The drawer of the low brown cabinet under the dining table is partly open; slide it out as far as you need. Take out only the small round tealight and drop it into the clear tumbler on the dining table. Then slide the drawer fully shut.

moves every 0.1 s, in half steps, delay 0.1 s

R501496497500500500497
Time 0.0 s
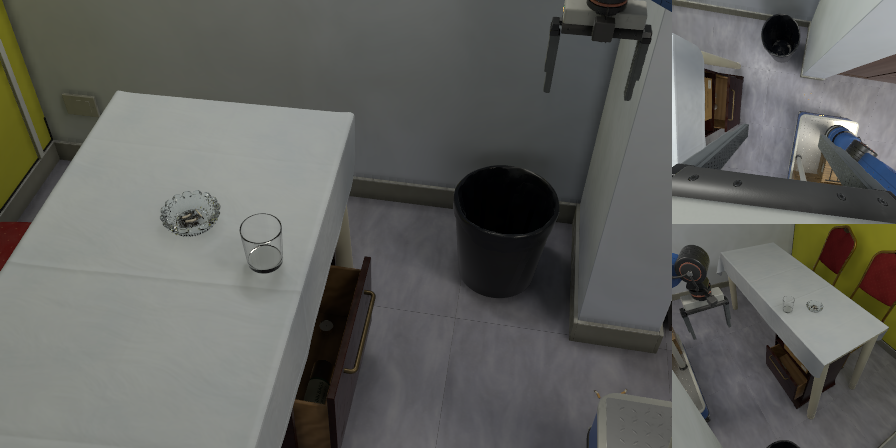C546 R602725551499600500598501478128

R495508498
R482524498500500500491
R467548498501500502500
R454572498501500502483
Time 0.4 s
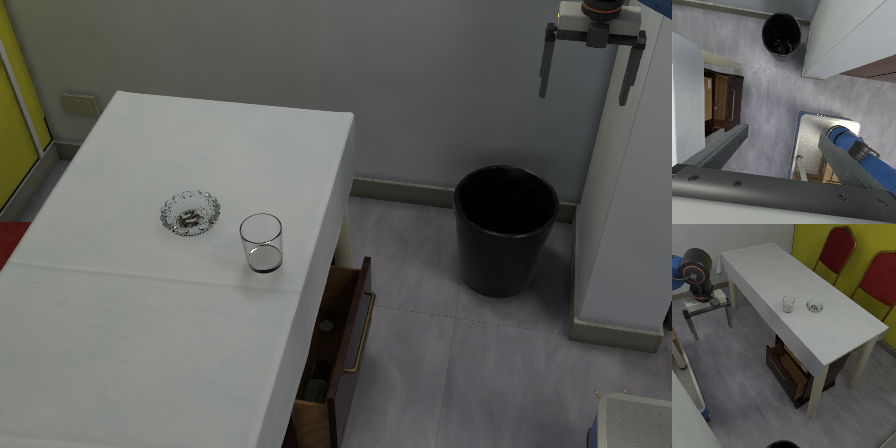C546 R599729551499600500598501478120

R444590498501500502500
R435600497501500504493
R433604498
R433604498501500504492
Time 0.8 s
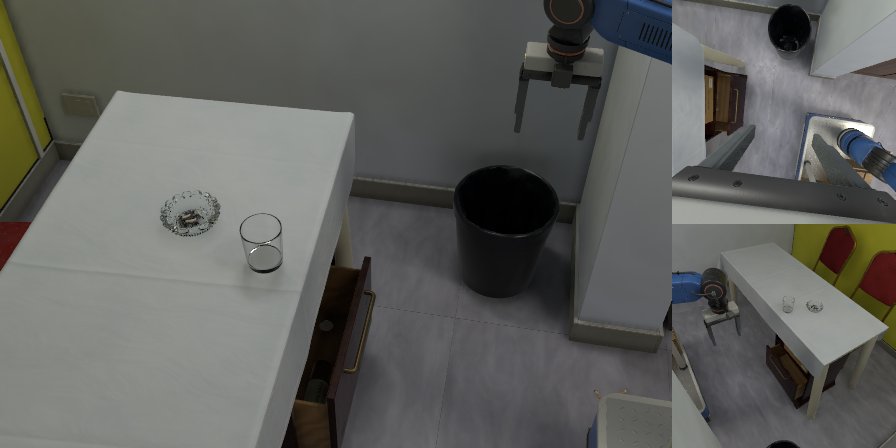C546 R586750551498600501598502478104

R433604498
R433604498501500504493
R433604498
R435604497500500504492
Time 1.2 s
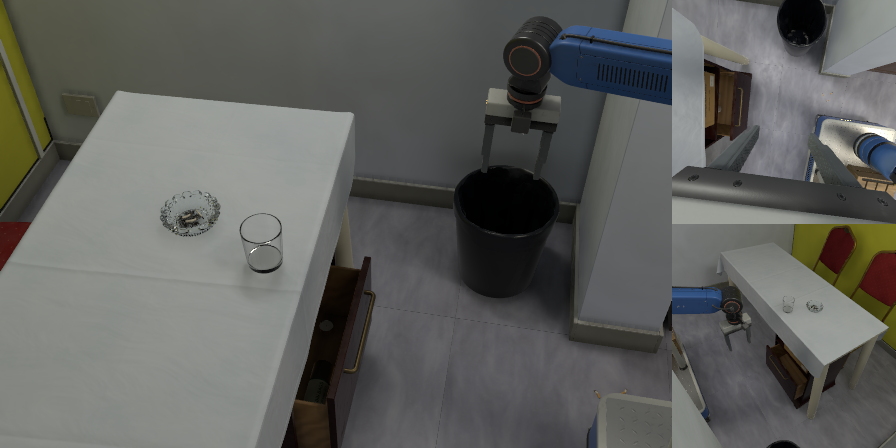C546 R571775551496600501598504478089

R433604498500498506500
R434604500502498506493
R435604499501500504500
R433604498501500504492
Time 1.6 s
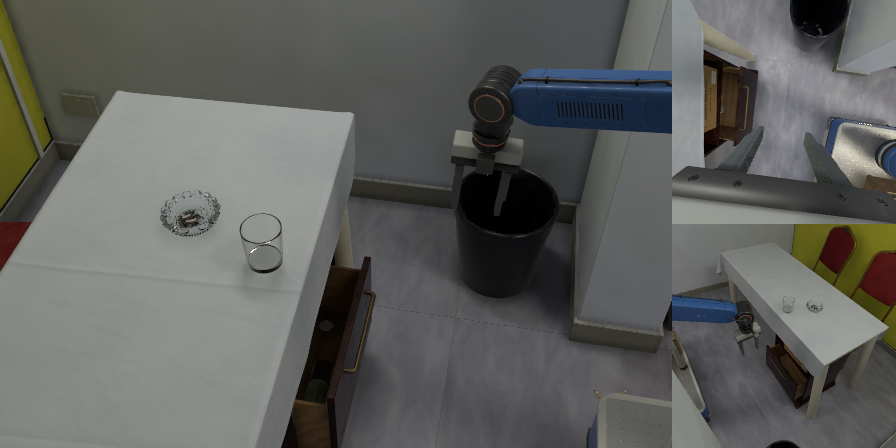C546 R556799550494600501598506479074

R433604498501500504500
R435604499501500504493
R435604499501500504500
R433604498501500504492
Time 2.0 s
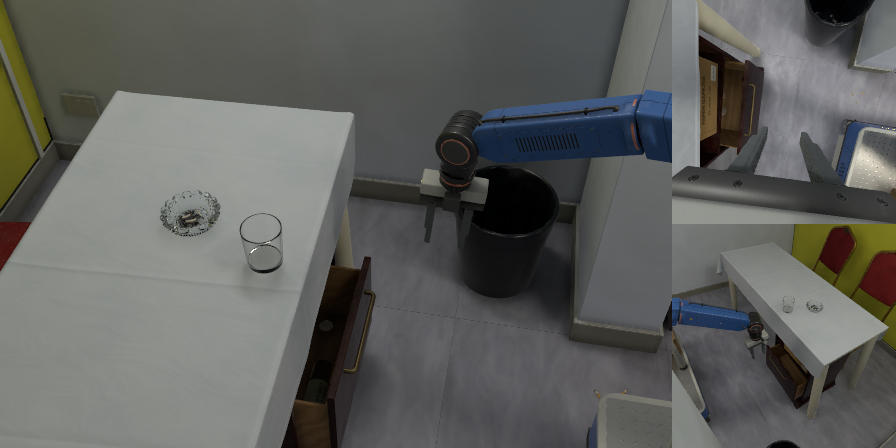C546 R541823550492600502597508479059

R433604498500500504500
R434604500500500506493
R434602500
R433602498501500504492
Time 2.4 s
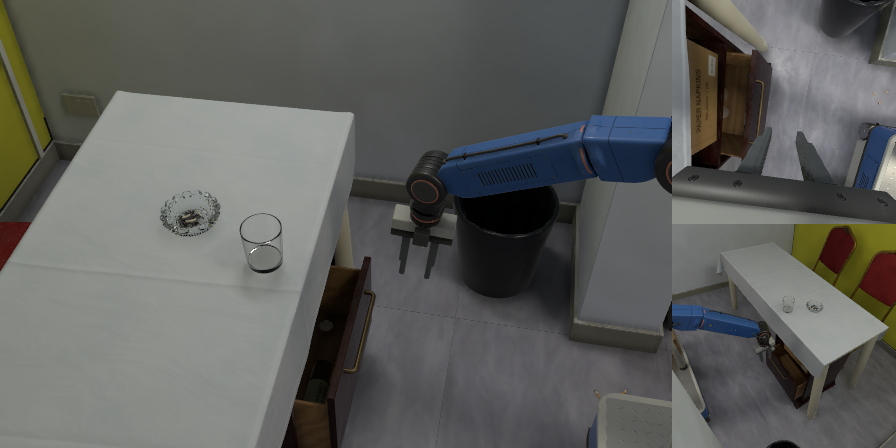C546 R526847550490599502597510479044

R433604498501500504500
R434604500501500504494
R437598498501498504500
R444586498
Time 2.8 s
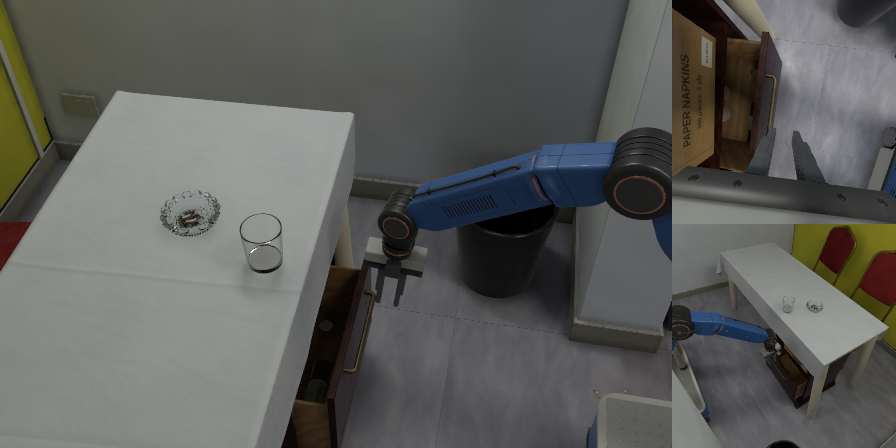C546 R512870550489599502597512479030

R455566500501500504500
R470544501
R483520500501500504500
R495504498501500502497
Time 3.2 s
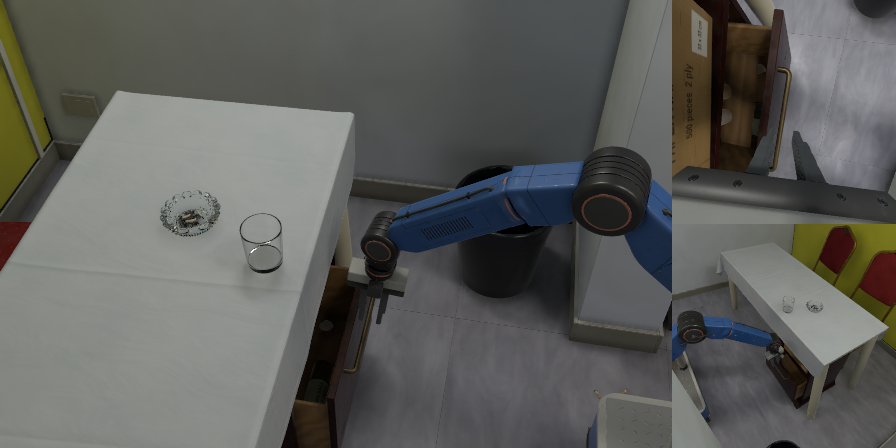C546 R503884550487599503597513480030

hold
R501496497500500500497
R500496500501500502497
hold
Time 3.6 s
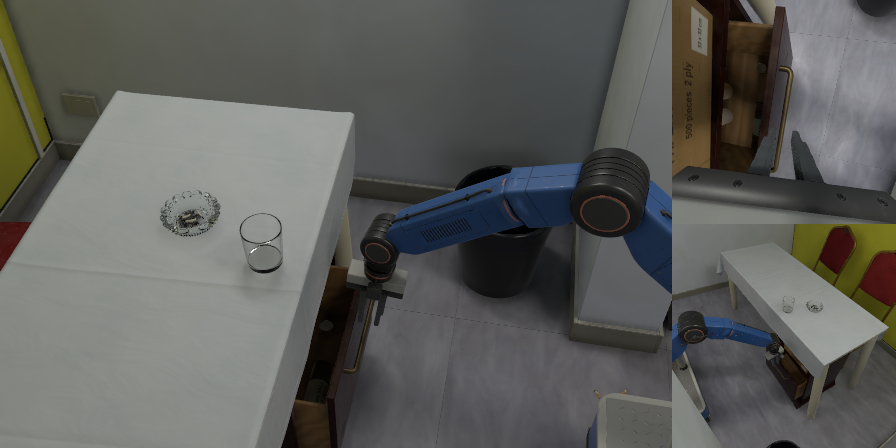C546 R502885550487599503597514480027

R502494499500500500500
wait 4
R501494497
R501492497
hold
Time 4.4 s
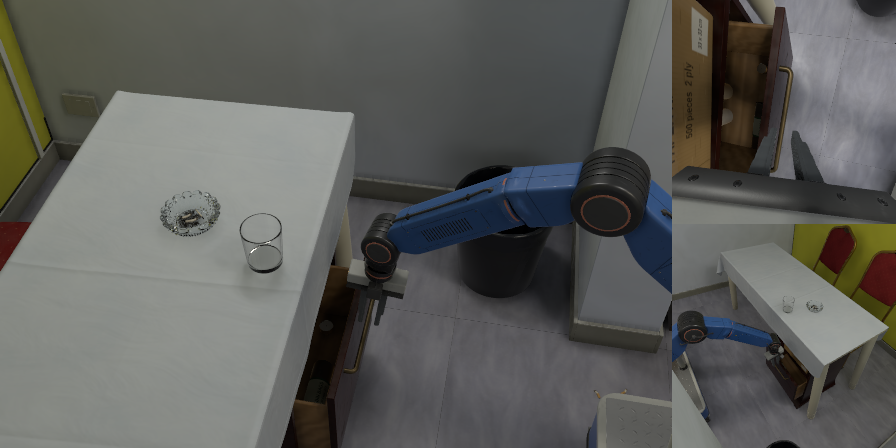C546 R503884550486599503597514480027

hold
hold
R498514501
R496532501
R494548502500502500500
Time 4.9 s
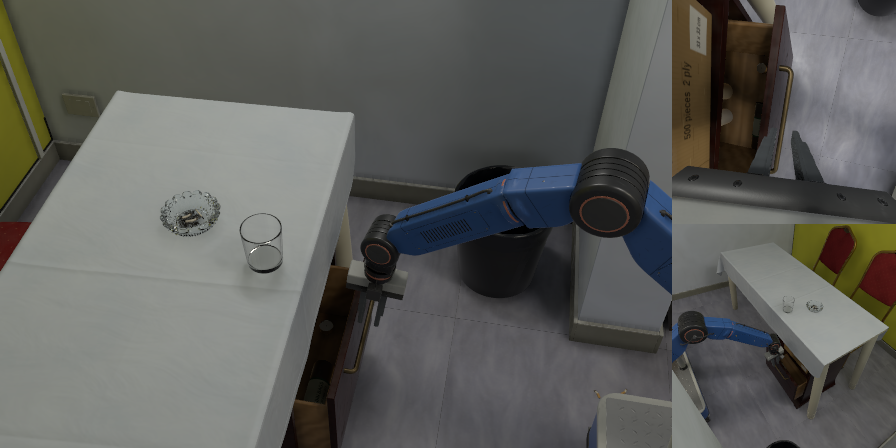C546 R502887550487599503597514480027

R494550502
R494546502
R496534501
R498516501
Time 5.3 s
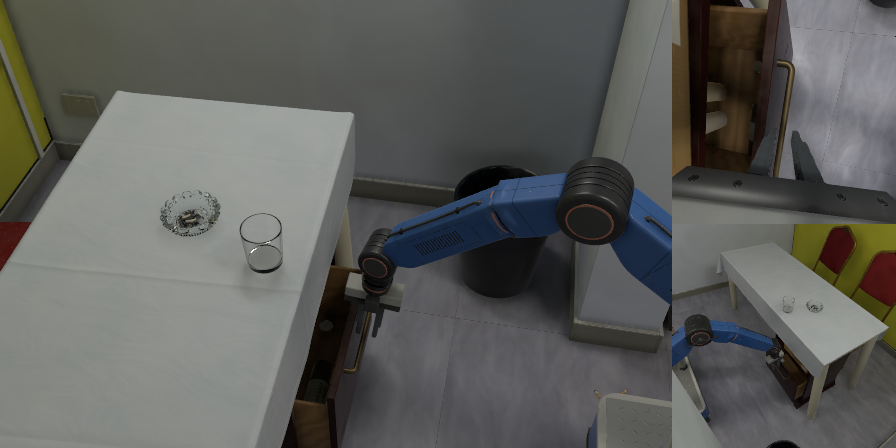C546 R501898550487599503597514479027

hold
hold
R499496498500500500473
hold
hold
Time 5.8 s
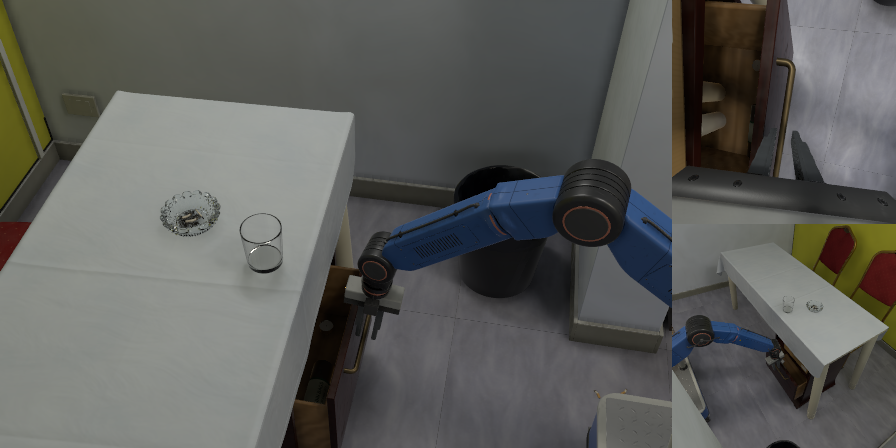C546 R501899551487599503597514479027

hold
hold
R502496499
R504496499
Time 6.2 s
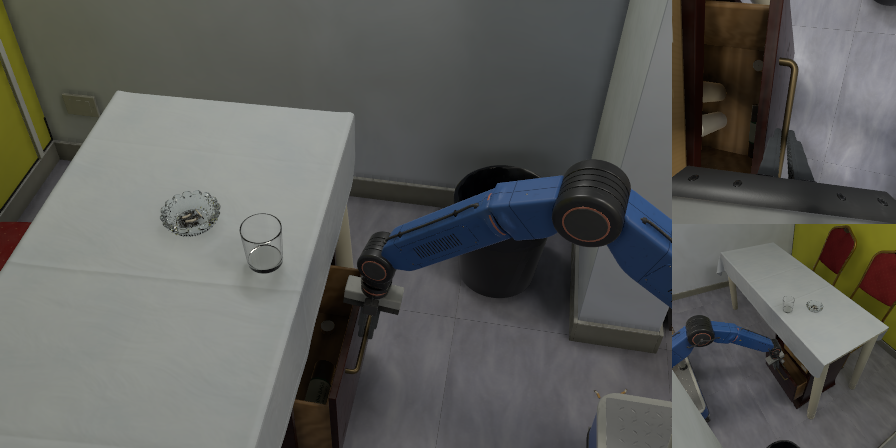C546 R501899550487599503597514479012

R516496496
R533496492499500498500
R553496488500500496500
R567496485500500494500
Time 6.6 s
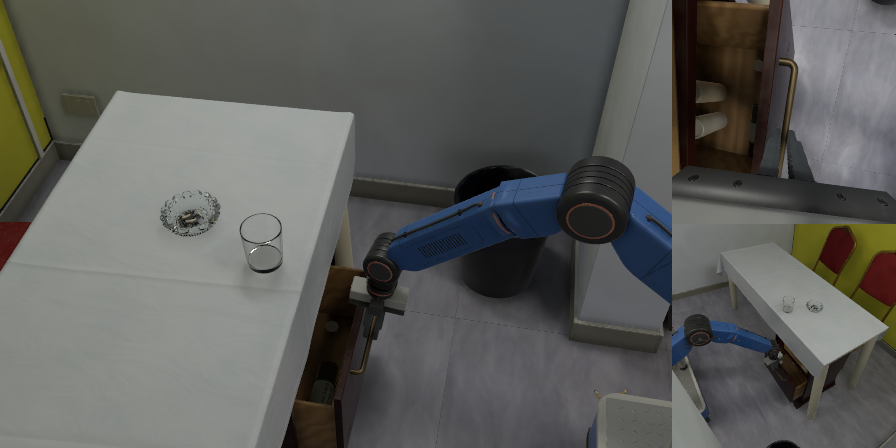C546 R505899550487599503597514479012

R578496481499500492500
R585496480497500493500
R586496480496500491500
R585496480498500490500
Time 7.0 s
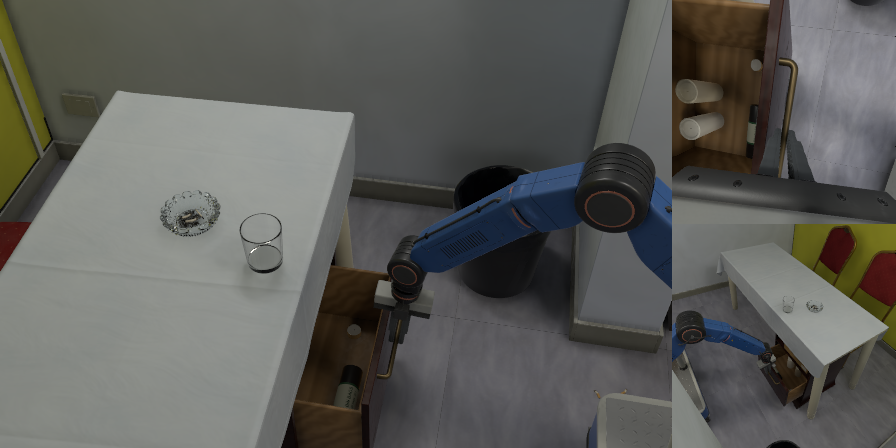C546 R521899546490600502597510479012

R576496481499500492500
R566496483498500494500
R551494487498500494500
R533494492500500494510
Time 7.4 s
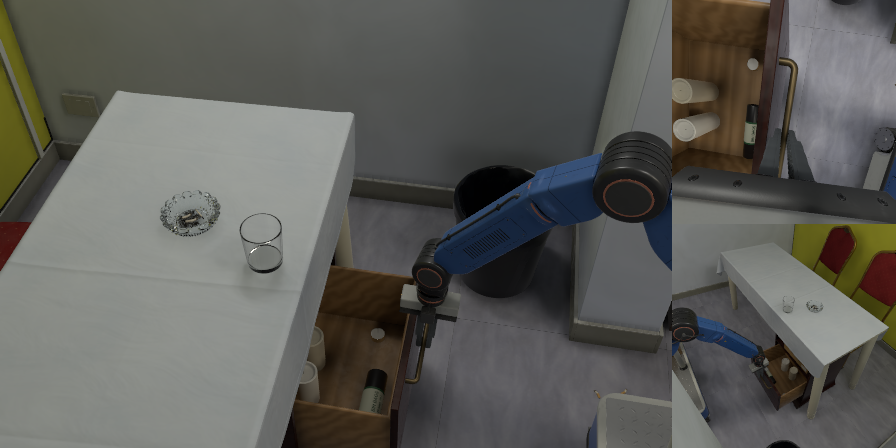C546 R536900543494600501597506478012

R518494495
hold
hold
hold
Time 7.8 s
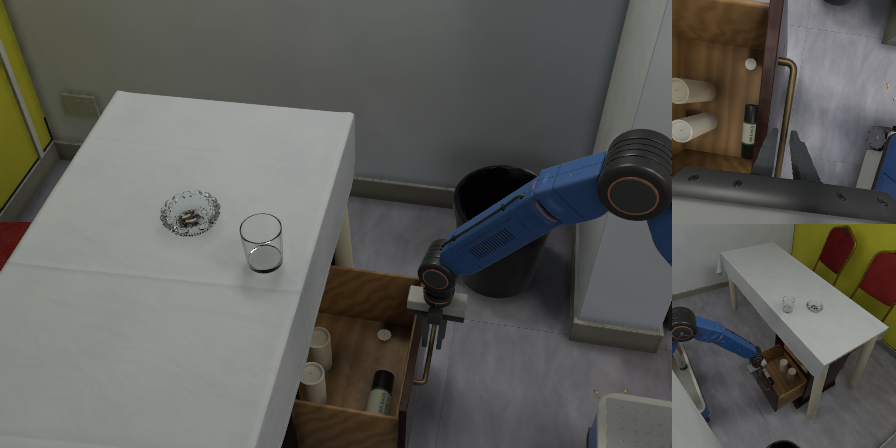C546 R540899542497600501598504478022

hold
hold
hold
R501476497
R502452499
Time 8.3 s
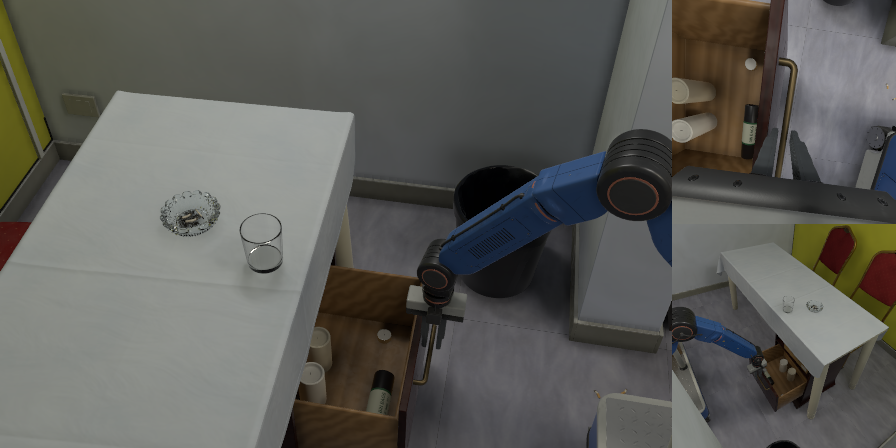C546 R540899542497600501598503478022

R501424502
R495408508500500500510
R475416531504500499500
R456440558505500496522
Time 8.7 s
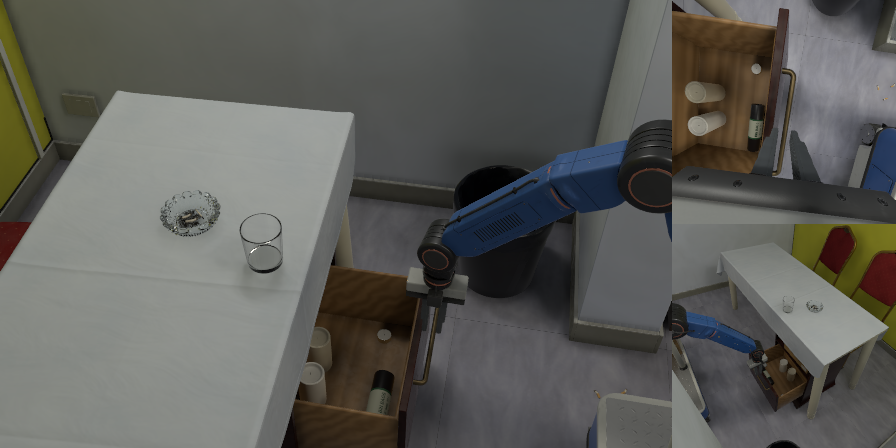C546 R538883544497600502598504479022

R441472576507500495500
R433492583509500496531
R432510584511500496500
R435524581511500496505
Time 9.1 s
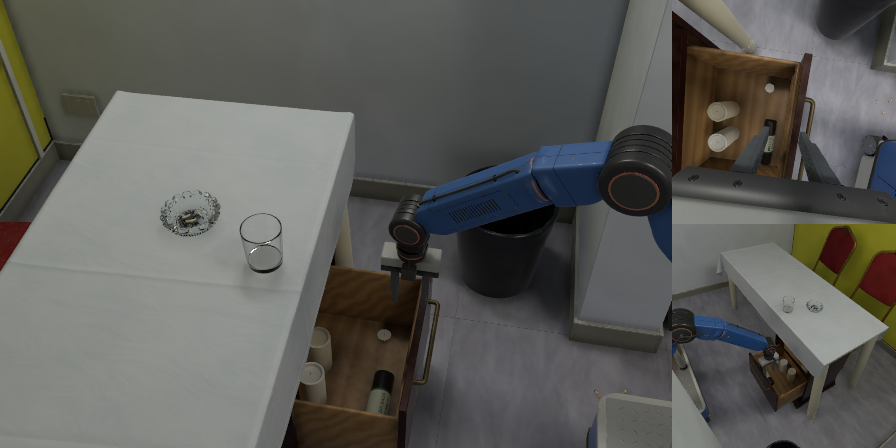C546 R525878560500600507598501479055

R446550570511500496500
R460574558512500498500
R473592540510500498500
R485600527511500500500
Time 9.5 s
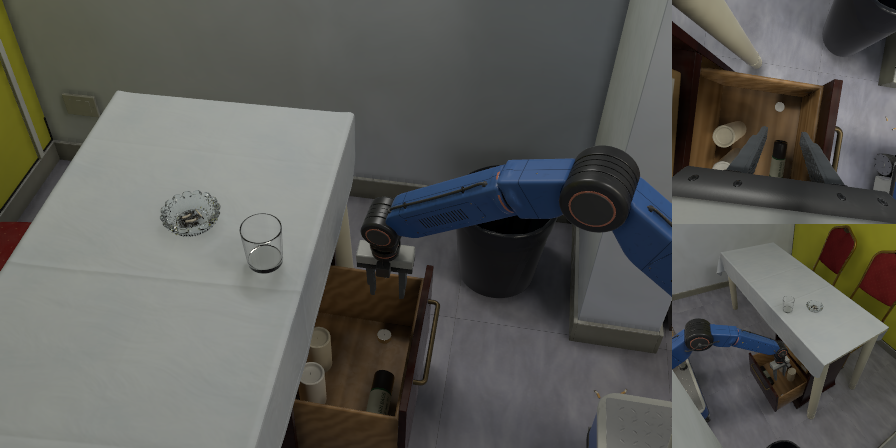C546 R514891575504599514598499478060

R492604518511500500500
R493604516508500499500
R493600516508500499500
R495590515508498499500
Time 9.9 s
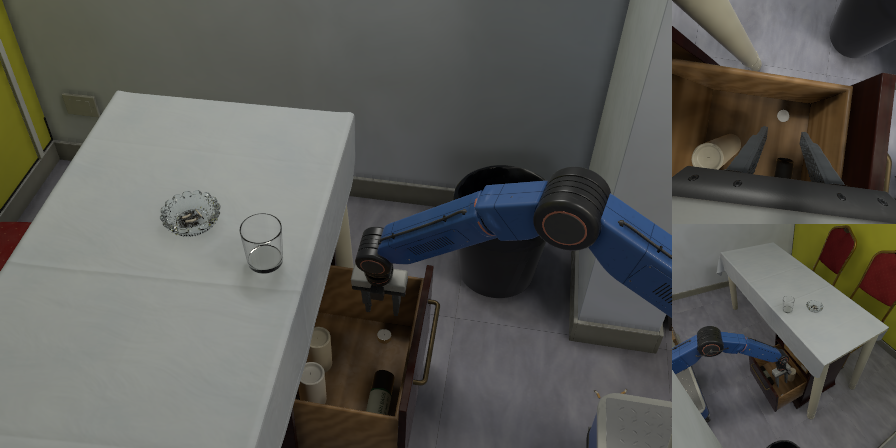C546 R512915579505598520598499478060

R495566510506498500500
R498542505504500500500
R499518503
hold
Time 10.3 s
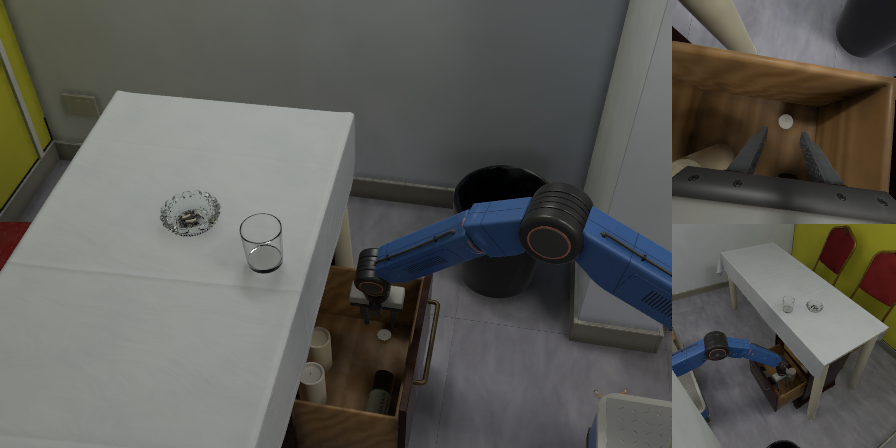C546 R511928581506597524598499479060

hold
hold
R503510501
R507526506
R511544511
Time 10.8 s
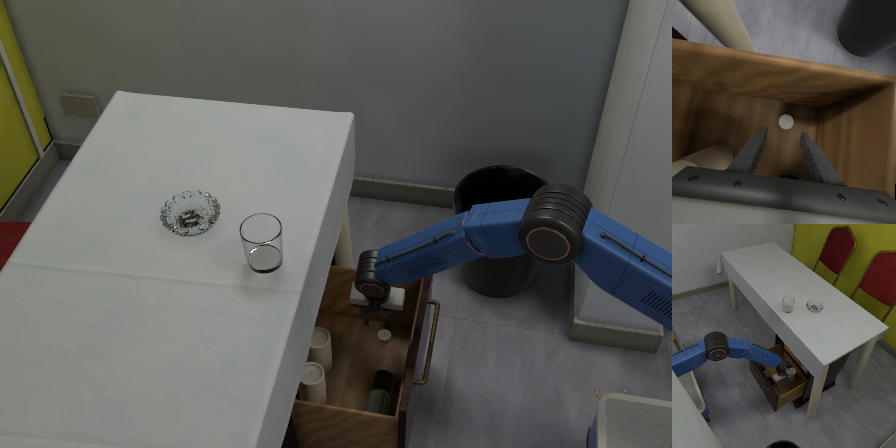C546 R511930581505597524598500479060

R509554514
R509554514
R507542512
R504532509
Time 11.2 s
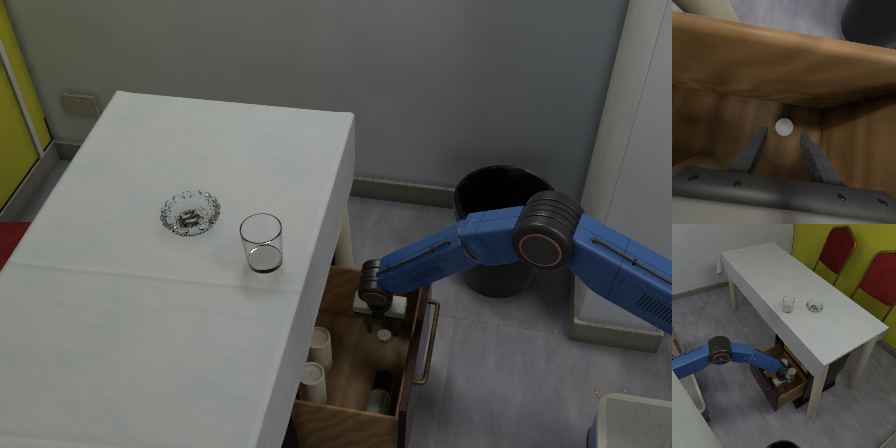C546 R513941584506597524598499479060

R503526507
R502522506
R501518504
R501508502
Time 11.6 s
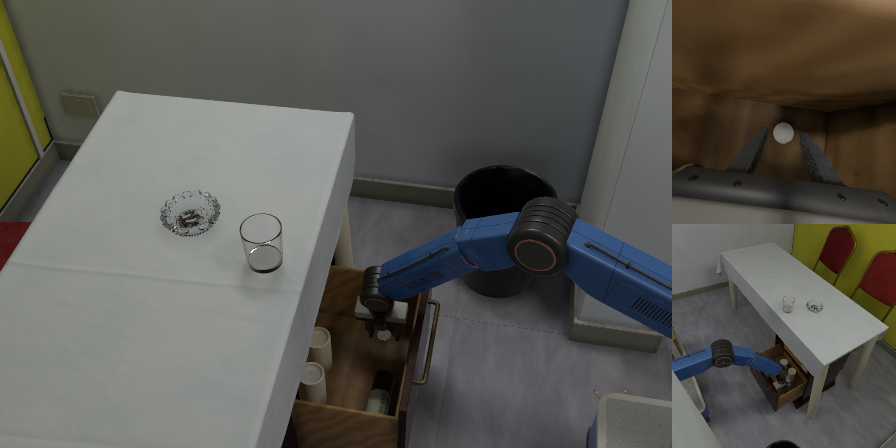C546 R513949586506597524598499479060

hold
hold
R500496500500500500472
hold
hold
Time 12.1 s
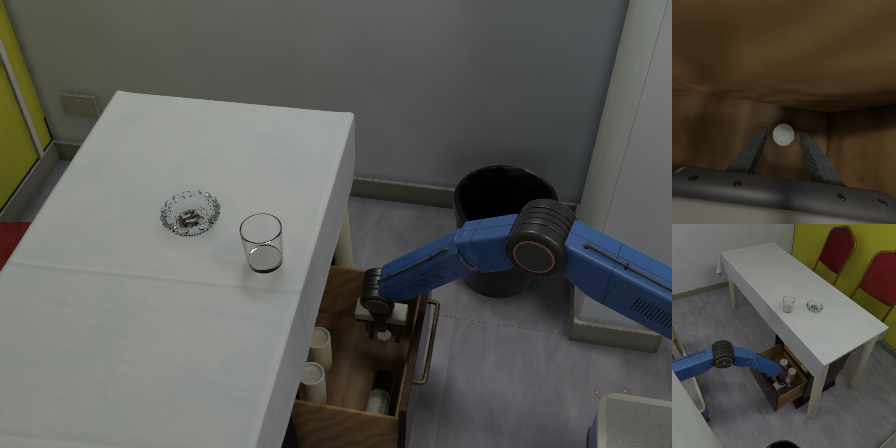C546 R513950586506597524598500479060

hold
hold
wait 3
R500476494
R498454490
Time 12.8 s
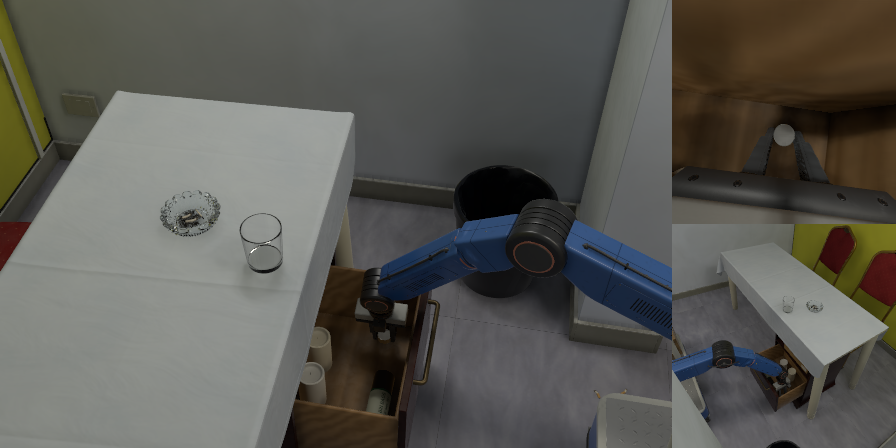C546 R513950586506597524598500479036

R494428485
R497412480
R498398477498500501500
R498392479
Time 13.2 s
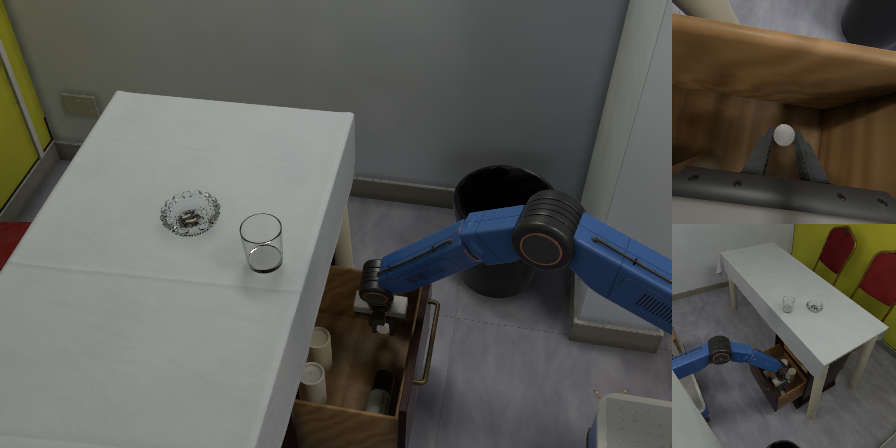C546 R513937583505597524598500479036

R501384480494500500500
R505378479492500501500
R505374481492500501500
R503372480492500501500
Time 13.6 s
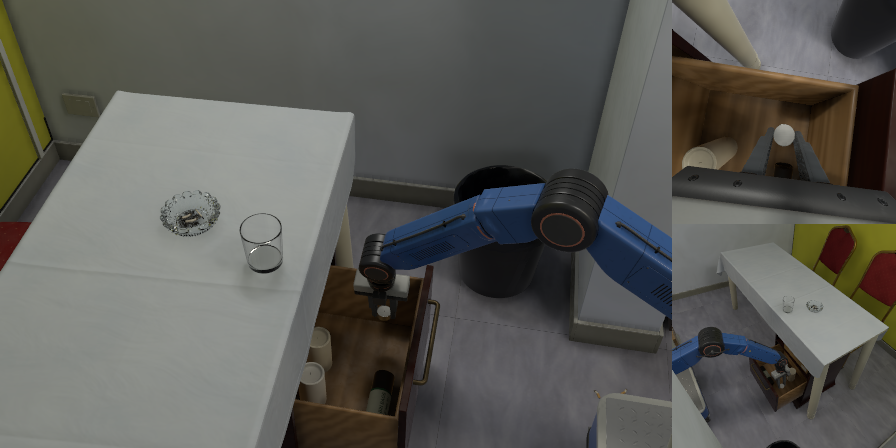C546 R513913579504598520598500479036

R503374480492498501500
R503374480494496502500
R500374477497492503500
R496372474499486503500
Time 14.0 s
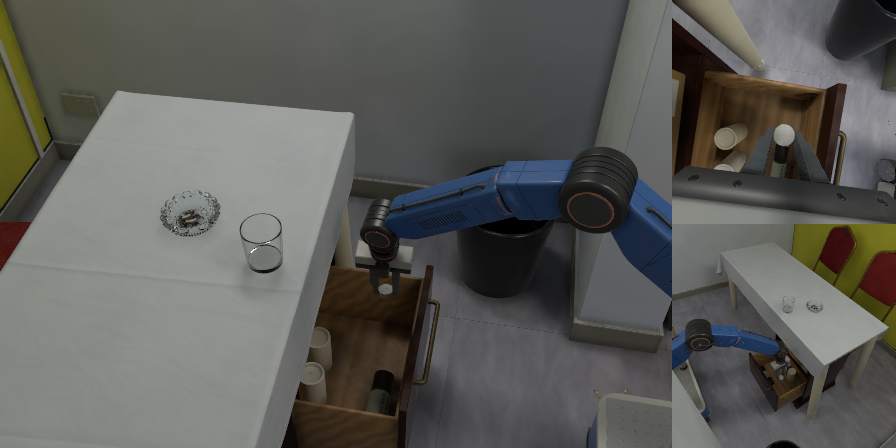C546 R514886574502599515598501481036

R494374472501480504500
R491374471504478505500
R489374470506476504500
R489376470508472503500
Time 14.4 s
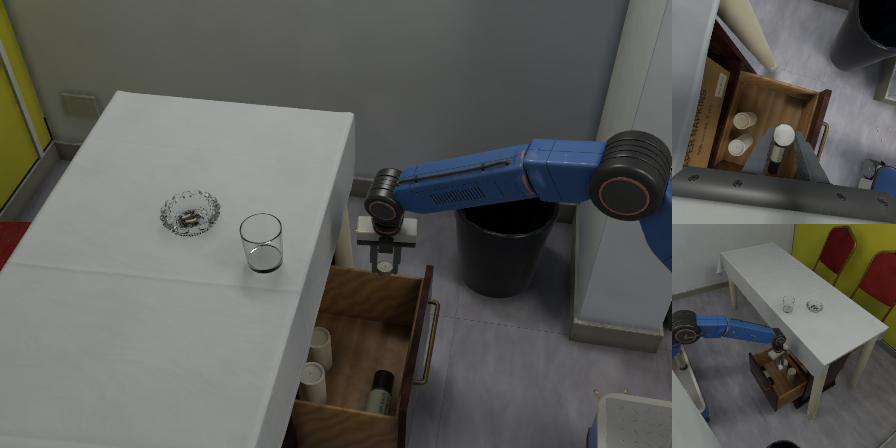C546 R512859569497599516600504494036

R489376470508472505500
R488374468508472505500
R488376468508472505500
R488376468508474505500
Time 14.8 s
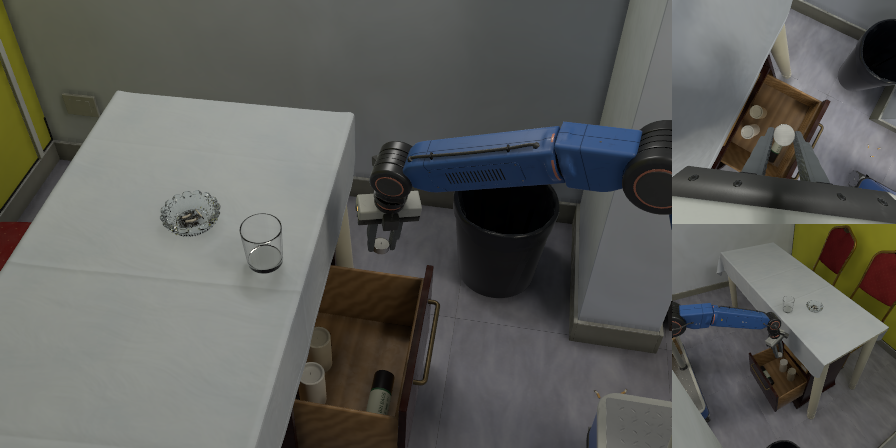C546 R510832562489597521598507516036

R488376468508472503500
R487376466508472503500
R485378465507472506500
R477378464507470508500
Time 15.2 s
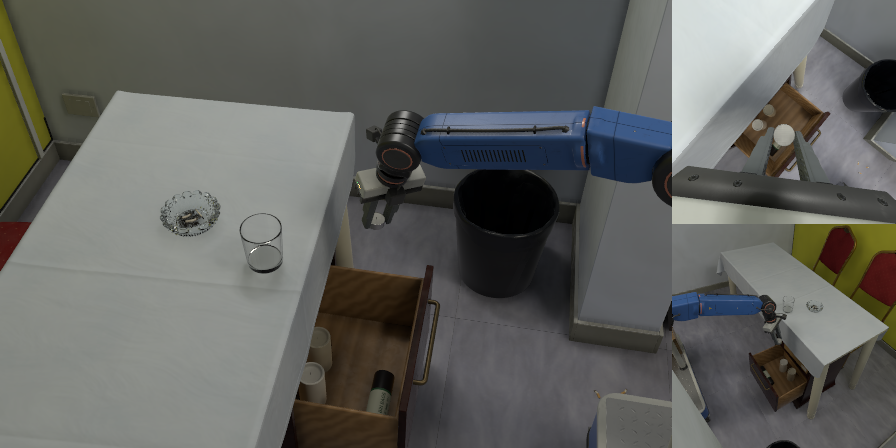C546 R507806555482595524593509537036

R467382459509466507500
R454390453511462506500
R439400448512458508500
R427412444512456510500
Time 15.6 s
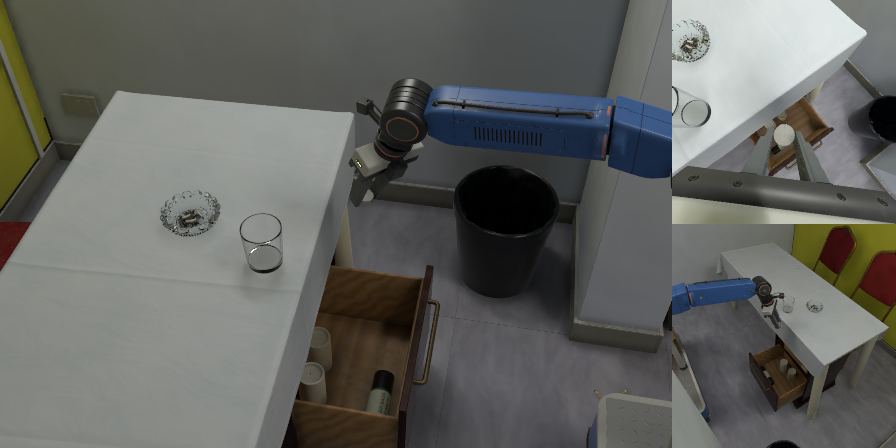C546 R500781546471593524580510560036

R416432444512456510500
R408448443512456508500
R401464442512456508500
R396476441512456510500
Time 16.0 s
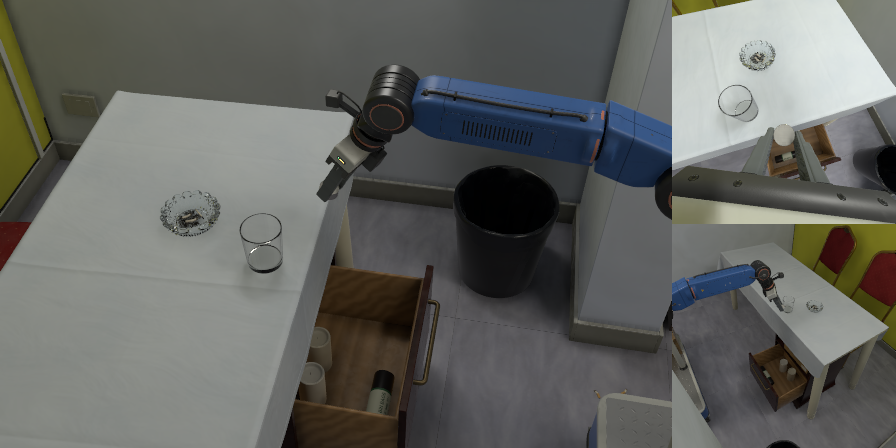C546 R482765534458588520555507583036

R399488444512460510500
R411494453510466509500
R435498465507474506500
R459498477504484505500
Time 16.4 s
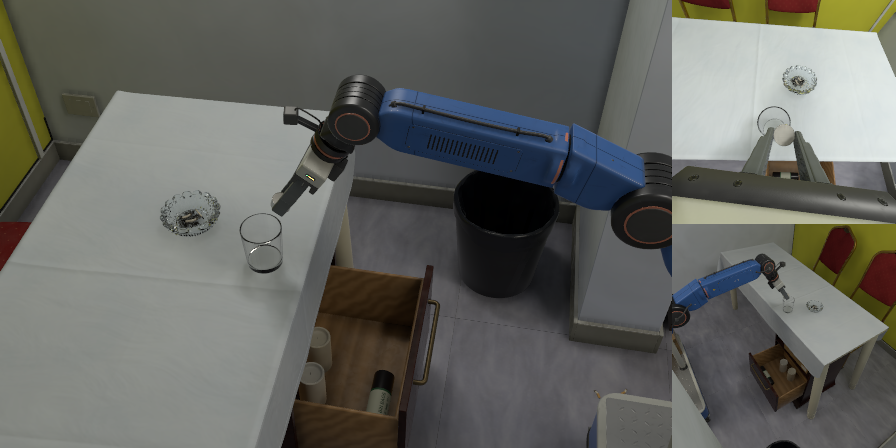C546 R461762522448584514528501596036

R480496488501492504500
hold
hold
hold
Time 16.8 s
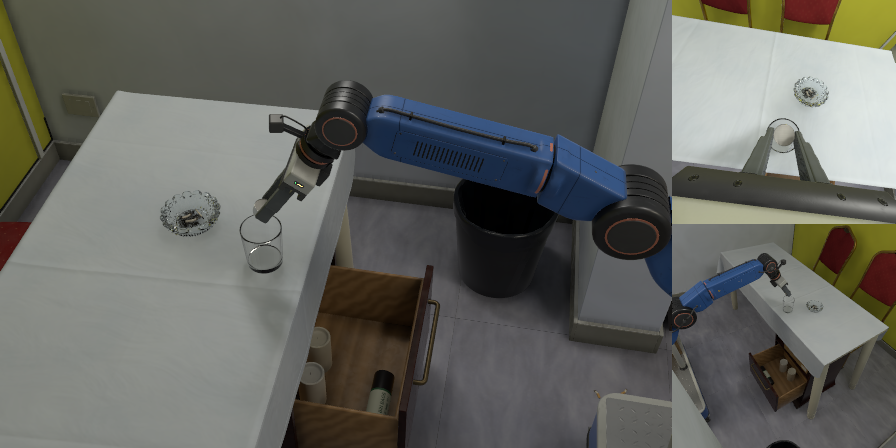C546 R455763519445583511520500598036

R494508500
R487520501
R485526501
R489522500
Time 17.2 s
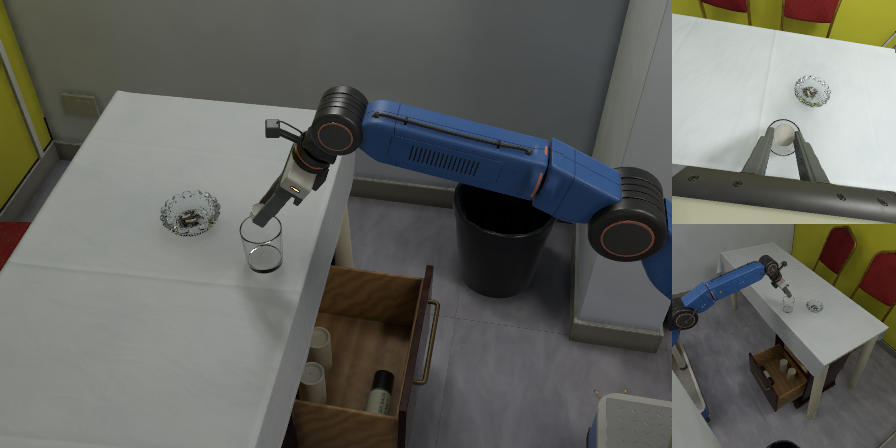C546 R453766520445583511520500598036

R493520498
R497516499
R499506498
hold
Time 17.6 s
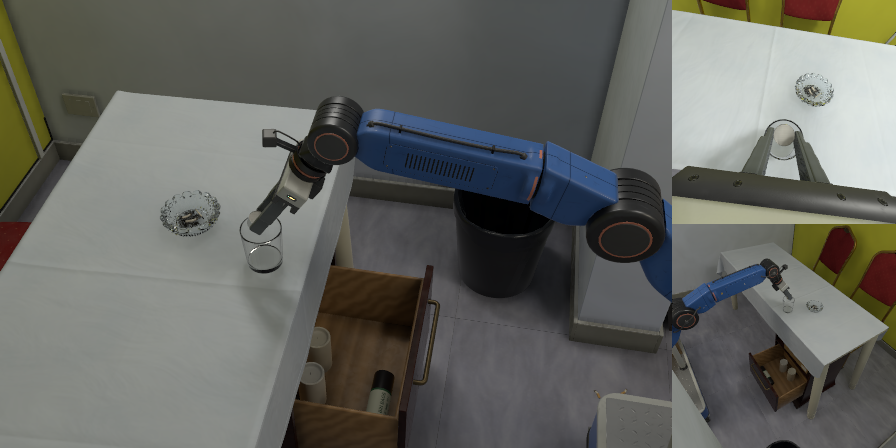C546 R452771520445583511520500598036

hold
hold
R502496499500500500512
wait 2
R501496497
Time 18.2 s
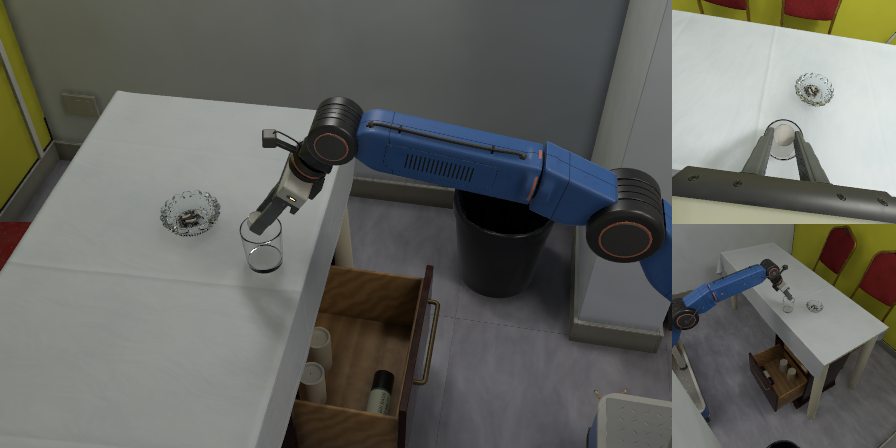C546 R452771520445583511520500598036

hold
hold
hold
hold
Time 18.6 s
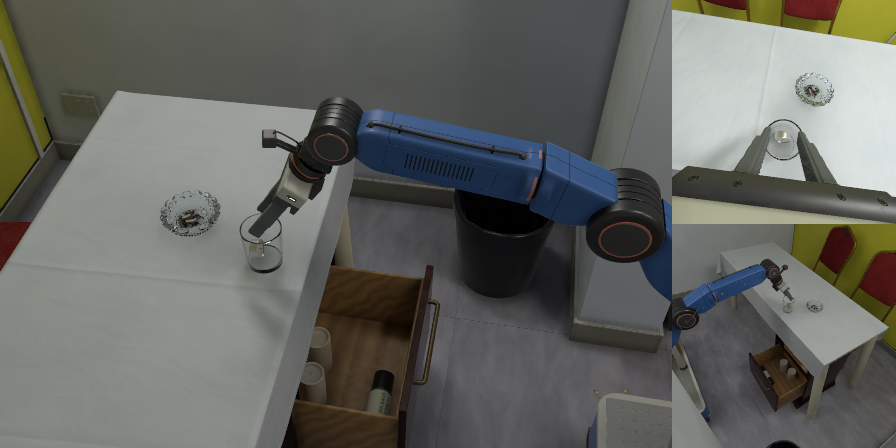C546 R452771520445583511520500598048

hold
hold
hold
hold
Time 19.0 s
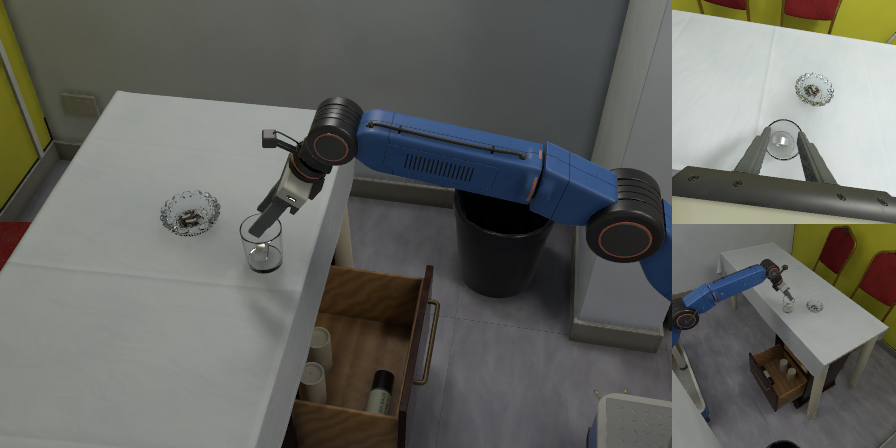C546 R452771520445583511520500598048

R517484494
R535470491500500500497
R563454491497506499500
R581456493494514496500
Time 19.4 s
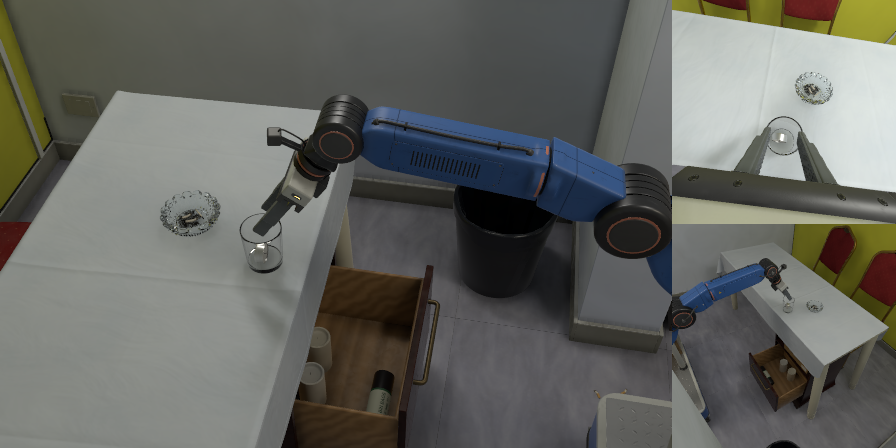C546 R455768519445583511520500598048

R588470500486524491500
R583492511480534486500
R579506517477540485494
R581504516477540485490
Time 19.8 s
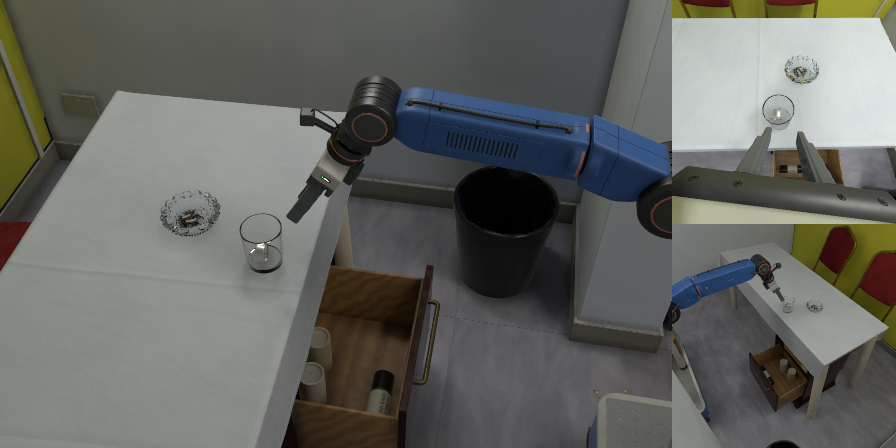C546 R473763520452587511537508593045

R581506516477540485500
R580510514477540485497
R579522515477540485500
R579534515477538485497
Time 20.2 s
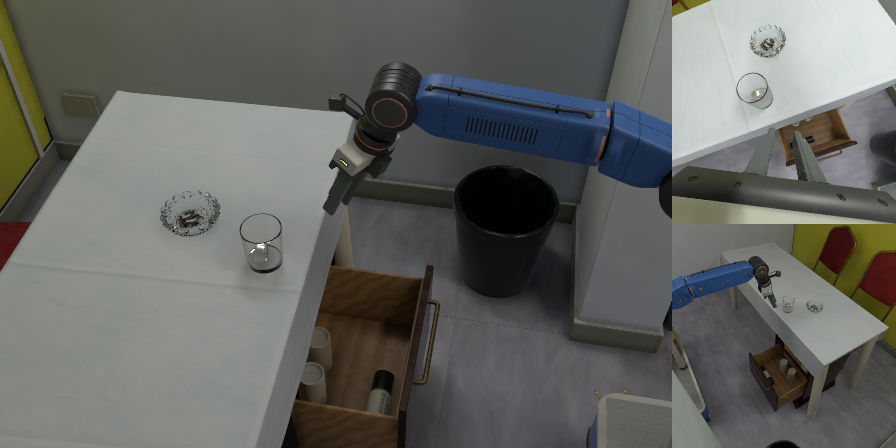C546 R490766524464593509564518574032

R579554517479538484500
R576570518479538484500
R569588518480536486500
R561602519481532490500
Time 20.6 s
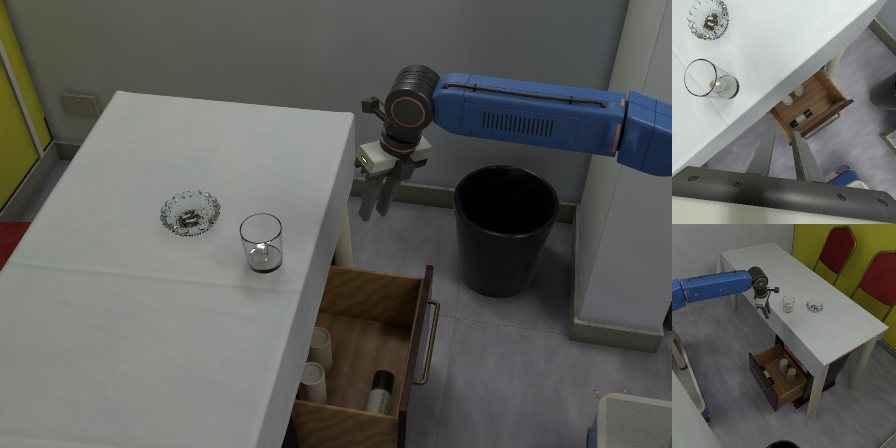C546 R507778529476597501585520549029

R551608517486526491500
R545614517488522490500
R538616515488520492500
R536614516489520494500
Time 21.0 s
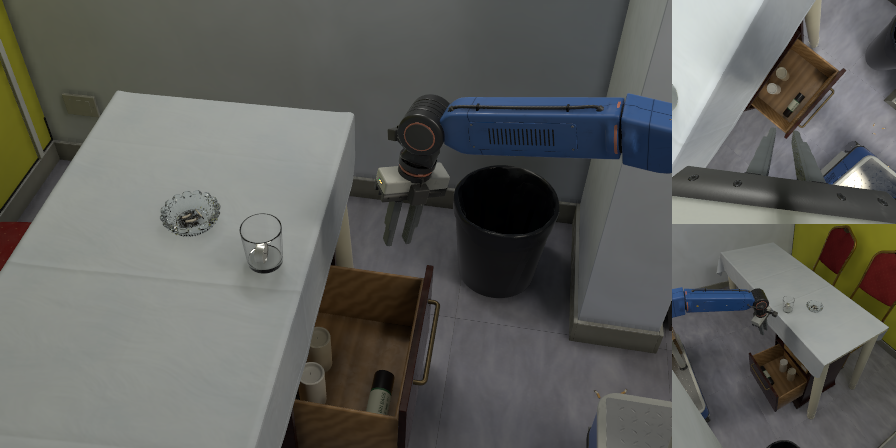C546 R518803533483598494594518527029

R535614514489520494500
R535614514489520494500
R535616514491518493500
R535614514491518493500
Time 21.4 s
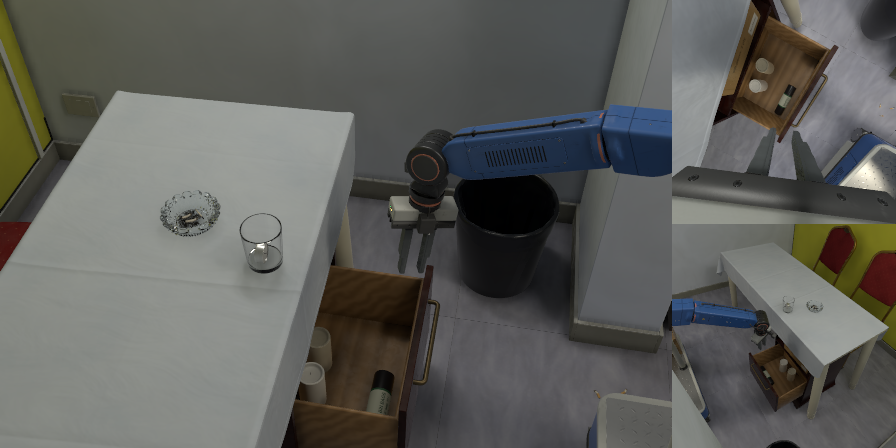C546 R526829537486598487598515511029

R536614516489520494500
R534614515489520494500
R534614515491518493500
R534612515492518495500
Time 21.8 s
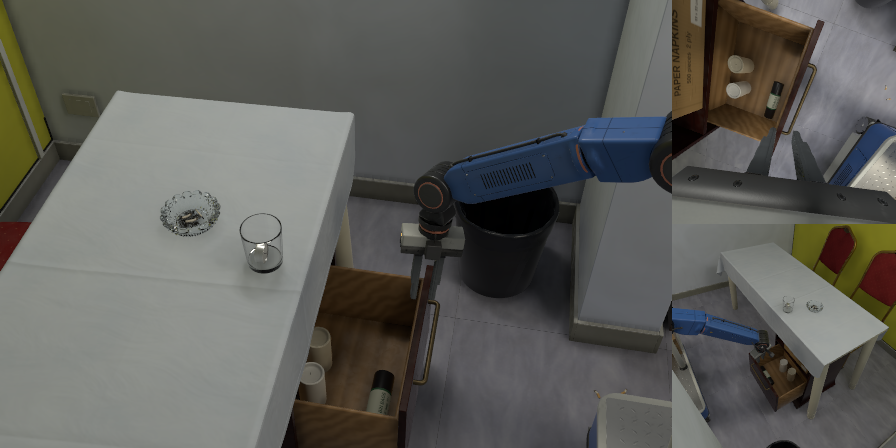C546 R533856541489598481599510495029

R531602514492518495500
R527588513492516495500
R518562508495510498500
R513538506497506499500
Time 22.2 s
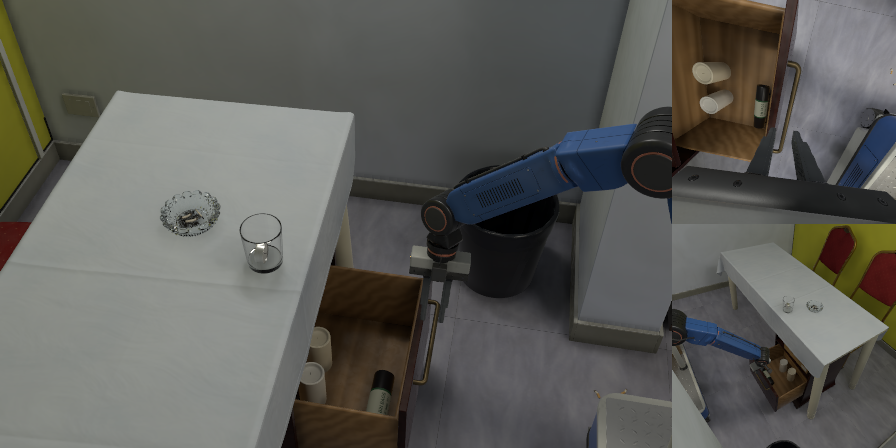C546 R540879544491596475598505482029

R507516502
hold
R501494497500500500500
hold
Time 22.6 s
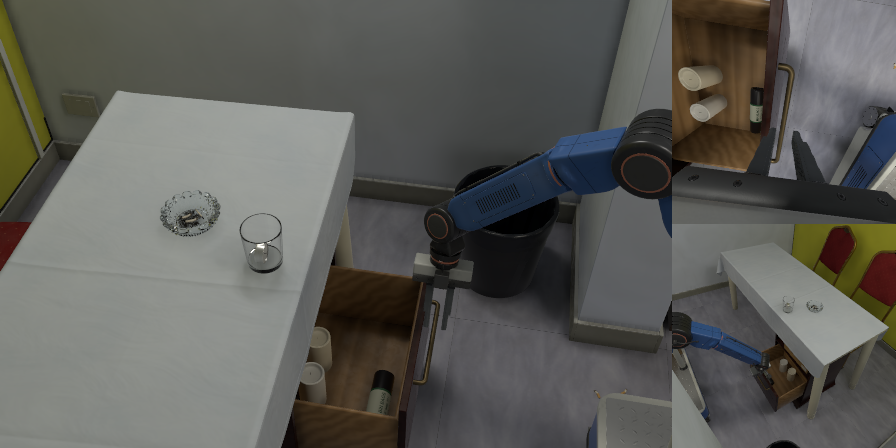C546 R541885545491596474598504479029

R499498498
R499514496
R497530493
R497542486
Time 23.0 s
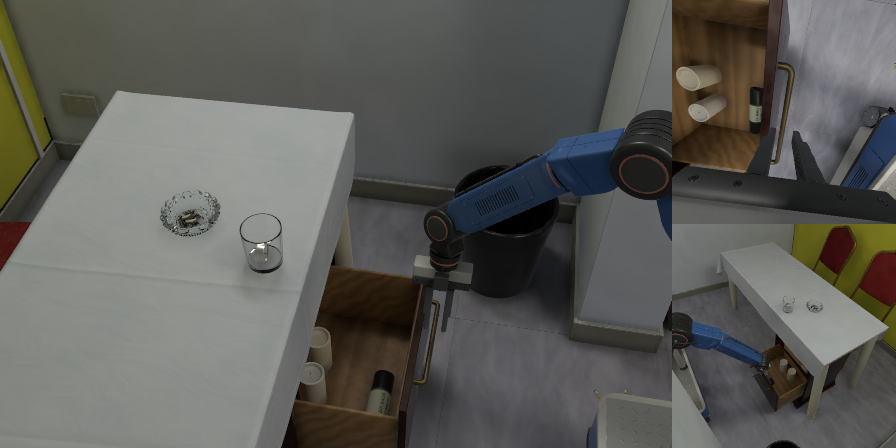C546 R541888544491596474598503479029

R496548484
R498542488
R499530492
R500514494
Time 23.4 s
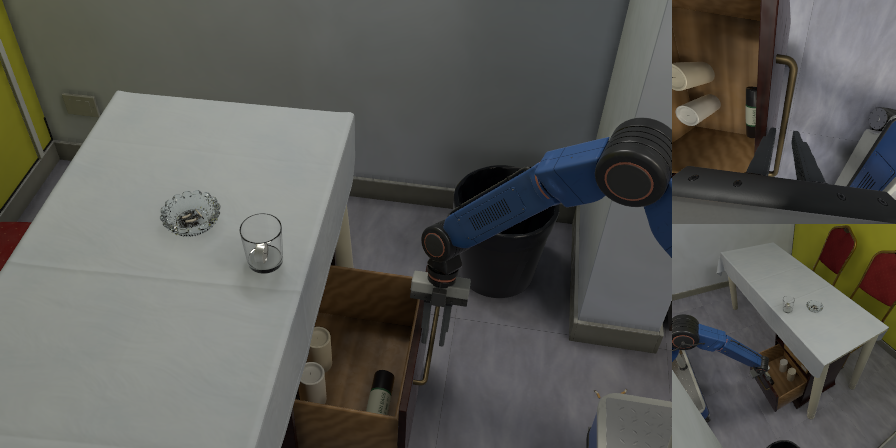C546 R540898542491596474598503479029

hold
R499496498
R500496500500500500471
hold
hold
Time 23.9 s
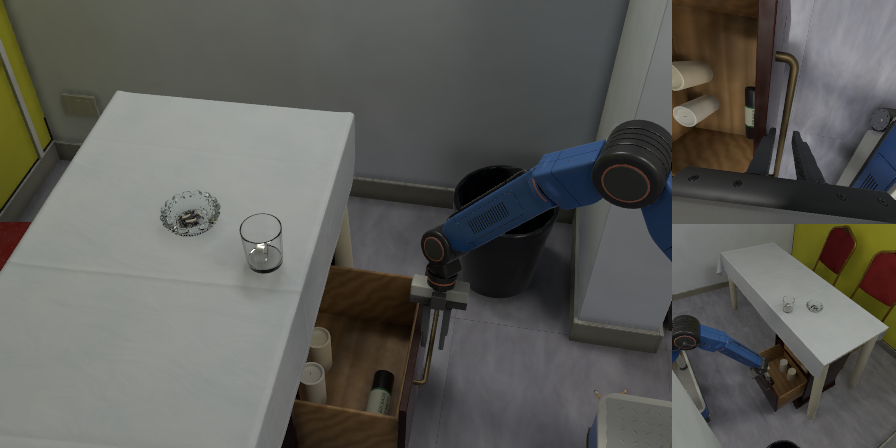C546 R540899541491596474598503479029

hold
hold
hold
R499496498
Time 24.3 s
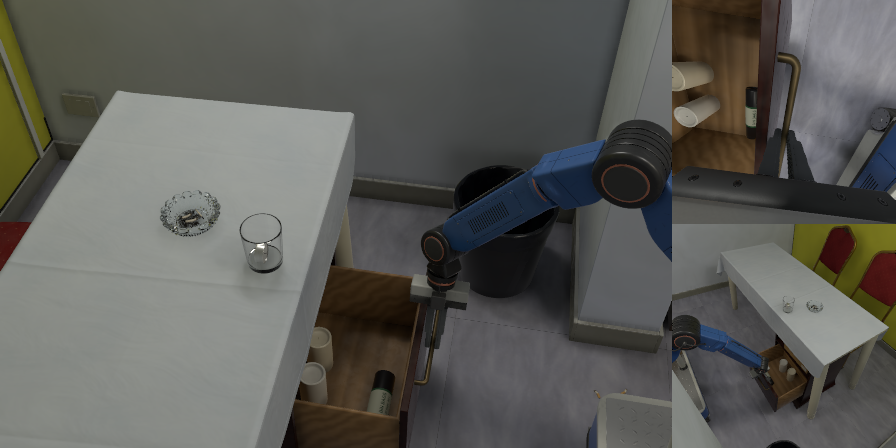C546 R540899541491596474598503479012

R484496502501500504500
R464496507504500509500
R439498513504500516500
R419498518504500522500
R403498522506500526500
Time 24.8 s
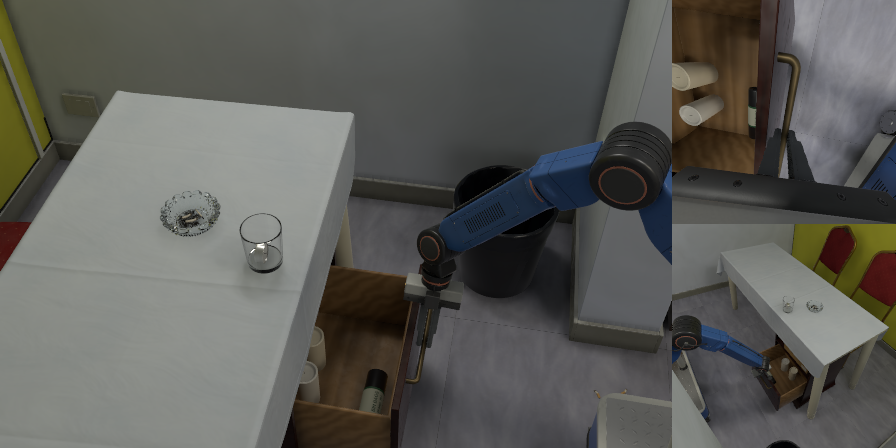C546 R533899543486596475597509479012

R393498524508500527500
R388496526509500529500
R390496525507500529500
R392496525506500528500
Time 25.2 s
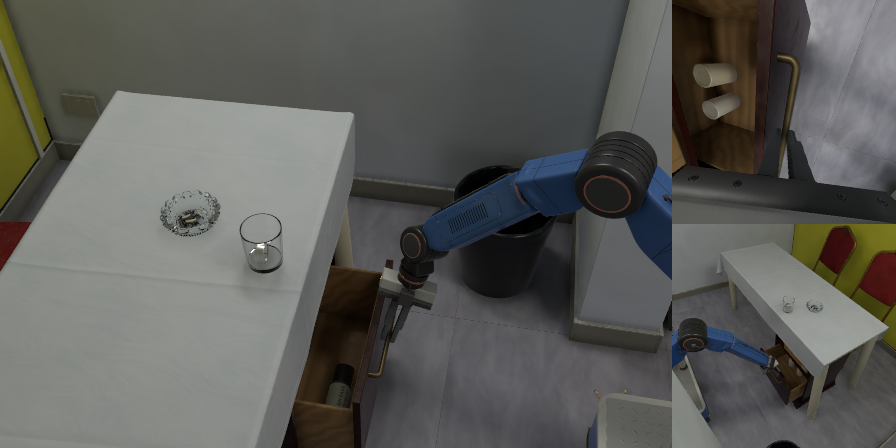C546 R511899548467592479594529479012

R396494525507500525500
R410494522507500523500
R427494517505500519500
R447494512505500513500
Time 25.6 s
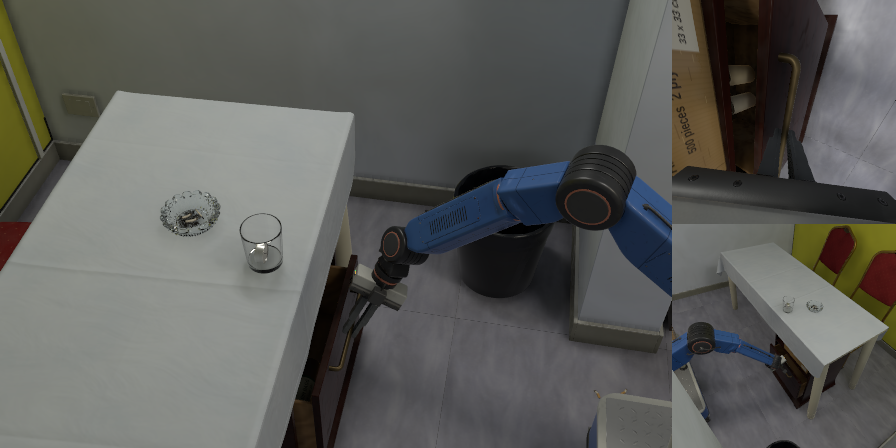C546 R488899553451585482587546481012

R461494509
R471494507
R478494504
R484494504
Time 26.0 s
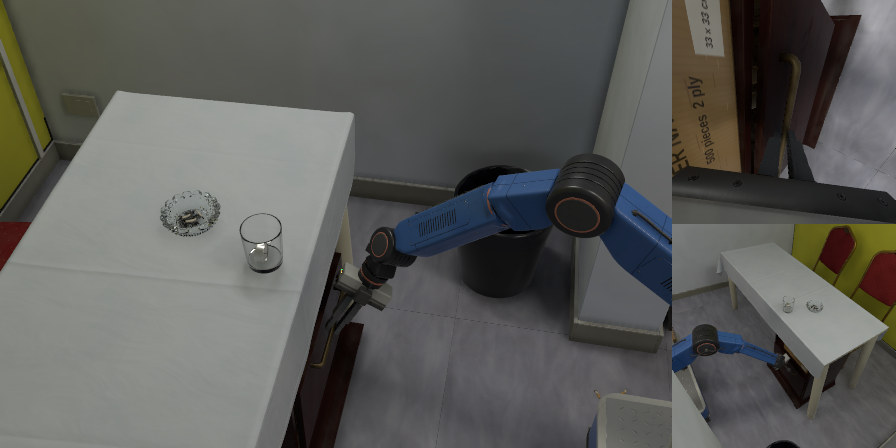C546 R479899555447583483584551482012

R490494502501500502500
R494494500
R498494501
R500494500
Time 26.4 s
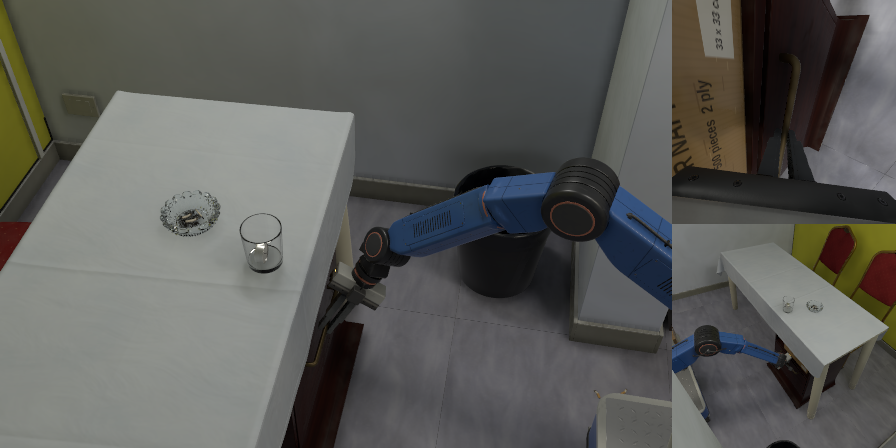C546 R475899555445582484584552482012

R498494501
R496494501
R494494500
hold
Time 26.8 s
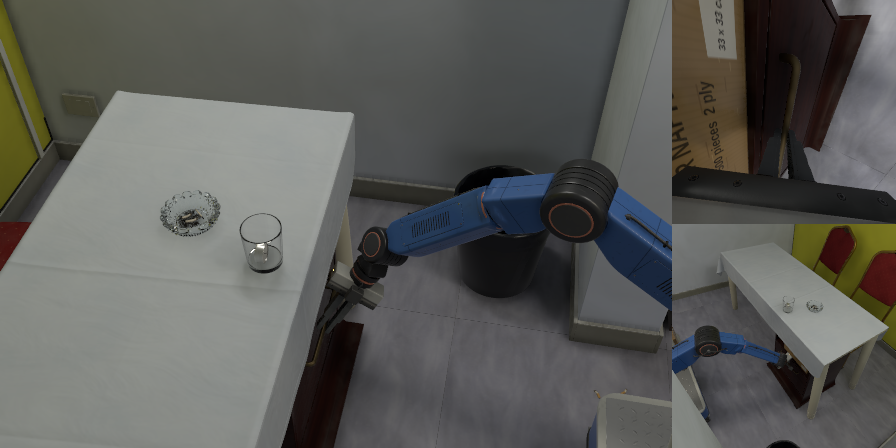C546 R475899556446582484584551481012

R494494502
hold
hold
R498494501501500502510
R500494500501500502509
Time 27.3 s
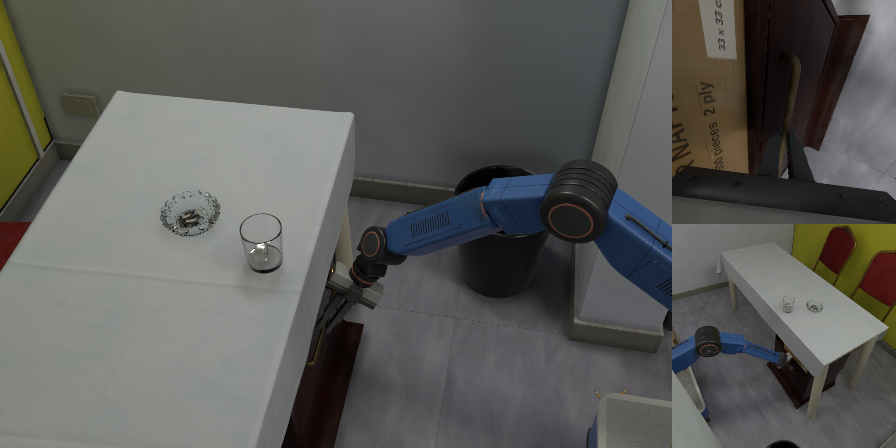C546 R475899556446583483584551481012

R502494499
hold
hold
R502492499
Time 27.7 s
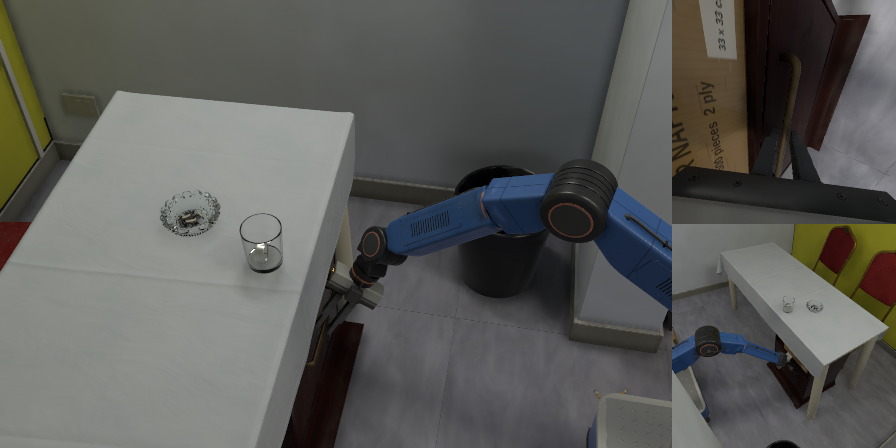C546 R475899556446583484584551481021

R510482503
R517468506
R526456507
R534452506500500500519
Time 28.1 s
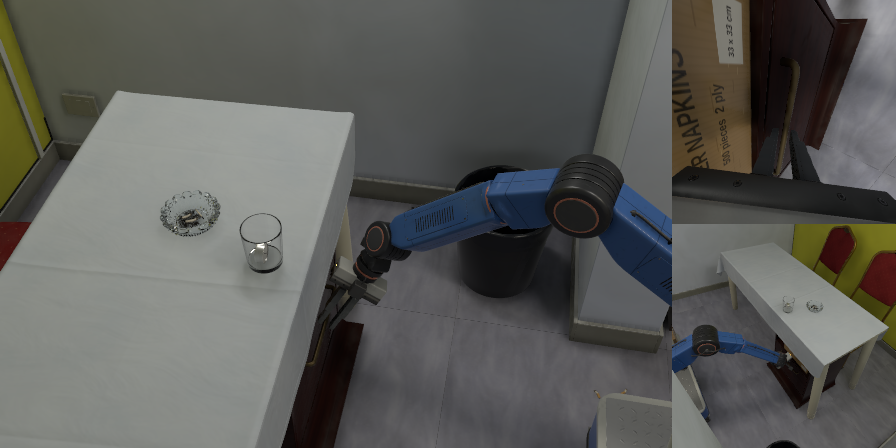C546 R477895557446582484584552481021

R551450500500500494500
R569460491497500486540
R582466484495500481540
R589472481495500476540
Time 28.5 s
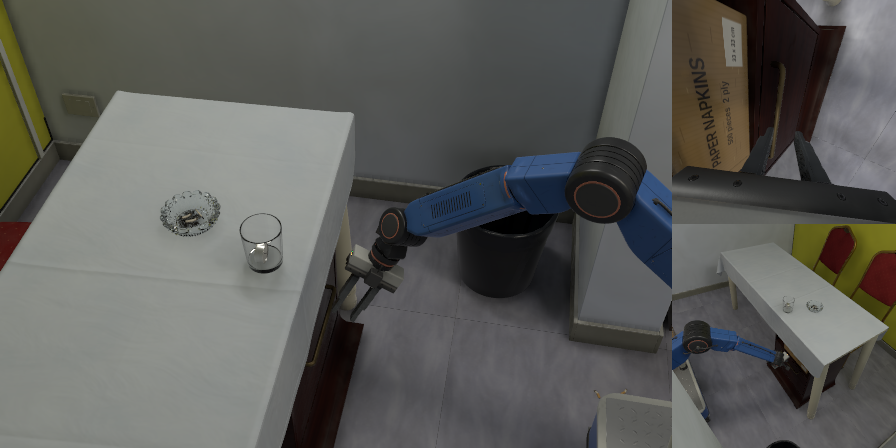C546 R490886556451585483587546481054

R586474480495500476530
R578480481496498478522
R558484484495498482500
R539486489498500488500
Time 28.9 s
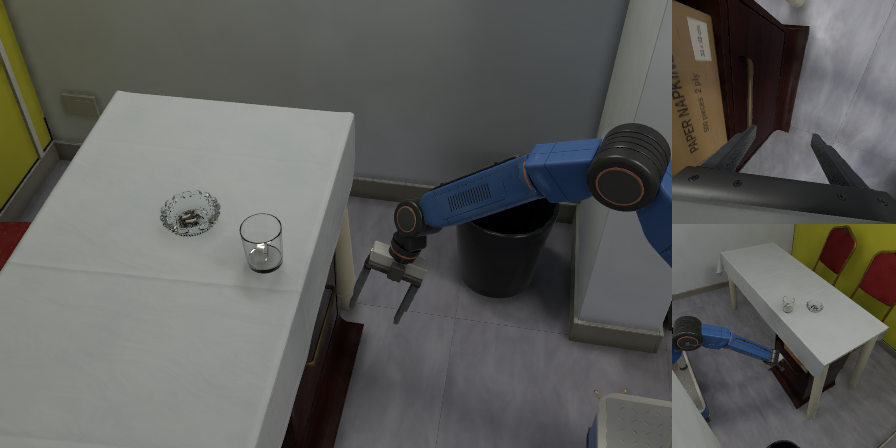C546 R507882553465591480593532480100

R521494494
hold
hold
hold
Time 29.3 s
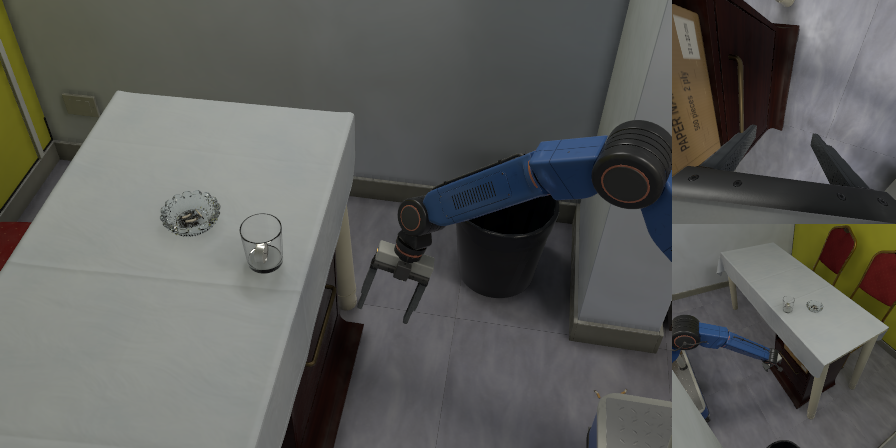C546 R511881552468592479594528479100

hold
hold
hold
hold
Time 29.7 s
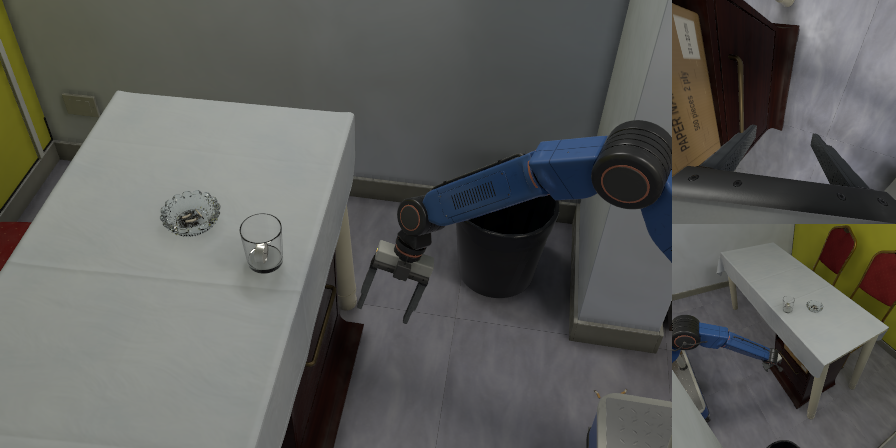C546 R511881552468592479594528479100

hold
hold
hold
hold
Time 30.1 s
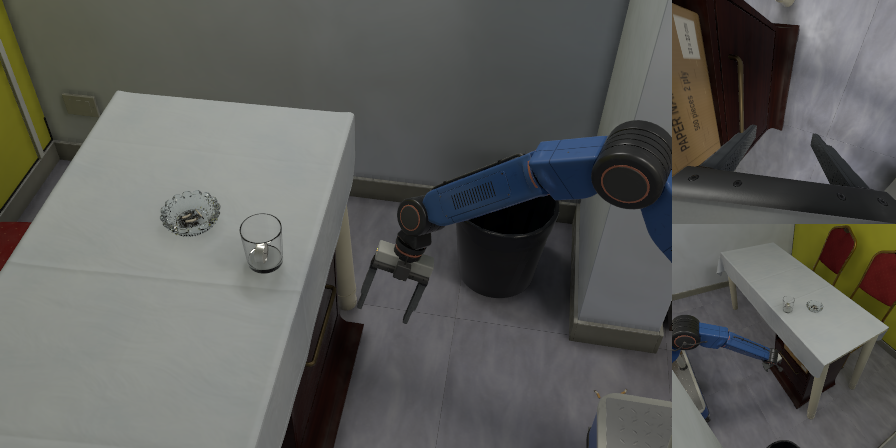C546 R511881552468592479594528479100

done
